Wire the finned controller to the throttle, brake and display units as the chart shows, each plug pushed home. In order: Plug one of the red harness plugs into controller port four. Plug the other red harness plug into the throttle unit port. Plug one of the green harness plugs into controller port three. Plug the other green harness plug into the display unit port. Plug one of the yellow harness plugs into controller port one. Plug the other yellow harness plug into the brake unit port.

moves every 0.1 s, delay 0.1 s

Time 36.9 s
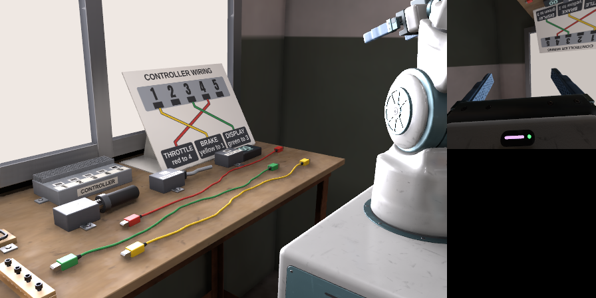C517 R595506482462533586409505458110e587436367

hold
R496501506500495493500
R490502514501488483500
R486503521502482475500
R485505523502480472500
R485506522502480472500
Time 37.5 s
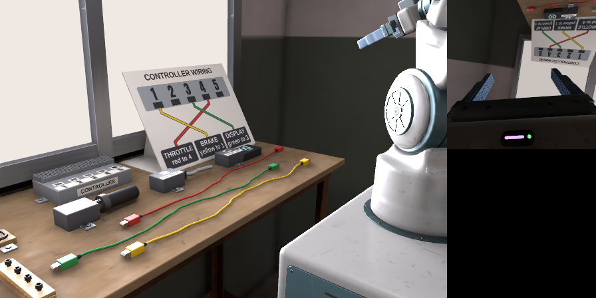C517 R590507489455544578426531440110e586434376

R486507521502480473496
R486508520503480474500
R487509520503479474497
R487509519503478474500
R488510519503478475496
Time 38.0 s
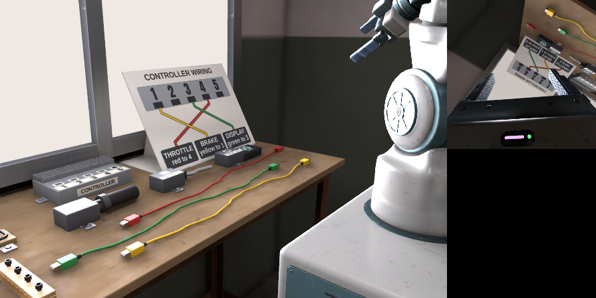C517 R584511499454562564474559424103e584433389

R487510519503478475500
R487511518503478475496
R488511518504477476500
R489512517504476477496
R489512518503476477500
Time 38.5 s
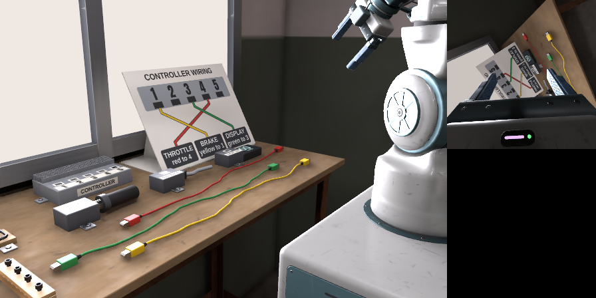C517 R578517508461577551532563429091e580434402

R489512517503476477497
R488512517503476477500
R490512517503475478496
R489513517503475478500
R489514516502474478496
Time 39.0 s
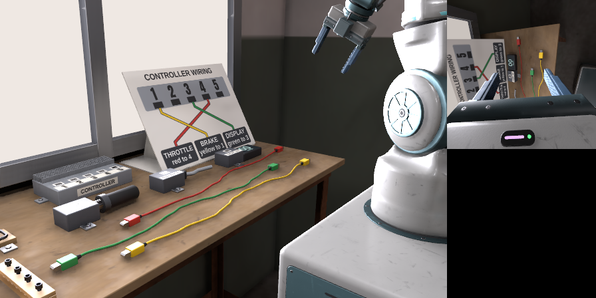C517 R572523517474588540579543457084e574437414

R489513516502474479500
R489513516502474479496
R490514516502474479500
R489515516501473479496
R490515516500473480500
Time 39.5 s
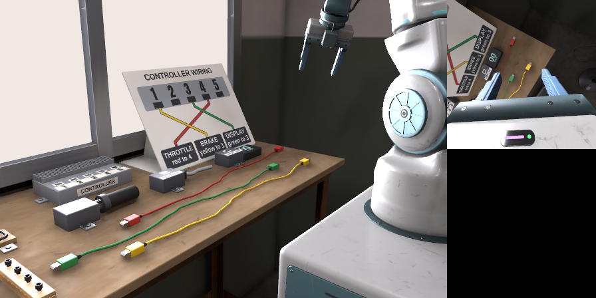C517 R567530525490593534600510502072e567442424

R490516516500473480497
R490516515500473480500
R490516515500473480496
R490516516499473481500
R490517516499473481496
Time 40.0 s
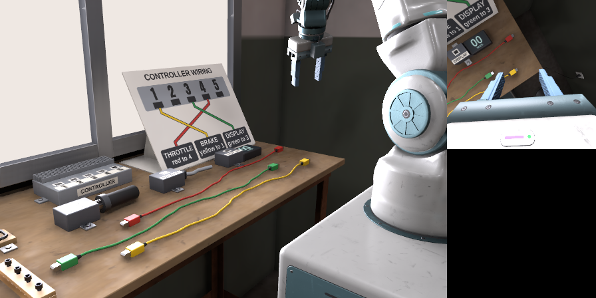C517 R562538533507594533585477548065e560448434

R490518515498472481500
R490518515498472481497
R490518516498473481500
R490519515497473481500
R490520515497472481500
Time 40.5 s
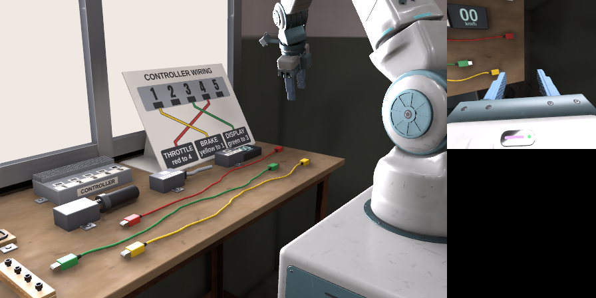C517 R557547541522591536541458581058e553455442

R491520515496472481500
R491521515496473481500
R491522515495473481500
R491524514495473481500
R491525514495472481500
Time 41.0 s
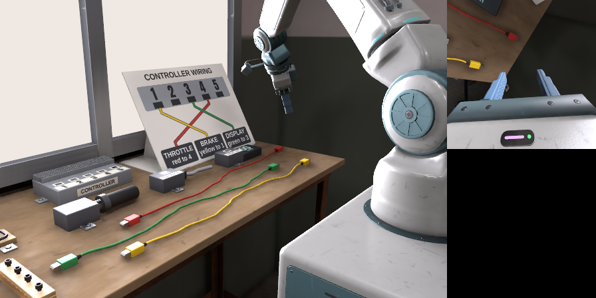C517 R552558549532585542484462591058e546465449

R491526514495472481500
R492527513494473481500
R493529512493473482500
R494531510493473482500
R496530508493476483500
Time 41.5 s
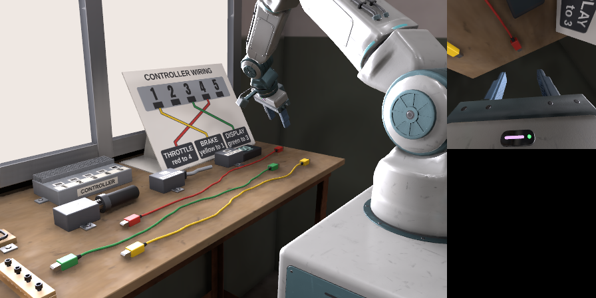C517 R548573555537579549434485573058e540476456

R497527505494480486500
R498518502496487491500
R499509500
hold
hold
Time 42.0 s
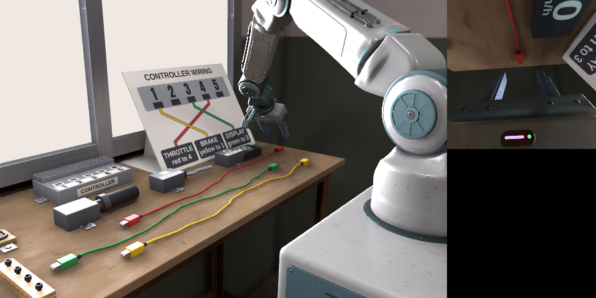C517 R547581557538577552419500559058e537481458

hold
R504511503500499500473
R508522505500498500500
R507527504500498500500
R503522502
R500515500
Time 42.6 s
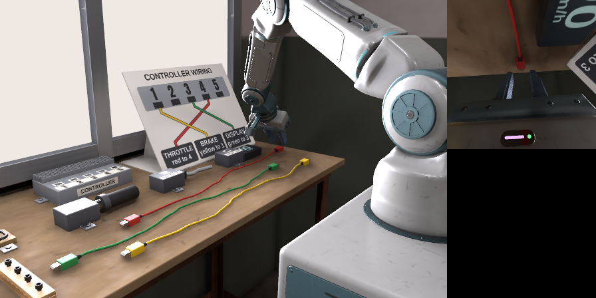C517 R549589558537577553418500557031e536487461

R500511500
R500505500
hold
hold
R500500500500500500469
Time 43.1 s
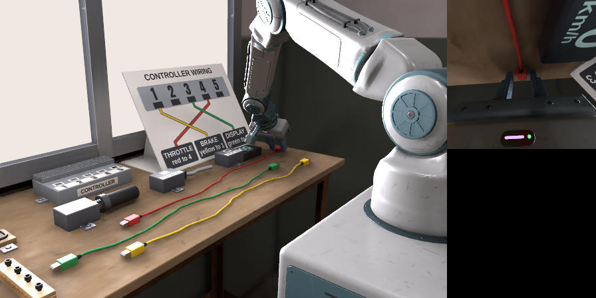C517 R549592558537577553418500557031e535489462

hold
hold
hold
hold
hold
R497484497499502503500
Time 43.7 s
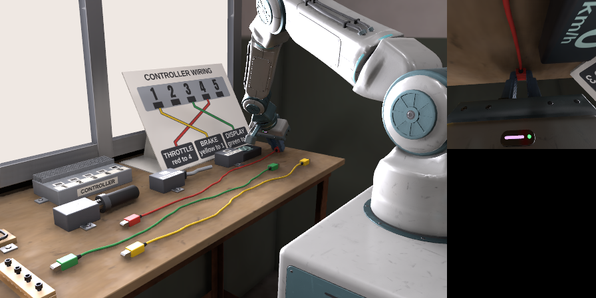C517 R549592558537577553418500557017e535489462

R492468494499505507500
R482457487499508511500
R473458481498510514500
R463463476497511516500
R461469473497512517500
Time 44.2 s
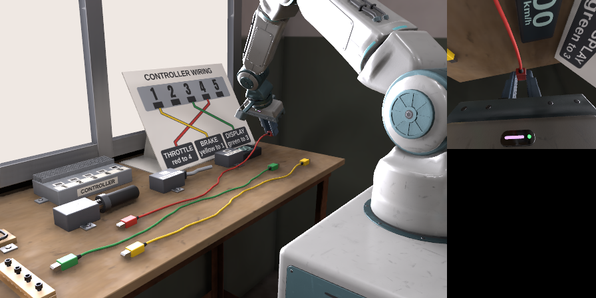C517 R539574551528584546428486568017e543473456

R460476472497513517500
R459480472497513517500
R458484472497512517500
R459486472497512517500
R459488472497512517500
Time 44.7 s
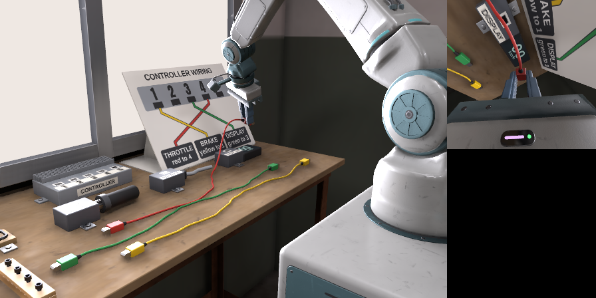C517 R519564537511592538451472583017e544464448

R459490472497512516500
R459491473498512516500
R460492474498512517500
R460494473497512517500
R460495473497512517500
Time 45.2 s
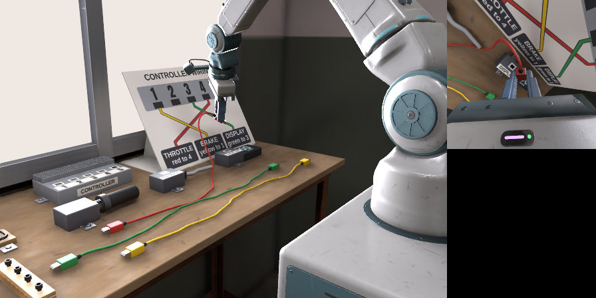C517 R498560523492594534479465591017e544458441

R459496474498512517500
R459497473498512517500
R459497473498512517500
R459499474497512516500
R459501474497512516500
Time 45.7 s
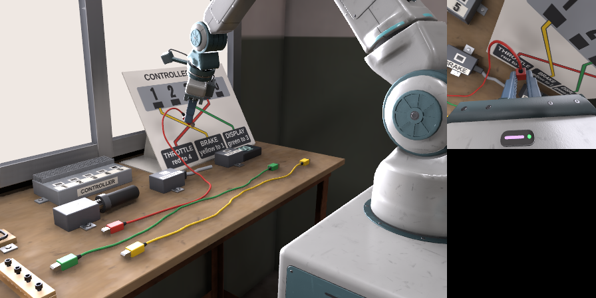C517 R477559509472590534510467594017e541456435

R458502473498512517500
R457503473498512517500
R457503473498512517500
R456506473498512517500
R455508473498512517500
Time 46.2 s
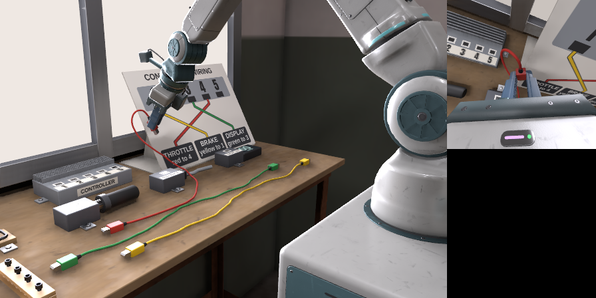C517 R456561496455580539538478590017e532457429

R453512473498512516500
R453515474498511516500
R455520477498511516500
R461523482498510514500e472524497
R471524490499508511500
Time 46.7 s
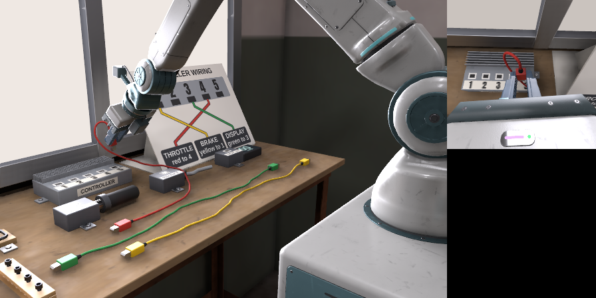C517 R433569483443568546559495581017e517466423

R482522497499505508500
R491514499
R498505500500501501500
R500500500
R501500500500500500500
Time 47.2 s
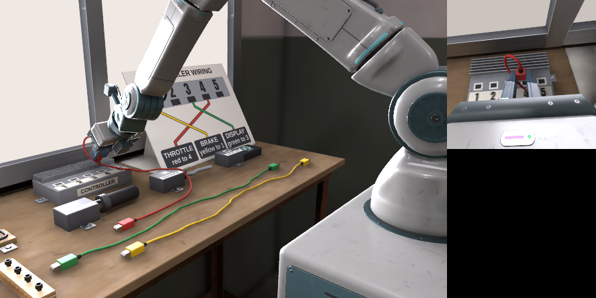C517 R428575482441564549563500578017e512471424

hold
R500500500
hold
R498494498
R496484495
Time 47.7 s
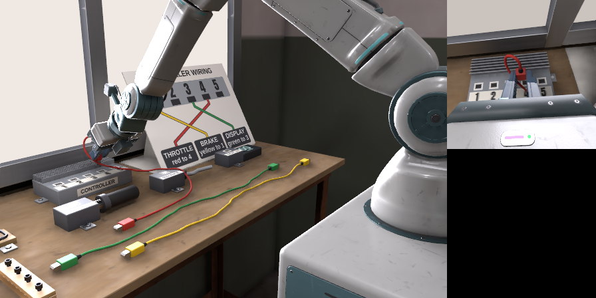C517 R428575482441564548563500578017e513471424

R492472486
R489465475
R490474465
R496492458
R504514466
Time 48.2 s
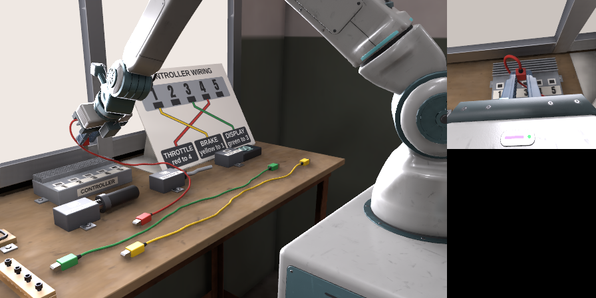C517 R424563469440564548563500578017e512464408

R509530484
R511534508
R508527528
R505515537
R503506538
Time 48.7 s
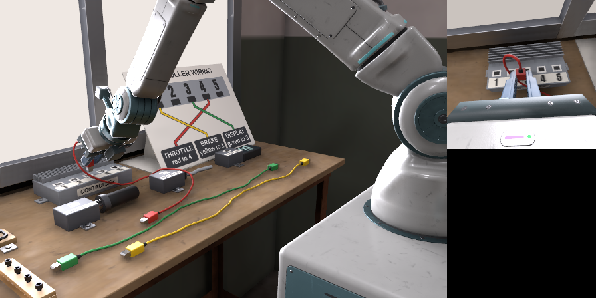C517 R428576473441564549563500578017e510470417

R501501530
R500499520
R500500509
hold
R500499501
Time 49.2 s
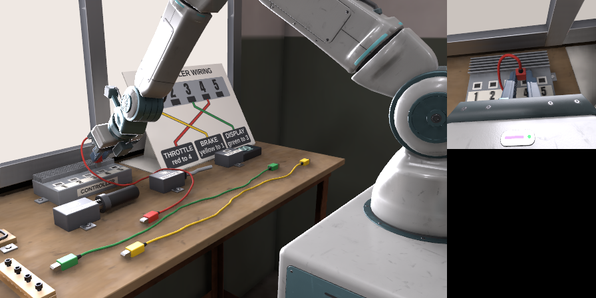C517 R428576482441564548563500578017e512472424

hold
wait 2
R501501500
R502503500
R503504501
R503504501
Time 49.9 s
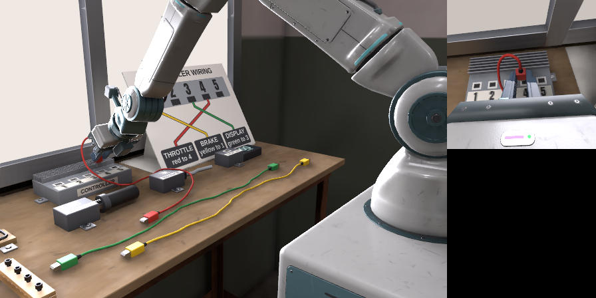C517 R429577483441564548563500578017e512472425

R503503501
R502503501
R501504501
R501505501
R500505500
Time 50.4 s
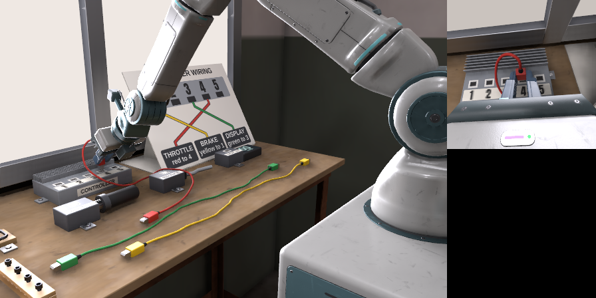C517 R430579483441564548563500578017e512473426

R500505500
R500505500
R501506500
R501508500
R500509500
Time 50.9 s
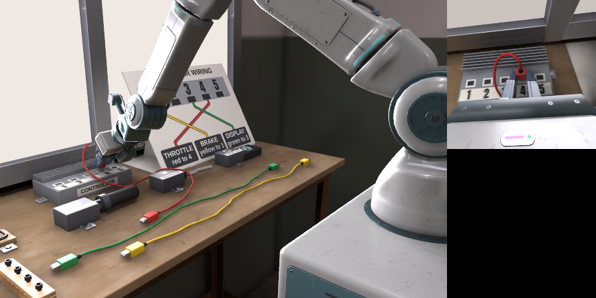C517 R430581483440564549563500578017e511475427

R500509500
R500510500
R500511500
R500513500
R500514500
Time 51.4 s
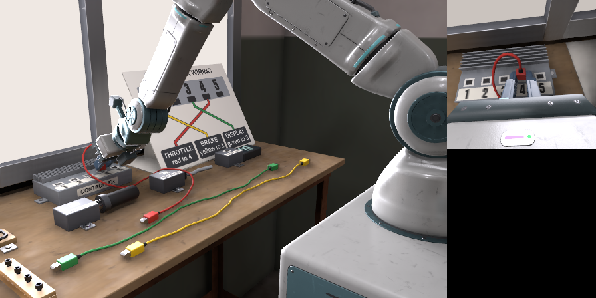C517 R430583483440563549563500578017e511476428

R500513500
R500515500
R499502501500500500500
R499502501498500499500
hold
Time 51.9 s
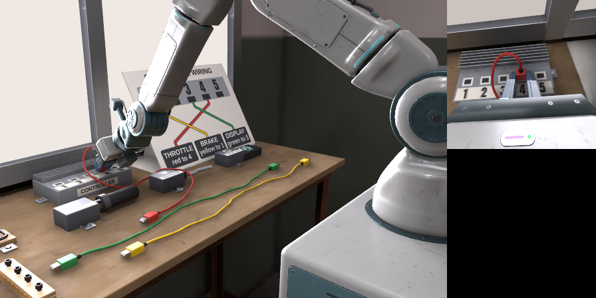C517 R430583483439562549563500578017e511476428

R499502501499500499500
hold
hold
R500501500499500499500
R500499500
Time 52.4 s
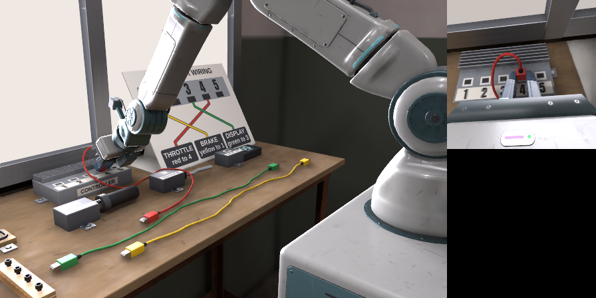C517 R430583483440563549563500578017e511476428

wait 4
R501498500
hold
hold
R500500500
hold
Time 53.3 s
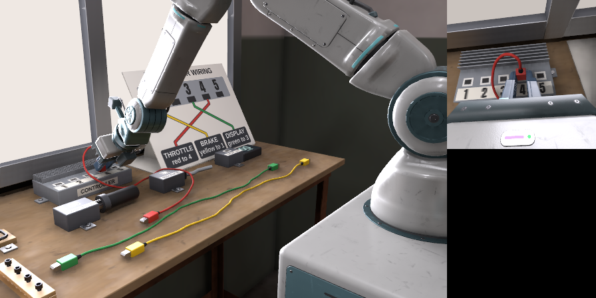C517 R429583483441564548563500578017e511476427

hold
hold
R500500500500500500510
hold
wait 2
R504496497
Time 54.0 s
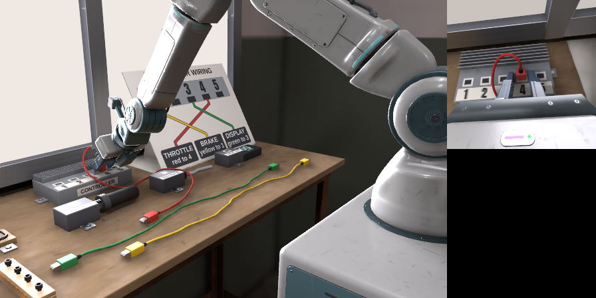C517 R429583483441564548563500578027e511476427

R512485490
R518476483497501500500
R519476481491505499500
R517482483486509497500
R515486484484511496500
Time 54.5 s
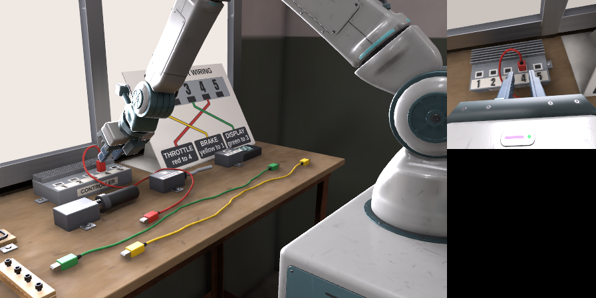C517 R437574476445570545568507573027e517465421

R515487483483511496504
R515488484483511496500
R514489484483511496500
R513491483483511496500
R514491483483511497500
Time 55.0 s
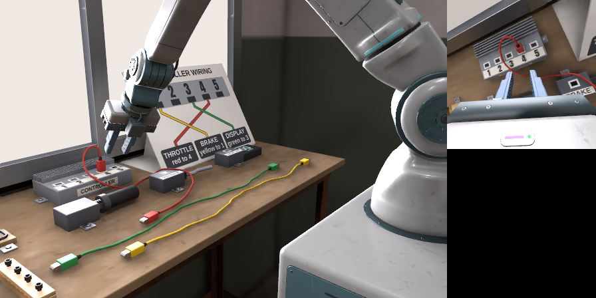C517 R445568468457585532581521554031e518458408

R514493484484511496500
R514494484484511496500
R513495483484510496500
R513496483483510497500
R513497484483511497500
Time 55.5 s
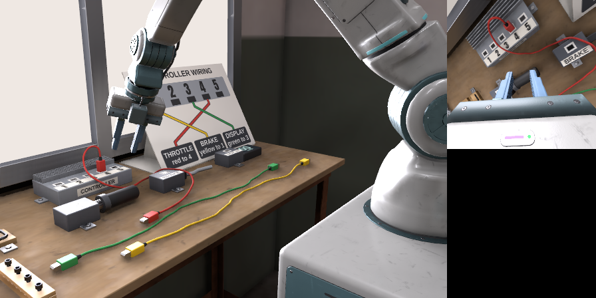C517 R452565459467594513591528531031e520456403

R513498483483511496500
R513499483483511496500
R513501482483510496500
R513502482483510497500
R513503482483511497500
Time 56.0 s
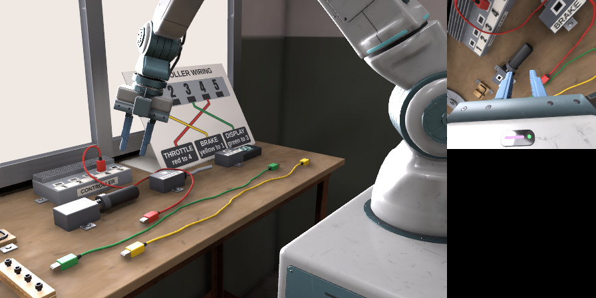C517 R458565451474596491596527505031e521455405

R513504482483511496500
R512506482483511496500
R512508483484510497500
R512511483484510497500
R512513483483511496500
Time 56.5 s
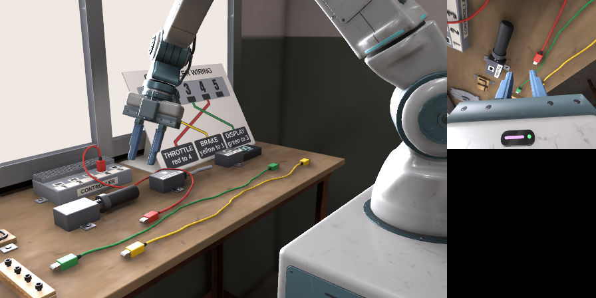C517 R465568442476592468596518479031e521456410

R510516485483511496500
R508519487483511497500
R507522489484510497500
R505523493485509497500
R503520496489507498500
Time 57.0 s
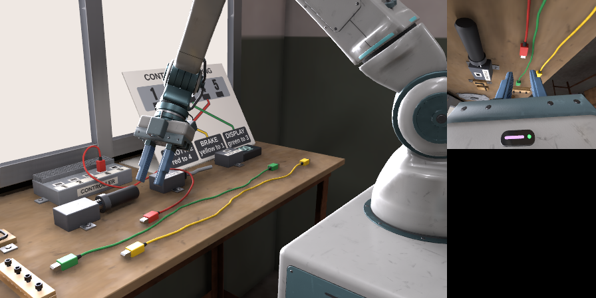C517 R469578435474581448591503459031e517463419

R501512499494504499500e493511508
Re496504500
hold
hold
hold
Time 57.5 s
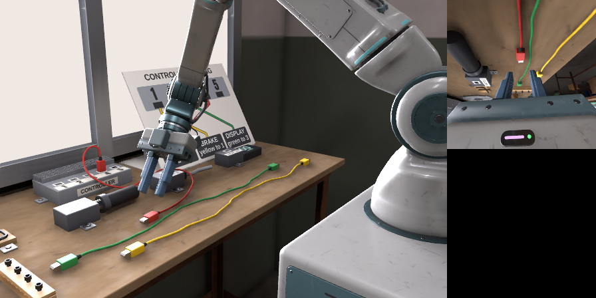C517 R469581435473579445590500456031e515466421

hold
hold
R500501500
hold
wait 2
R500509499500505500500
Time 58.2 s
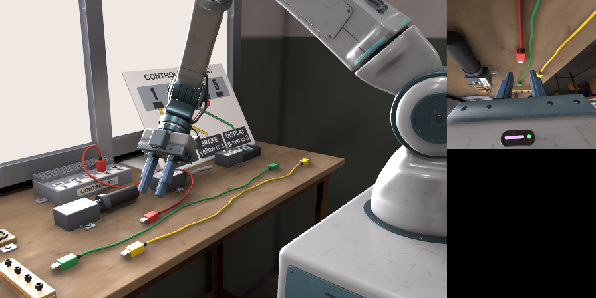C517 R469581435473579445590500456031e515467421

R500519498500509500500
R500524498
R500521500500503500500
R500516501
R500511500
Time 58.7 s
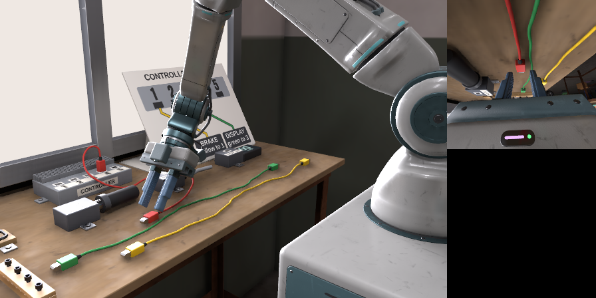C517 R469590434468579447586500448031e512471424

R500505500
hold
hold
R500500500500500500469
R500500499
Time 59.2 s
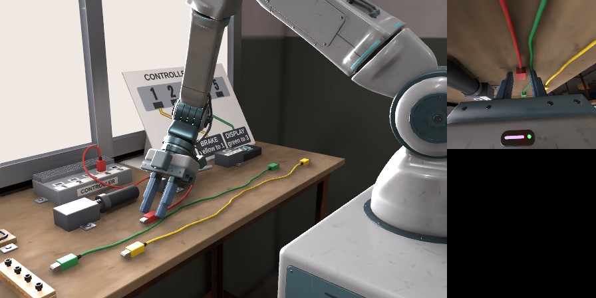C517 R469592435468579447586500448031e512472424

hold
hold
hold
hold
R500486500507497503500
R499471500513494506500
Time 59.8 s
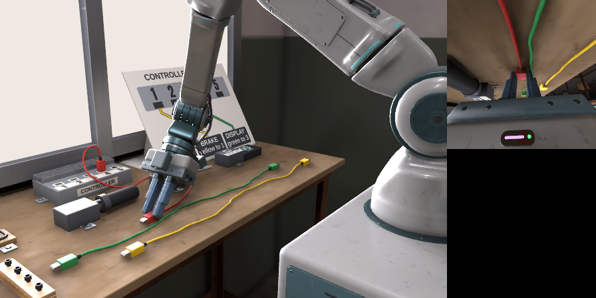C517 R469592434468579448586500448017e513470423

R498463499517493508500
R498466499518492508500
R496470499518492507500
R495470499517492507500
R494472498517491507500
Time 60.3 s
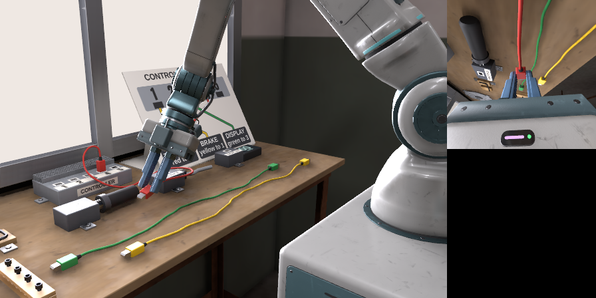C517 R467575434462587468590526464017e525454410

R494473498518491507500
R492474497518491506500
R491474497517491506500
R490475497517491506500
R489476497517491506500
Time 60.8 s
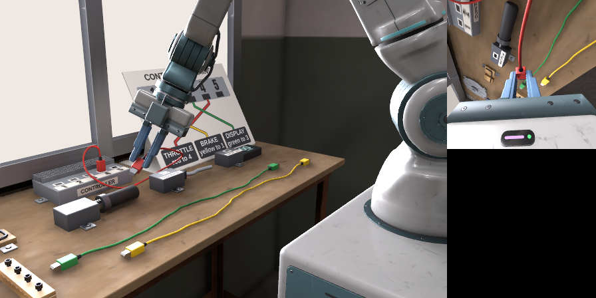C517 R463562433455589488589544490017e536444401

R487477496518491506500
R486479496518491506500
R484481495518491505500
R482482495518491505500
R479485495518491505500
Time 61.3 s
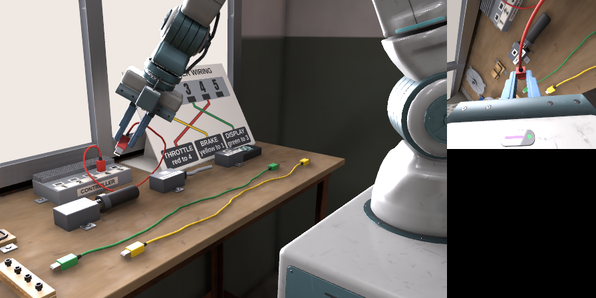C517 R456551431447584507584551519017e543441395

R477489495518490504500
R475494496518491503500
R473500496518491502500
R473508497518491501500e481510508
R475515499519492500500e476513510
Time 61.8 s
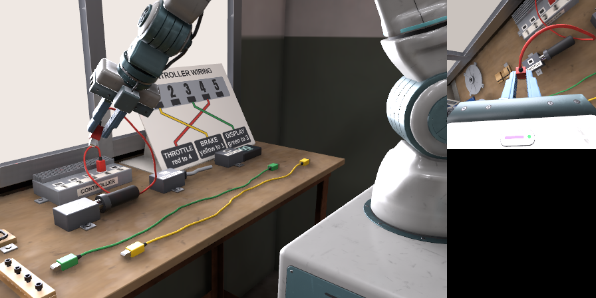C517 R444548428440576523575545548017e538443395

R478522501519492498500
R481526502519492497500
R484531504519493496500
R488534506519494496500
R491537507518493496500
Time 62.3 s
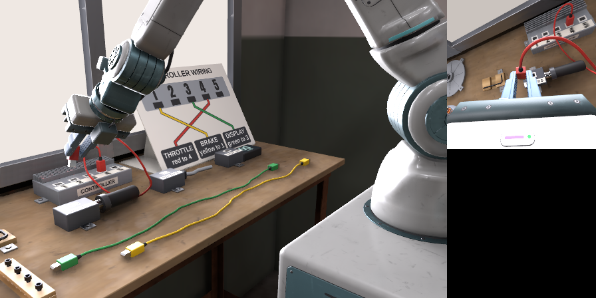C517 R434561430439569539569522569017e521453395

R494536507517494496500
R496530507514495496500
R498522505510497497500
R500512503
R501505501
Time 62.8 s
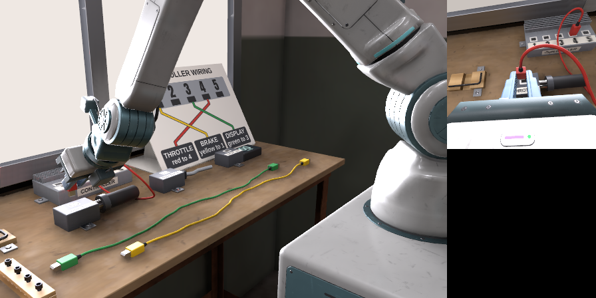C517 R431576433439562549563500578017e510464394

R501500500500500500500
hold
hold
R500501501
R500503501
R500505501
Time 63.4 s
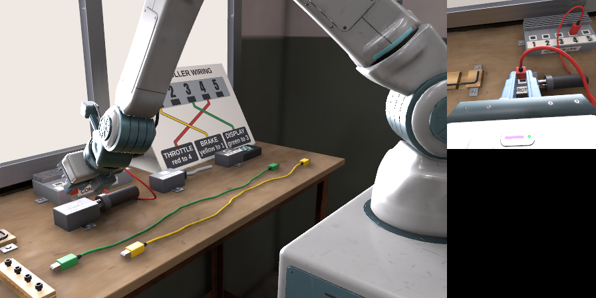C517 R431577433439562550563500578017e509464394

R500506500
R500506500
R500506500
R500506500
R501505500
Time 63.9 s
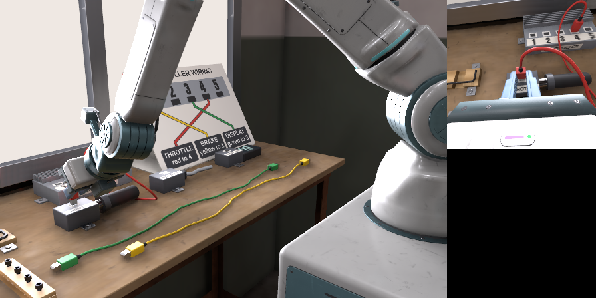C517 R431579433439562550563500578017e507466395

R501506500
R501507500
R501508500
R501508500
R501510500
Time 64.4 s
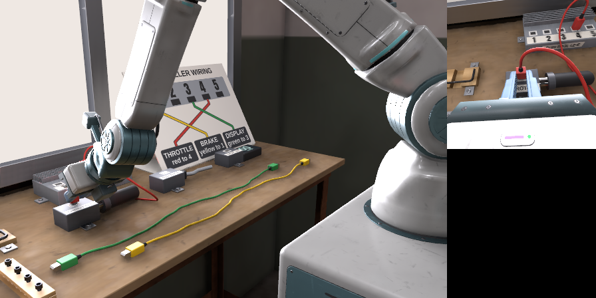C517 R431581433438561550563500578017e506467396

R501511500
R500513500
R500513500
R500501500499500499500
hold
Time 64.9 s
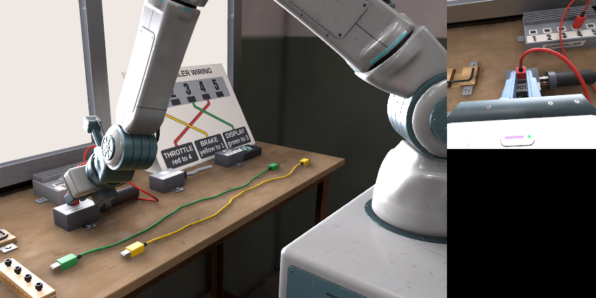C517 R431582433438559551563500578017e505469396

hold
hold
hold
hold
R501499500499500499500
R501498500
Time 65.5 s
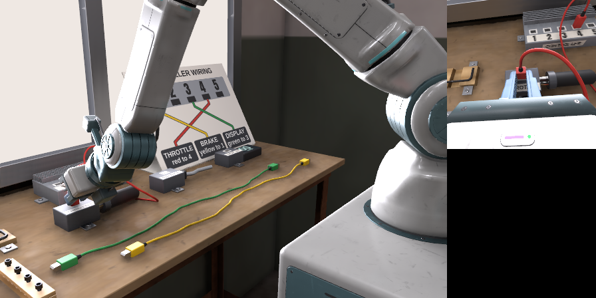C517 R431582433438561550563500578017e506468396

hold
hold
R501499500
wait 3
R500500500
hold
hold
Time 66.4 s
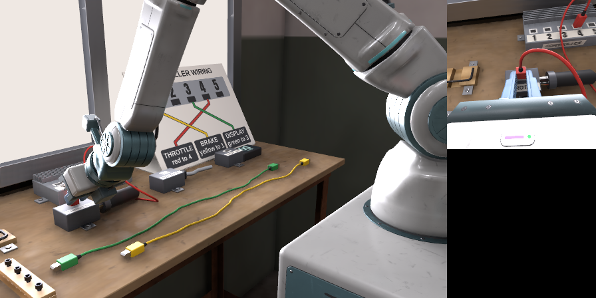C517 R431582433439561550563500578017e506468396

hold
R500500500500500500510
hold
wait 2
R503497498
R511486491499500500500
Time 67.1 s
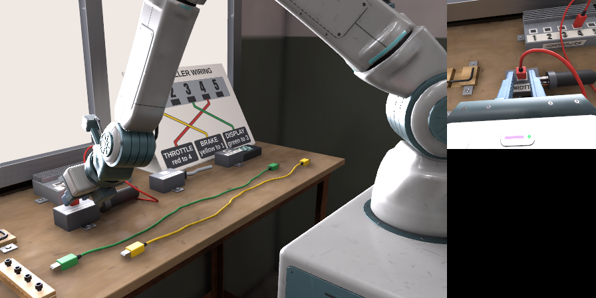C517 R431582433439561550563500578027e506468396

R517476483496501501500
R517476482491504502500
R513483485486508502500
R509488488482510503500
R508488487481510503504
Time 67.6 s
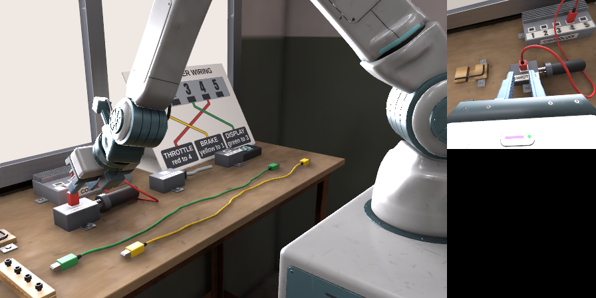C517 R438573426441567545568512572027e517457394

R508488488482509503500
R506490487482509503500
R506491486482509502500
R505492486482510502500
R504492485482510502500
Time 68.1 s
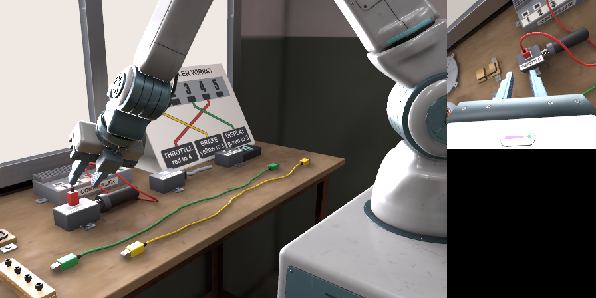C517 R442568419444576532578536552031e525450396

R504493486481509502500
R503494486481509501500
R504495486482509501500
R502496483482509500500
R502498485482509500500
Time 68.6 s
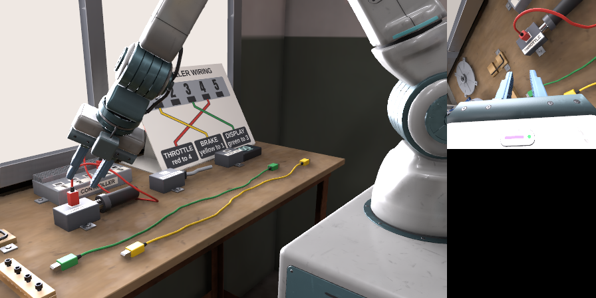C517 R444565411446583515583550524031e530447394

R500498484482509500500
R500501485482509499500
R500502484481509498500
R499504485481509497500
R498505486482509497500
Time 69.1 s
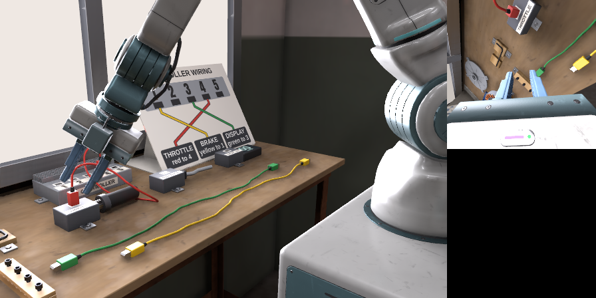C517 R444565403449586496586551493031e528448389

R498506486482509497500
R498507486482509496500e489507502
R498509488482509496500e487509503
R497511489482509495500
R498512491482509495500
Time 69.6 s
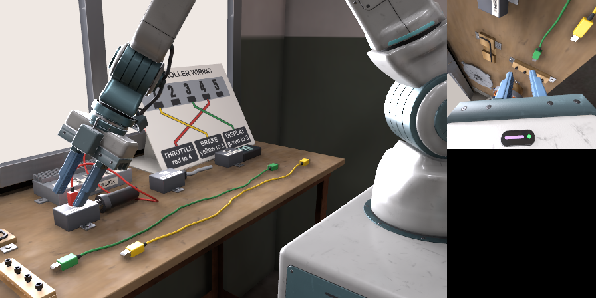C517 R443569397452585478585538465031e522452391

R497513493482509495500
R498514493483509494500
R498515494483510494500
R498515496483510494500
R499517498484509494500
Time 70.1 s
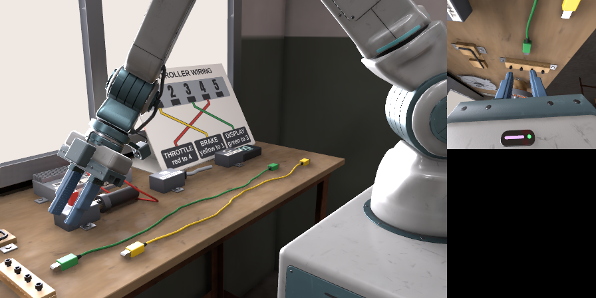C517 R442576393456580460580515442031e515459396

R500516499487507494500
R500510499492504496500
R500503500497502499500
hold
hold
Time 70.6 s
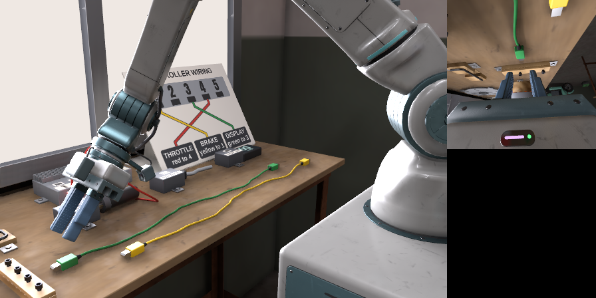C517 R441581392457576452575500434031e511463400

R501502500500499500500
R502512501500496500500
R502522502500494499500
R501526503500495499500
R500522501
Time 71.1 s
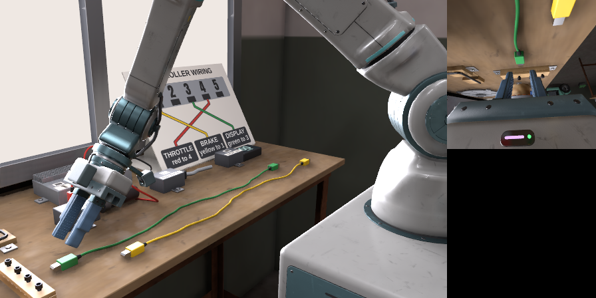C517 R442586393461577449579500438031e507468402

R501516500
R500510500
R500505500
hold
hold
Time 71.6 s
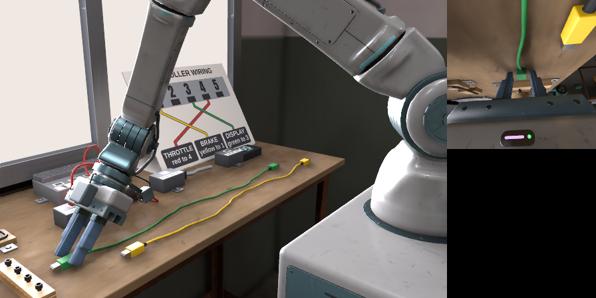C517 R442593393461577449579500439031e504472403

R500500501500500500469
hold
hold
hold
hold
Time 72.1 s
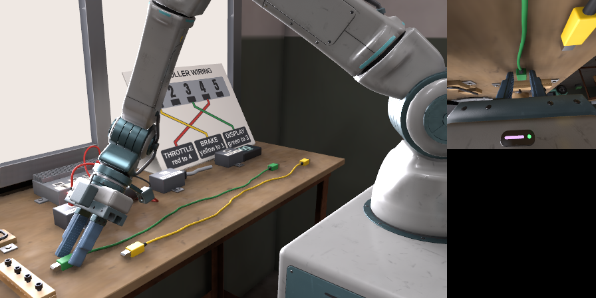C517 R442593393461577449579500439017e504472404

hold
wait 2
R501484500504498501500e508487489
R503469500508495501500e517475481
R503457502512492501500e524468477
R503457507514490501500e526470478
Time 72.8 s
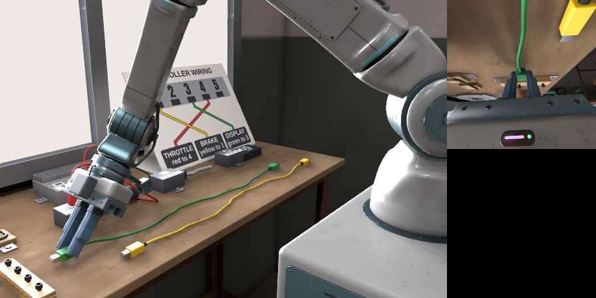C517 R443585393462580453582505443017e510464398

R502458513516489502500e526473479
R502460517516488502500
R502463521516488502500
R501467524516489501500
R500471526517489501500
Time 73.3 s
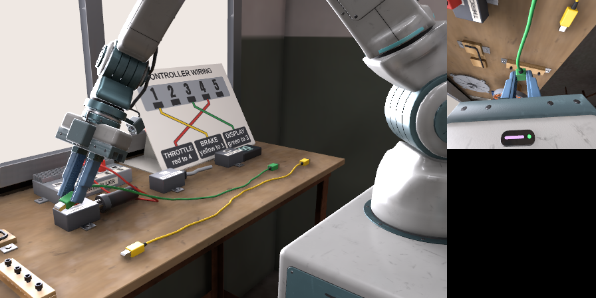C517 R444565401467589469591521463017e522453390

R500474528517489502500
R499478531517489502500
R499481534516489502500
R498484534516489501500
R498487535516489501500
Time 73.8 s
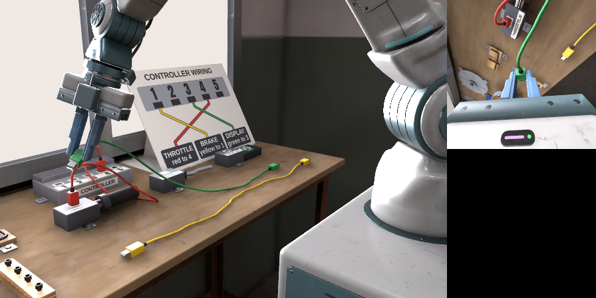C517 R443553417468594489595531489017e526449388

R498490536517489502500
R497492536517489502500
R496495537517489502500
R495498537516489502500
R495501537516489502500
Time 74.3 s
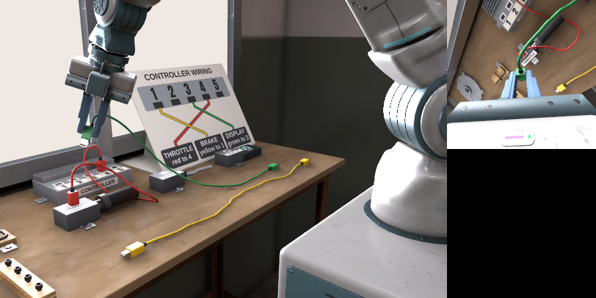C517 R441549435466593510593533517017e525450389

R495503537516489502500
R494505536517489502500
R493508536517489502500
R492511536517489502500
R491514536516489502500
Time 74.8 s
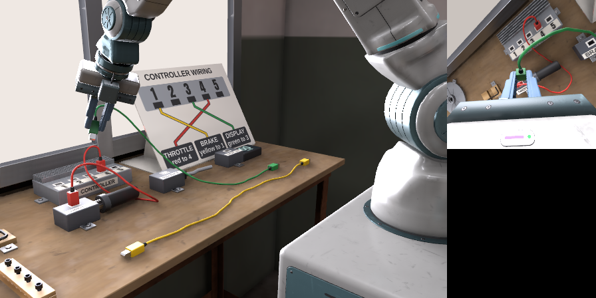C517 R438551453459587528586527544017e521453395

R490517535516489502500
R489521533516489502500
R487525530516489502500
R486528527516489502500
R485531523516489502500
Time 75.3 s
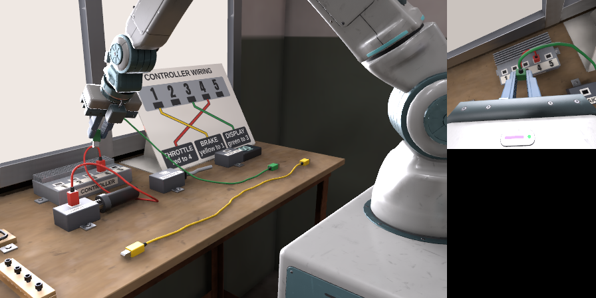C517 R432562470449576541574514566017e514462407

R484533519515489502500
R485531512512492502500
R489525507508494502500
R494513502505497501500
hold
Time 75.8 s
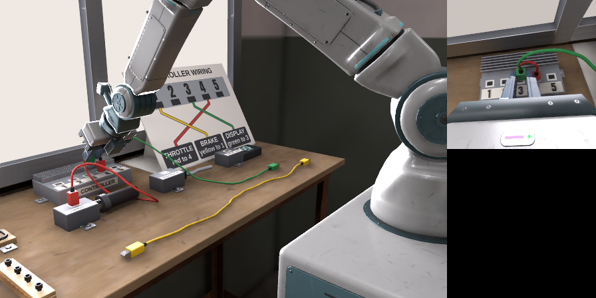C517 R425576477440565548563501578017e507473414

R499500500
R500500500
hold
hold
R500501500
R500503500
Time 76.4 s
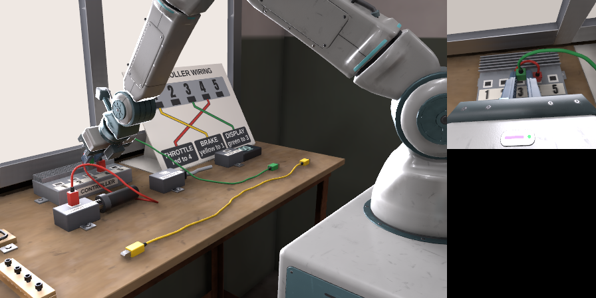C517 R425576477440564548563500578017e506473414

R500504500499500500500
R500504499
R499503498
R497503497
R497503497
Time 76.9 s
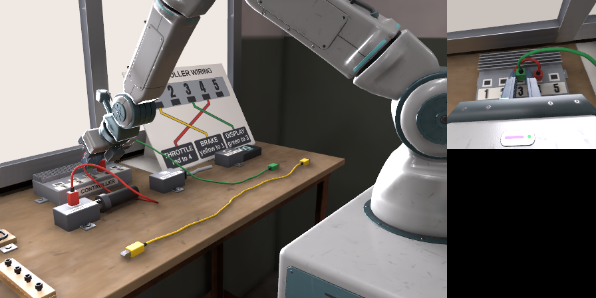C517 R424578477440564548563501578017e505474414

R499504498
R500505499
R500505500
R500506500
R500507499
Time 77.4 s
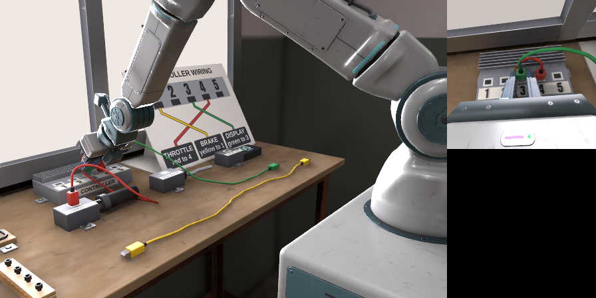C517 R424580476440564548563501578017e504476414

R500508500
R500509500
R501510500
R500512500
R500513500
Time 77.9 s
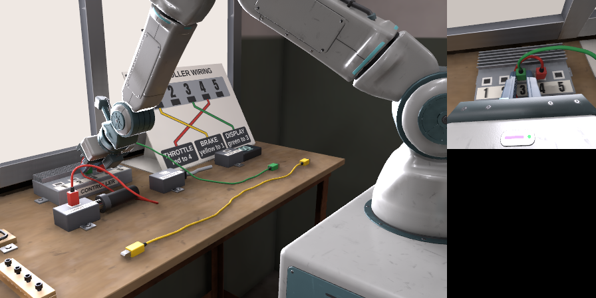C517 R424582476439563548563501578017e504477414

R500514500
R499501500500500500500
R500501500499500499500
hold
hold
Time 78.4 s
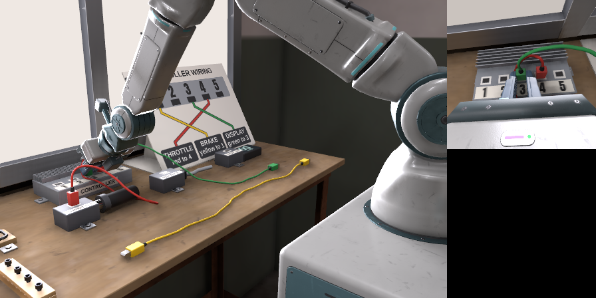C517 R424583476440564548563501578017e504477414

hold
hold
R500500500500500499500
R500498500
hold
hold
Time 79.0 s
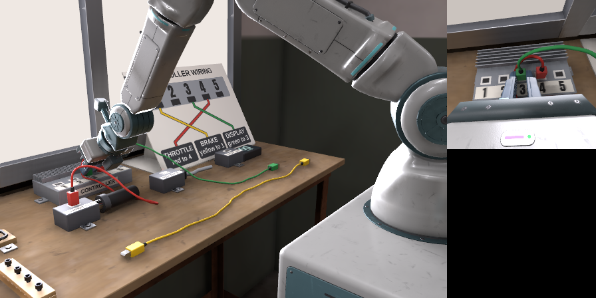C517 R424582476441564548563500578017e503477414

R501498500500500500510
hold
R501499499
hold
R506495497
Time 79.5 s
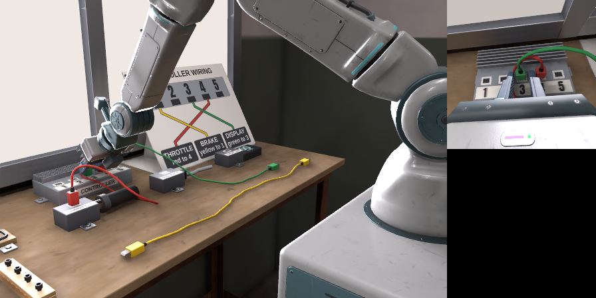C517 R424582476441564548563500578027e504477414

R516485493
R528476491500497497500
R538474494501493490500
R543477500501490485500
R544482505501489483500
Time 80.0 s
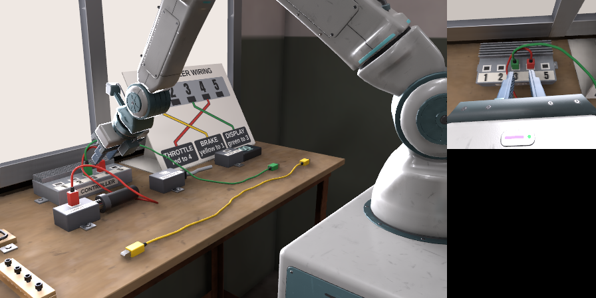C517 R438572473444570544556493582027e515463413

R544486508501488483504
R543488510501488483500
R542490512501488483500
R541493512501488483500
R540494513501488483500
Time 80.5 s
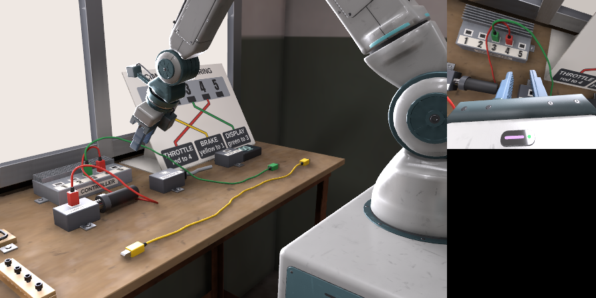C517 R460566478458584536533477592031e531453419

R539495514501489484500
R538496514501489484500
R537497514501488484500
R536498514501488483500
R537499515501488483500
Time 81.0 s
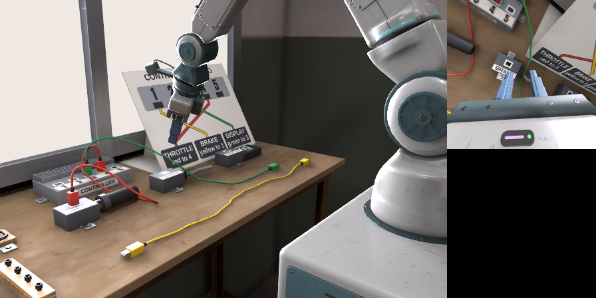C517 R479564485477592531506470595031e541450424

R536500515501489483500
R536501515501489484500
R536501516502489484500
R536502516502488484500
R536502516501488483500
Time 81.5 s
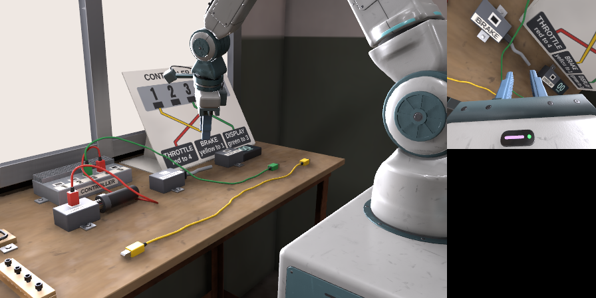C517 R497565493497595531478469593031e544450427

R536503517501489483500
R536504518502489483500
R536506517502488484500
R537507517501488484500
R538508518501489483500
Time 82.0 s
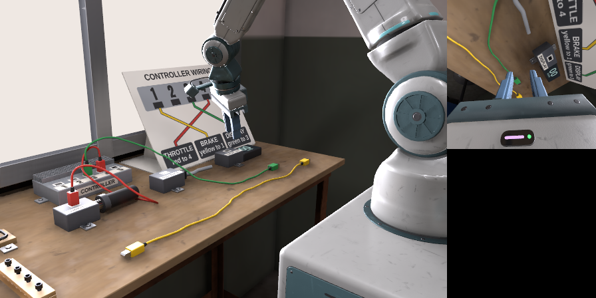C517 R515567502518592535451478584031e543452431

R538510519502489483500
R537512519502488483500
R537515519502488484500
R537519519501489484500
R530523516501490486500
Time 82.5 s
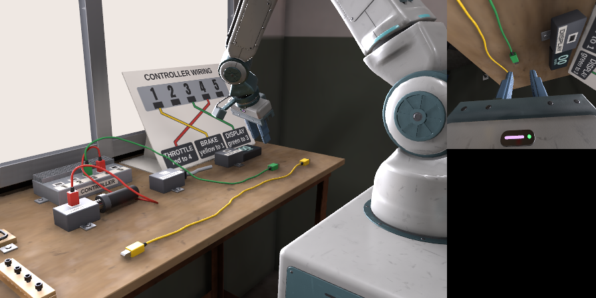C517 R534574511535583542431493572031e539458436

R520524511501492489500
R510518505501495493500
R504509501
hold
hold
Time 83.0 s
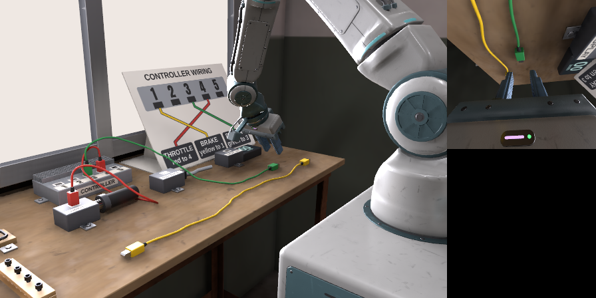C517 R540581514541579546425500566031e533464439

hold
R499511500501498500500
R499522499501496500500
R499527499
R499522499
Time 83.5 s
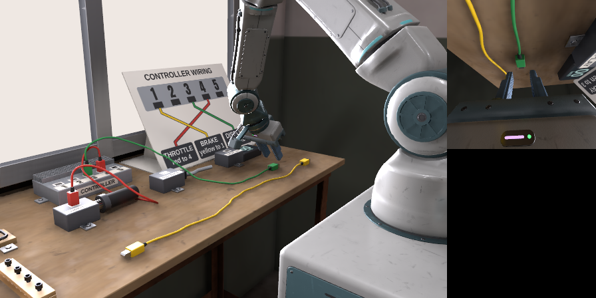C517 R540588514539578548423500564031e528468440

R500516500
R500511500
hold
hold
hold
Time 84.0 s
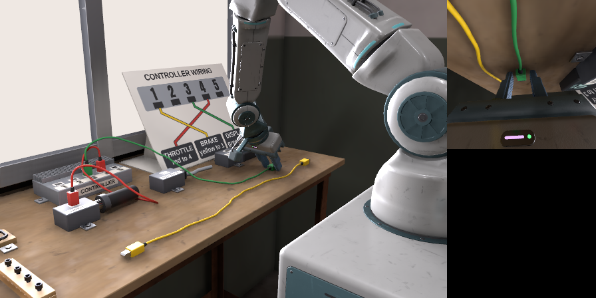C517 R540593514539578548423500564031e525472441

R500500500500500500469
hold
hold
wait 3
R498489502502503507500
R496478505504507514500
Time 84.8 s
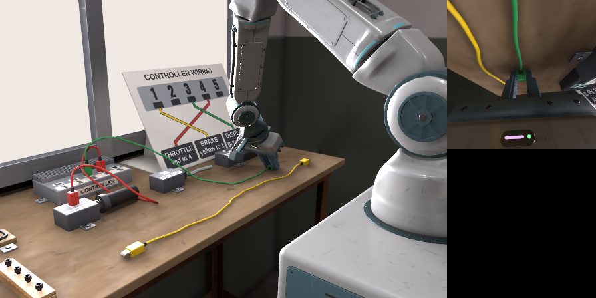C517 R540593514539579548423499564017e526470441

R496470507505509517500
R496472507505509517500
R495473507505508517500
R495472507505508517500
R495472508505508517500
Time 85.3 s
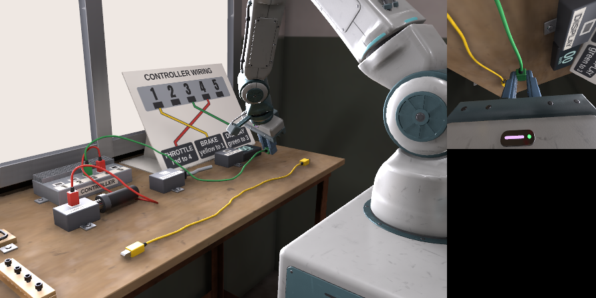C517 R537579517522583551437472573017e537459436

R493473509505508518500
R492473509505508518500
R492473509505508517500
R492473510505508517500
R491474510505508518500
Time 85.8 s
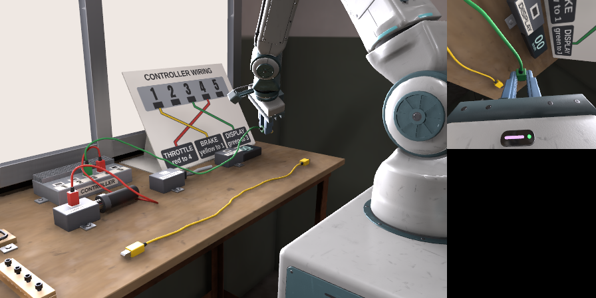C517 R534565522504583556460450577017e547451432

R490473511505507519500
R489473511504507518500
R488474512504506518500
R487474513504506519500
R486475513503506519500
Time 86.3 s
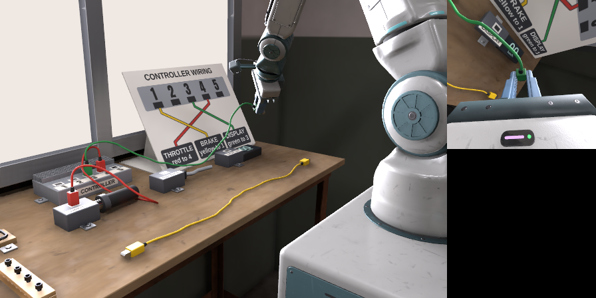C517 R528552527486577562488436576017e555447429

R484475514503505519500
R482477515503505519500
R478480516502504519500
R474486517500503519500
R473495517499503520500
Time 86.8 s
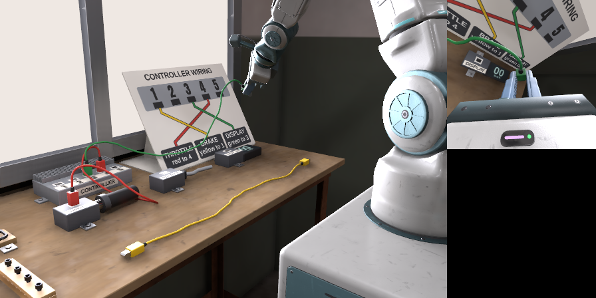C517 R518541535468567567517434573017e563447433

R473509512496503519500
R476522505493502518500
R484530499490503517500
R491534494488504516500
R495536490487505515500
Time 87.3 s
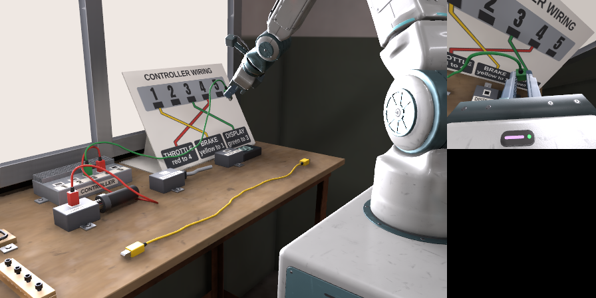C517 R507549539452561563540452578017e567455446

R497535489488505514500
R500535488487506514500
R501534487487506513500
R502534487487506513500
R503531488488506512500
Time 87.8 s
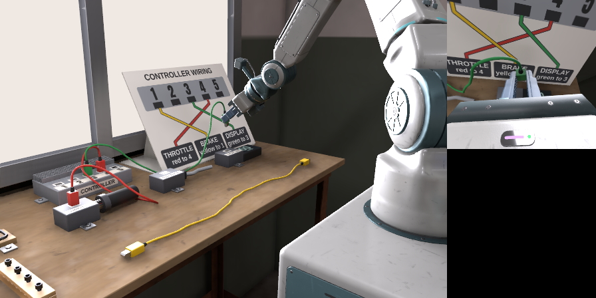C517 R506566532443562554557482580017e574464456

R503526489490505509500
R502519491493503506500
R501510495496502503500
hold
hold
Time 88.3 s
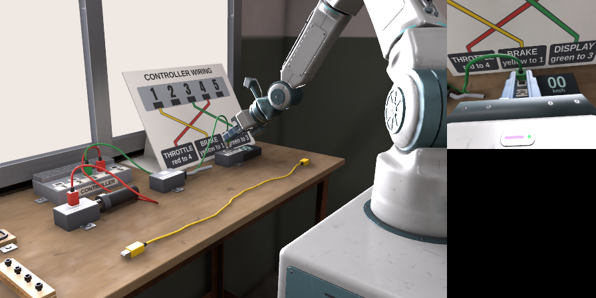C517 R507576528439562550563500577017e578469461

R500500500
R500502499
R500505498499499499500
R500506498
R500506500
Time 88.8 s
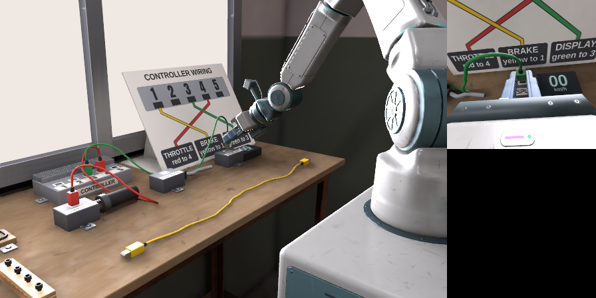C517 R507578528439563549563500578017e578470462

R500506500
R500506500
R500506500
R500506500
R501507499
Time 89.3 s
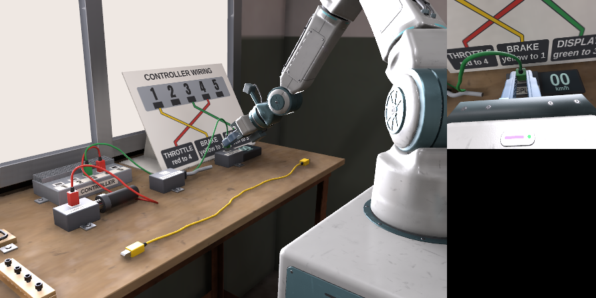C517 R507581528439562549563500578017e578472463

R501507499
R501509499
R501509499
R500511499
R500512500
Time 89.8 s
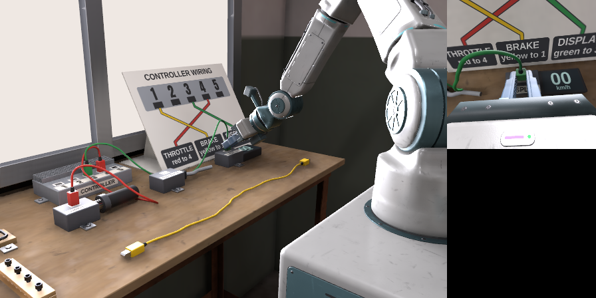C517 R507582528438561550563500578017e577473464

R500513500
R500501500500500500500
R500501500499500499500
hold
hold
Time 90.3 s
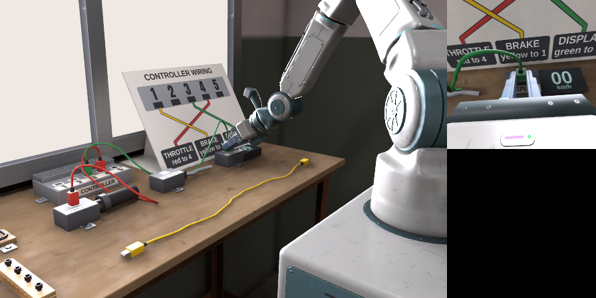C517 R507583528439562549562500578017e577473464

hold
hold
R501499499
R501498499
hold
R501497499
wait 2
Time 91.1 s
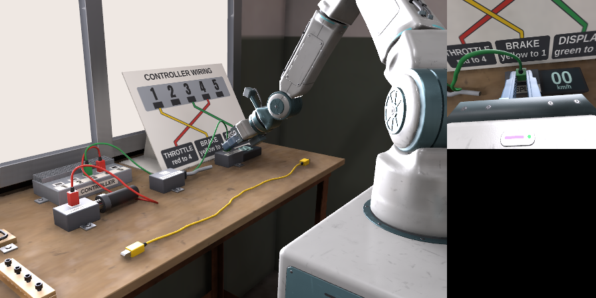C517 R507583528439562549563500578017e577473464

R500499499
hold
hold
hold
R500500500
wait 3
R500500500500500500510
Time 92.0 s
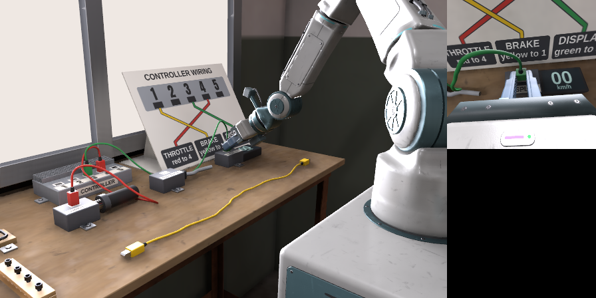C517 R507583528439562549563500578017e577473464

hold
hold
hold
R502497497
R508487488
R512476476498502500500
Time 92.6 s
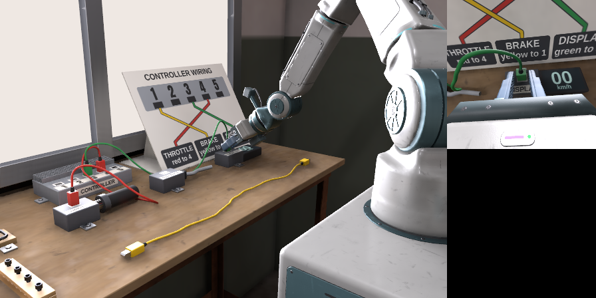C517 R508582527439562549562500578027e577471463

R510472464492505499500
R504475456486509498500
R498480453483511498500
R493484452482511498504
R490488453482511498500
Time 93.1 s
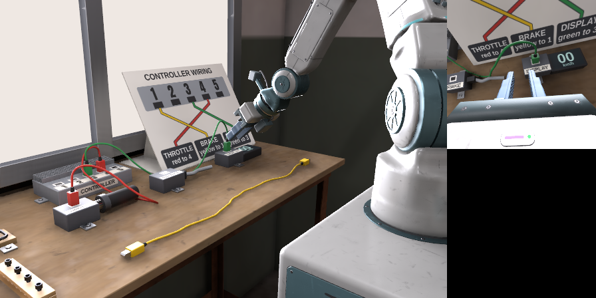C517 R511570508447572544572512568027e577454445

R488491454482511498500
R486493455483511498500
R486494457483511498500
R485495458482511498500
R485496459482512498500
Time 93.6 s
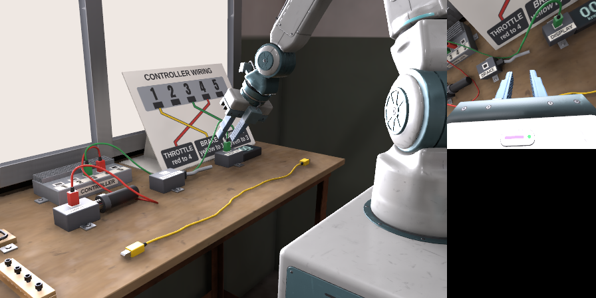C517 R505566485457585530585526547031e571446433

R484497459483511498500
R484498460483511498500
R484499461482511498500
R483499461482511498500
R483500461483511498500
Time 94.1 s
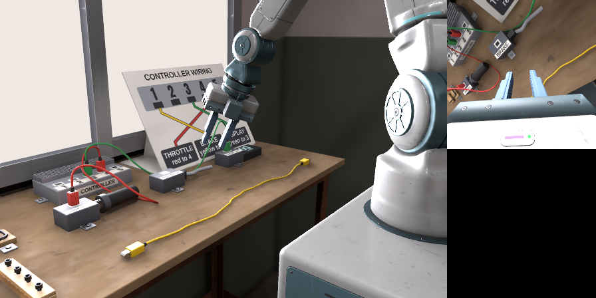C517 R497565465465593511593533519031e566444428

R483501461483511498500
R483501462483511498500
R482502462482511498500
R481503461482511498500
R481504461483511498500
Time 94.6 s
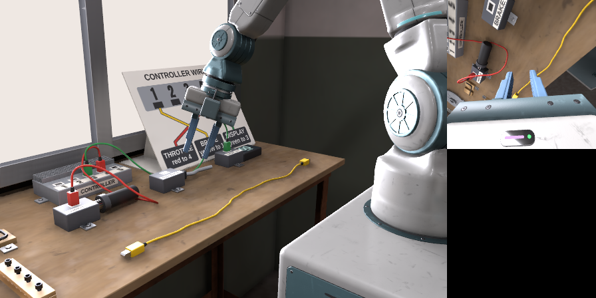C517 R489565445469594489595530490031e561445428

R481504461483511498500e491508512
R481505461483511499500
R481507461483512499500
R480508460483512498500
R479510459483511498500
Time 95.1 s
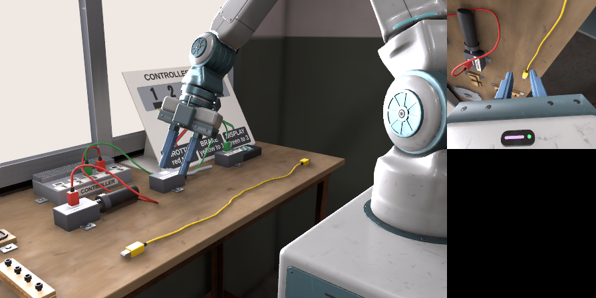C517 R479568425468589469591520463031e554450435

R478513459483511499500
R479517461483511499500
R481521464484511498500
R486522474487509499500
R492521484491506499500
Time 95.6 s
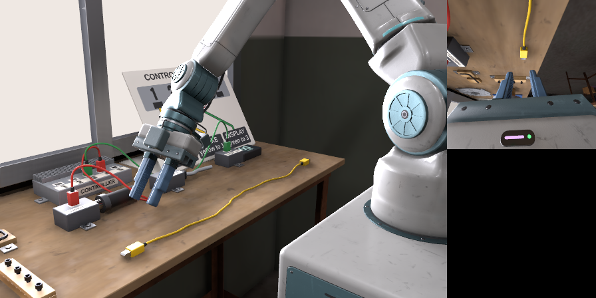C517 R469576406463579451582503443031e545463447

R497513494
hold
hold
hold
hold
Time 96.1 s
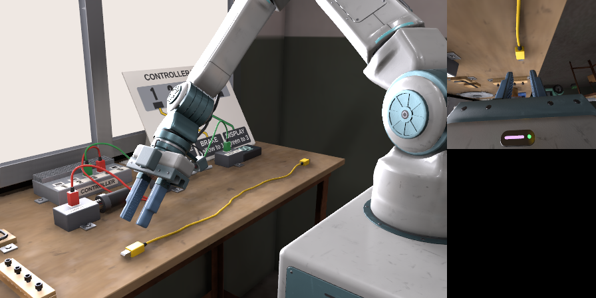C517 R467581403462577448580500440031e543468451

hold
R501512500500501501500
R501523500500502501500
R501527500
R500522500
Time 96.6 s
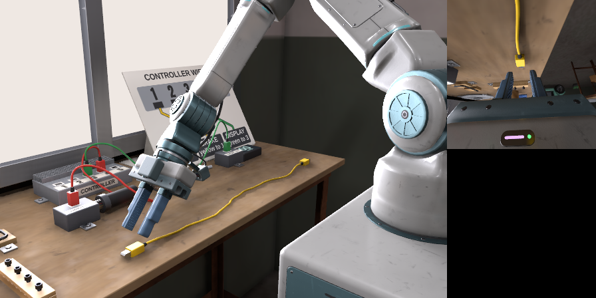C517 R468588403460576449579500439031e542474456

R500516500
R500511500
R500506500
hold
hold
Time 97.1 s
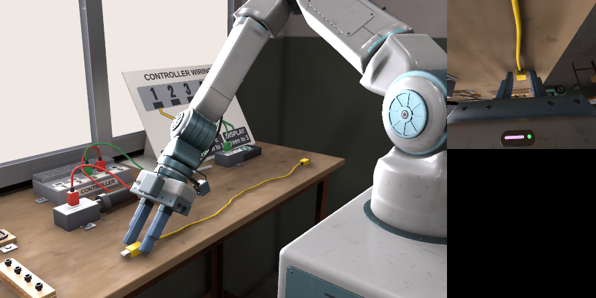C517 R468593403460576449579500439031e540479458

R500499500500500500469
hold
hold
hold
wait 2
R501493500506496501500
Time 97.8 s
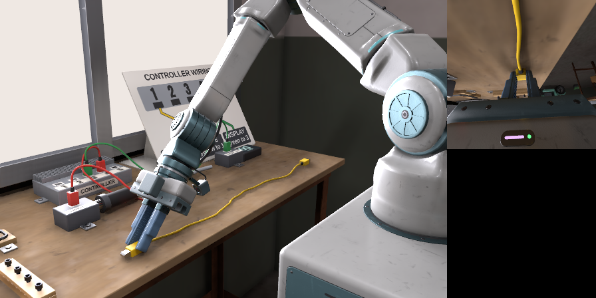C517 R468593403460576449579500439017e540479458

R501485499513492503500
R501479498517489504500
R500479499517489504500
R499479501517489504500
R499478502517490505500
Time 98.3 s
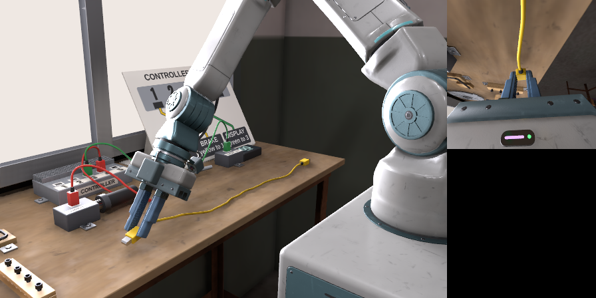C517 R468584403462585463587520456017e538462441

R498476502516490505500
R497475504516490506500
R495474505516490506500
R494474506517491507500
R492473509517491507500
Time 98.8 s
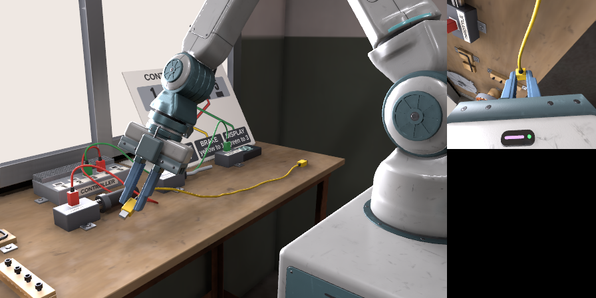C517 R466571405458589482590539480017e542448422

R490472512517492508500
R486471516516492508500
R483471519516492508500
R478473524517493508500
R475476528517493508500
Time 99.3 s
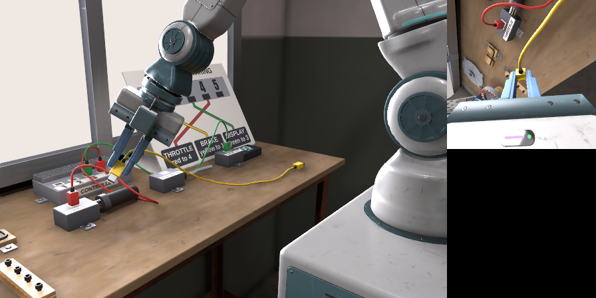C517 R458557414447585500584553506017e547441408

R471480532518493507500
R468484537518493506500
R465490538518493505500
R464496539518493503500
R464502538519493501500
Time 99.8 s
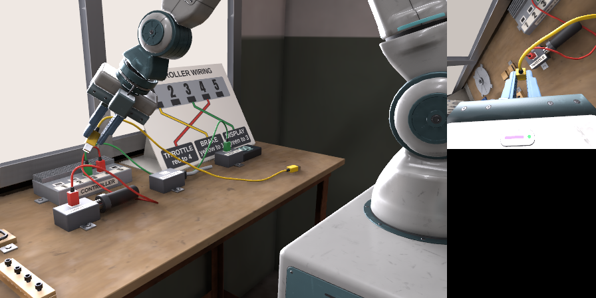C517 R441550431438576517576555533017e539444405

R465507536519493500500
R467512534519493499500
R470517533519493497500
R472521530519493496500
R473524527519493495500
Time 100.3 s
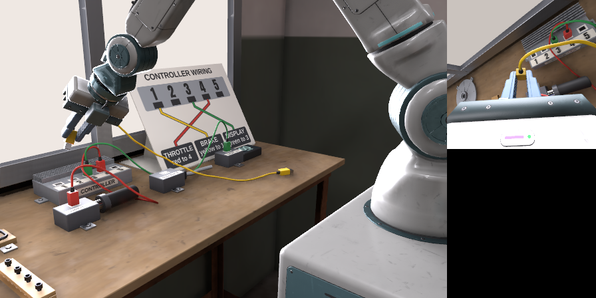C517 R425556448437570533572538559017e520455400

R476527525518493494500
R478529522518493493500
R481532518517493493500
R484533515515493493500
R489529511512494494500
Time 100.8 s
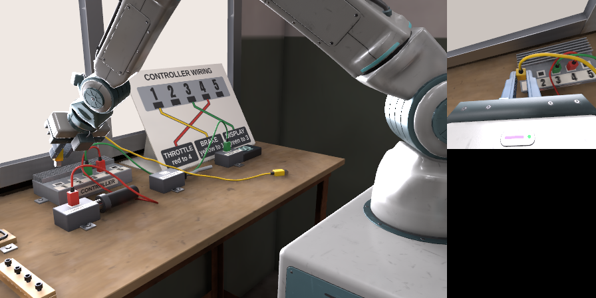C517 R414570459439566545566509575017e502473393

R493523507509496495500
R497513503505498497500
hold
hold
hold
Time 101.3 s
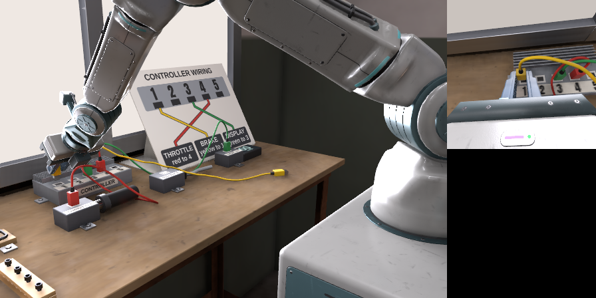C517 R412576461441564548563500578017e497480391

hold
R500501501
R501502502
R501503502
R500503501
R500503501
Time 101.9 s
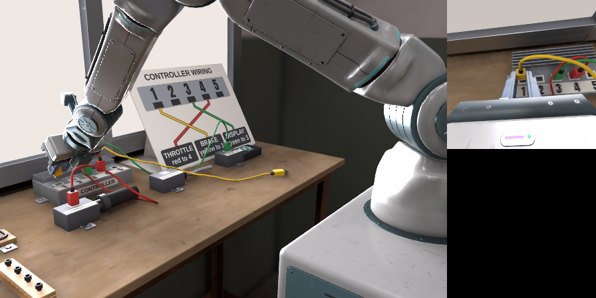C517 R412577461441565548563500578017e497481391

R500504501
R500505500
R500506500
R500506500
R500505500e497505497
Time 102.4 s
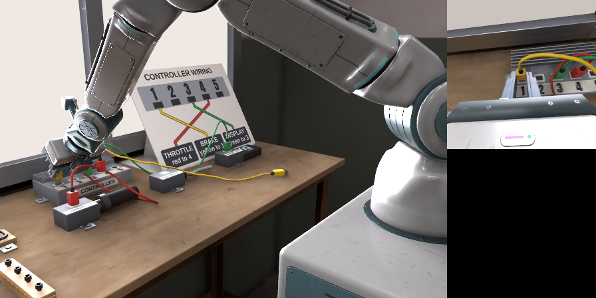C517 R412580461441565548563500578017e496482391

R500507501e496506496
R500508500e496507498
R500509501
R500509501
R500511501
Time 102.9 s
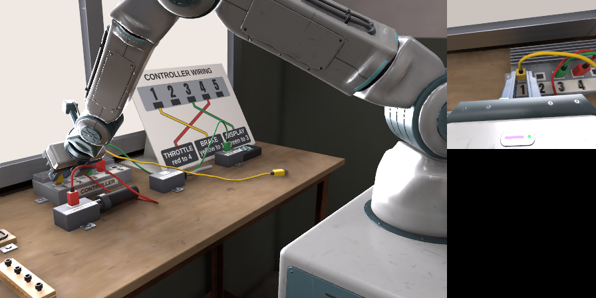C517 R412581461440564548563501578017e495484390

R500513501
R500514501
R499501501500500500500
R500501501499500499500
hold
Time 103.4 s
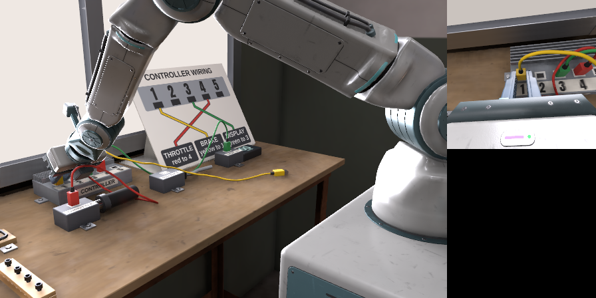C517 R412582461440563548563500578017e494485390

hold
hold
hold
R500501501500500499500
R500500501
R500498501
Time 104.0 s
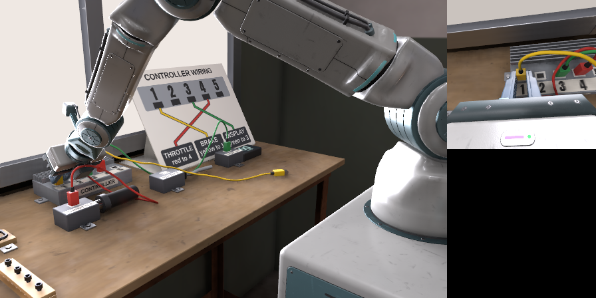C517 R412582461440565548563500578017e495484391

hold
hold
R500498501501500500510
hold
hold
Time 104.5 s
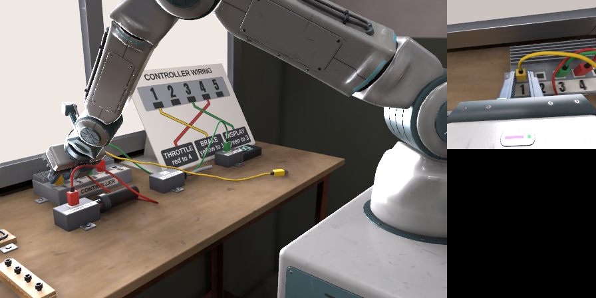C517 R412582462441565548563500578027e495484391

hold
R507495497
R517484493
R531475492499498497500
R542473495497496491500
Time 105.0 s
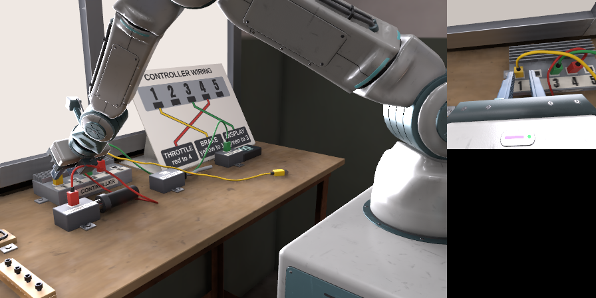C517 R418576459441565547562499578027e499477389

R551477502496494485500
R555480507495493483500
R557484510495492482504
R557487513495492482500
R555490515495491481500
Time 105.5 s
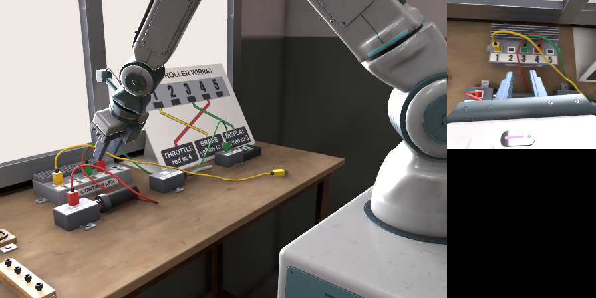C517 R445567463457583536551489586031e521456408

R553492516495491481500
R552494517495491481500
R552496517495492481500
R551498518495492482500
R550499519495492482500
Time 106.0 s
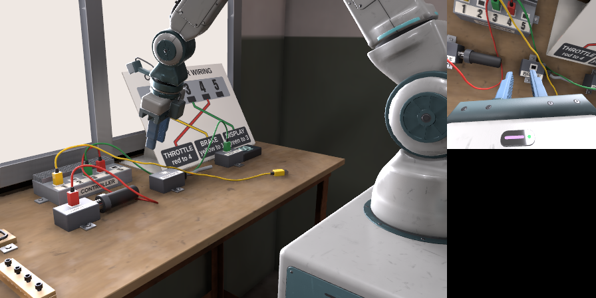C517 R471564471481595525533483593031e539450422

R550500520495492481500
R549500519495492481500
R549502519495492481500
R549503520495492482500
R549505521495492482500
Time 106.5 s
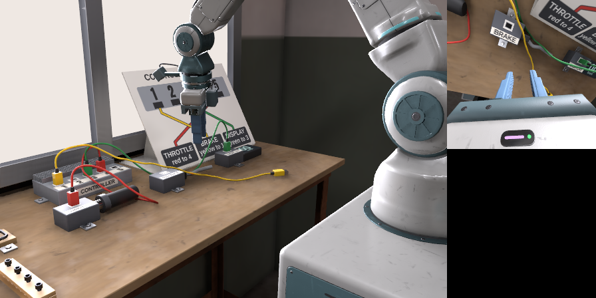C517 R496564481509598516513483598031e544451430

R549506521496492482500
R550507522496492481500
R550508522496492481500
R551511524496492482500
R552514524496491482500
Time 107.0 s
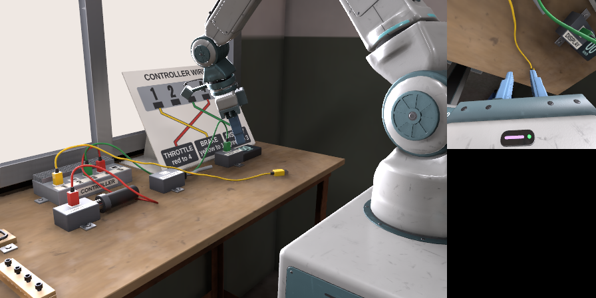C517 R521568492538592512495490599031e544456437

R550517523496492482500
R545521521496493484500
R536523517497494487500
R524524511498496490500
R511518505499497494500
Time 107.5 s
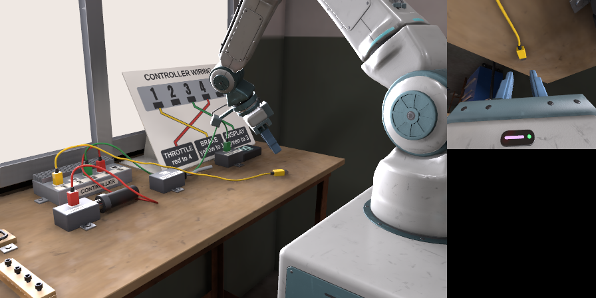C517 R542579502558580512482499598031e540466447

R503510502
hold
hold
hold
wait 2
R500510500500492499500
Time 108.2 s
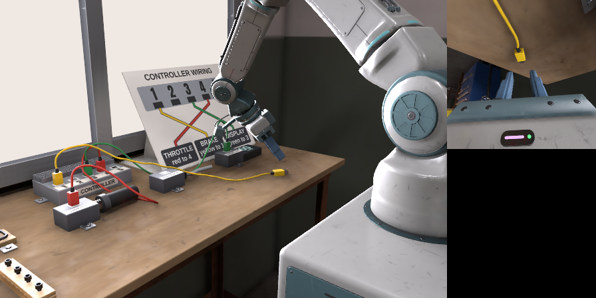C517 R542581502560579512480500598031e539468448

R499521500500486499500
R499525499500488499500
R500521499
R501516500
R500511500
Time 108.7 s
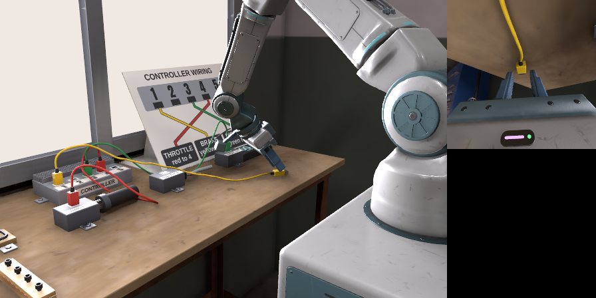C517 R542590502559578520467500594031e535472449

R499506500
hold
hold
R500499500500500500469
hold
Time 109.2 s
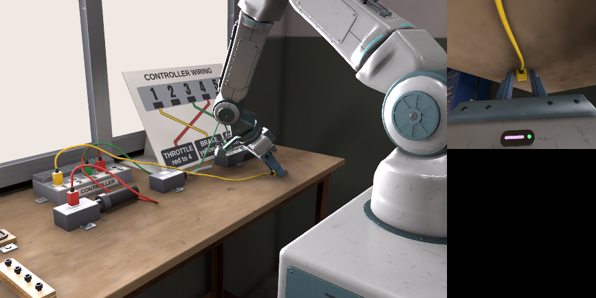C517 R542593502559578520467500594031e534473450

hold
hold
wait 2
R498486499501502504500
R496471498501504509500
R492462497502506513500
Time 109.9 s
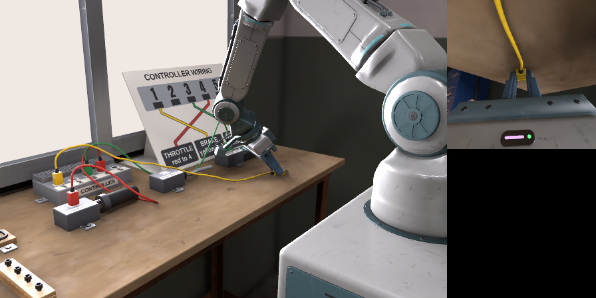C517 R541589502556580520469498595017e538468448

R488464495503508516500
R481468493503509517500
R478471492503509517500
R476475491503509517500
R474479490502509518500
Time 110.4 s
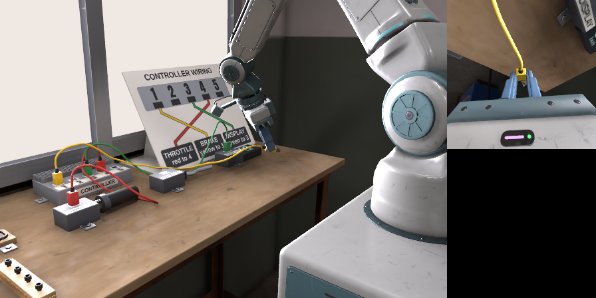C517 R533572499535592518484487598017e550454438

R473483490503508518500
R472485490503508518500
R471488490503508518500
R470489490503509518500
R471492489503509517500
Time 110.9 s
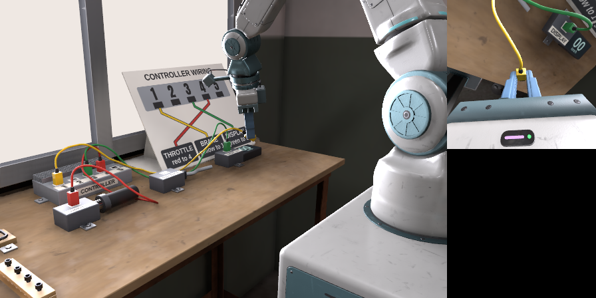C517 R519565494507598520504480598017e556447431

R470493489503509517500
R470495490503508518500
R470497490503508518500
R470499490503508518500
R468500489503508518500
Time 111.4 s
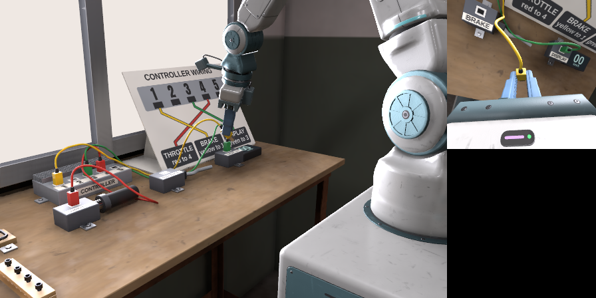C517 R504562488481595526526479594017e558445427

R468501490503509518500
R468503491503509518500
R468505491503508517500
R468507491503508517500
R467510491503508518500
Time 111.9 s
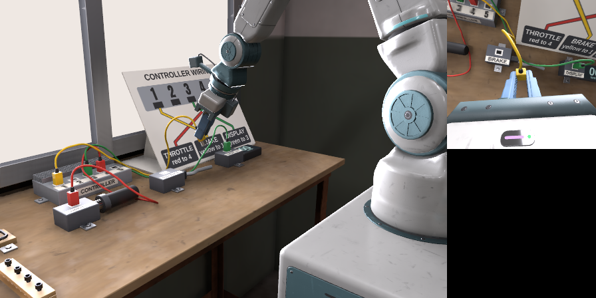C517 R488564483458584535545485588017e553446426

R468514492503509518500
R468518495503509517500
R470521497503508516500
R477523500503506514500e471525518
R485521502503505511500e477523516
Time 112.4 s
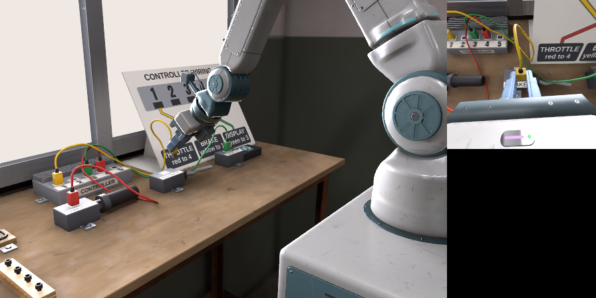C517 R472572480442567546560497580017e539456434

R493513502
hold
hold
hold
hold
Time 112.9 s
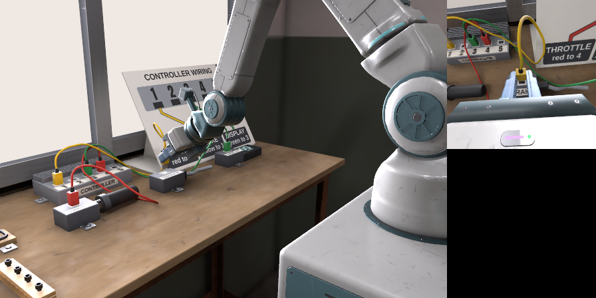C517 R469577481439562549563500578017e536460436

R500501499
R499503499
R499505499499500500500
R500506499
R501506499
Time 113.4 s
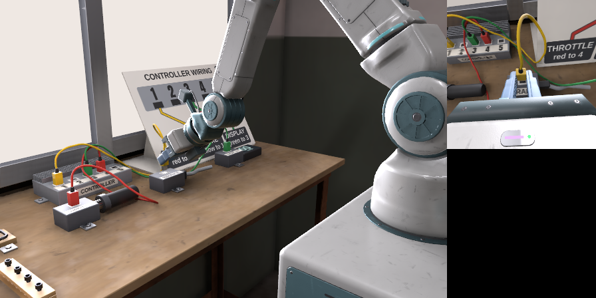C517 R469578481439562549563500578017e535461437

R500506500
R500506500
R500506500
R501506499
R500507500
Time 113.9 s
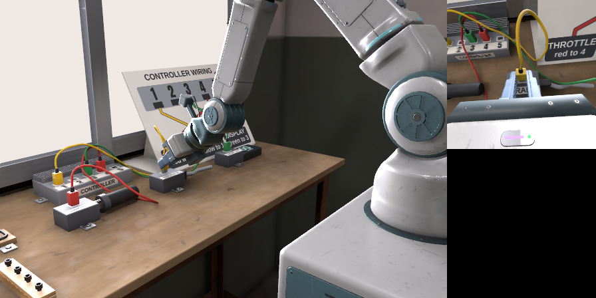C517 R469581481438561549563500578017e534463438

R500509500
R501508500
R500510500
R500512500
R500512500
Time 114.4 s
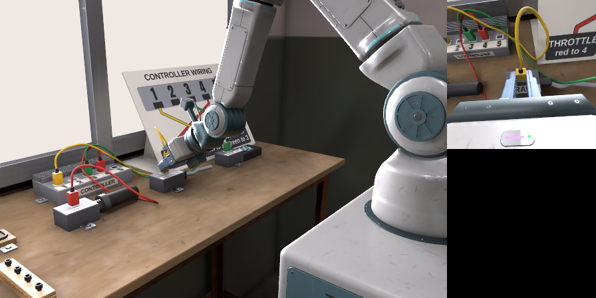C517 R469583481438561550563500578017e533464440

R501512500
R500514500
R499501501499500499500
R500501500
hold
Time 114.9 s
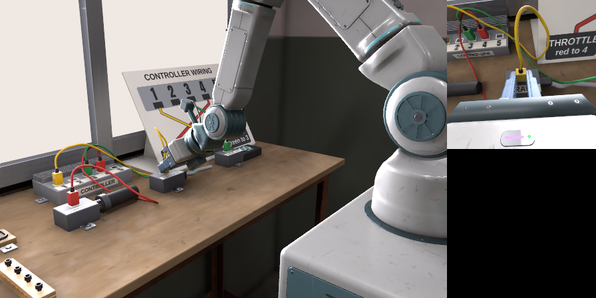C517 R469583481438561550563500578017e533464439

hold
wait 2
R500500500499500499500
R500498500
hold
hold
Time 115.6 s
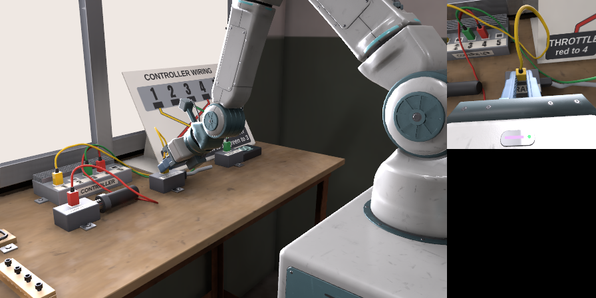C517 R469583481439562549563500578017e533464439

R501498499500500500510
hold
hold
hold
R501499499
R508492494
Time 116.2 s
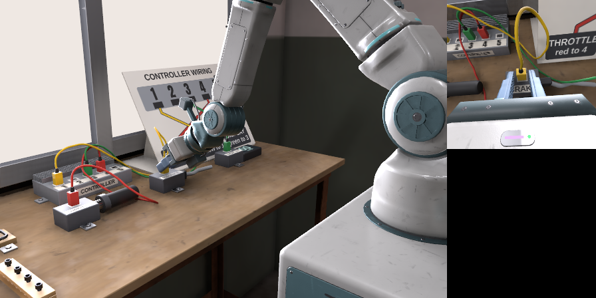C517 R469582480439562549563500578027e533463439

R516483487
R524475480498500498500
R528471476496500496500
R531469475494500494500
R532469474494500492522
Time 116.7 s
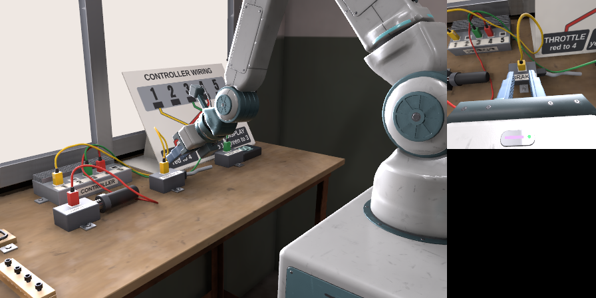C517 R479572472441566547563501578027e545450427

R532469474494500492500
R531470474493500492540
R530473475494500493540
R528477477495499493540
R523482481496499495539
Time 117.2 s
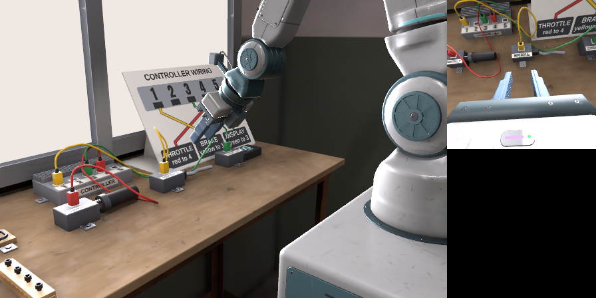C517 R495557459450577540563500578065e563437405

R517487486497500496500
R510493492
R503497497499500499500
hold
hold
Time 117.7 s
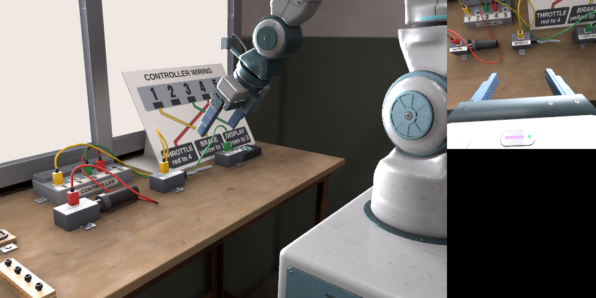C517 R501552454454581537563500578090e569435399

hold
hold
hold
hold
hold
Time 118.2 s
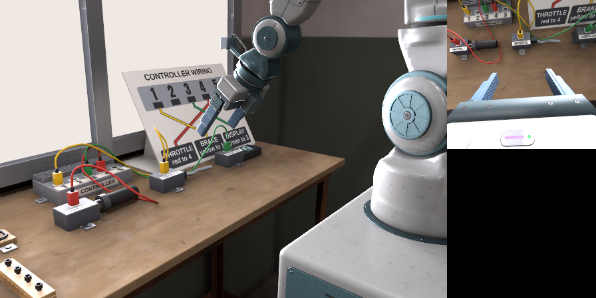C517 R501552454454581537563500578090e569435399

hold
hold
hold
hold
hold
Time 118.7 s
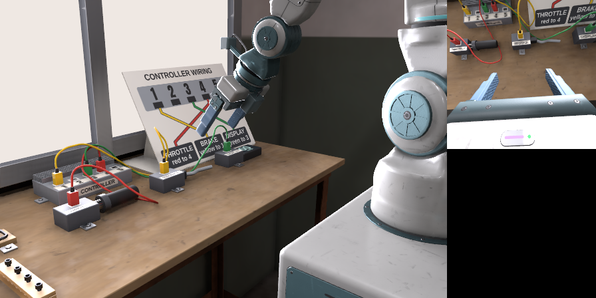C517 R501552454454581537563500578090e569435399

done
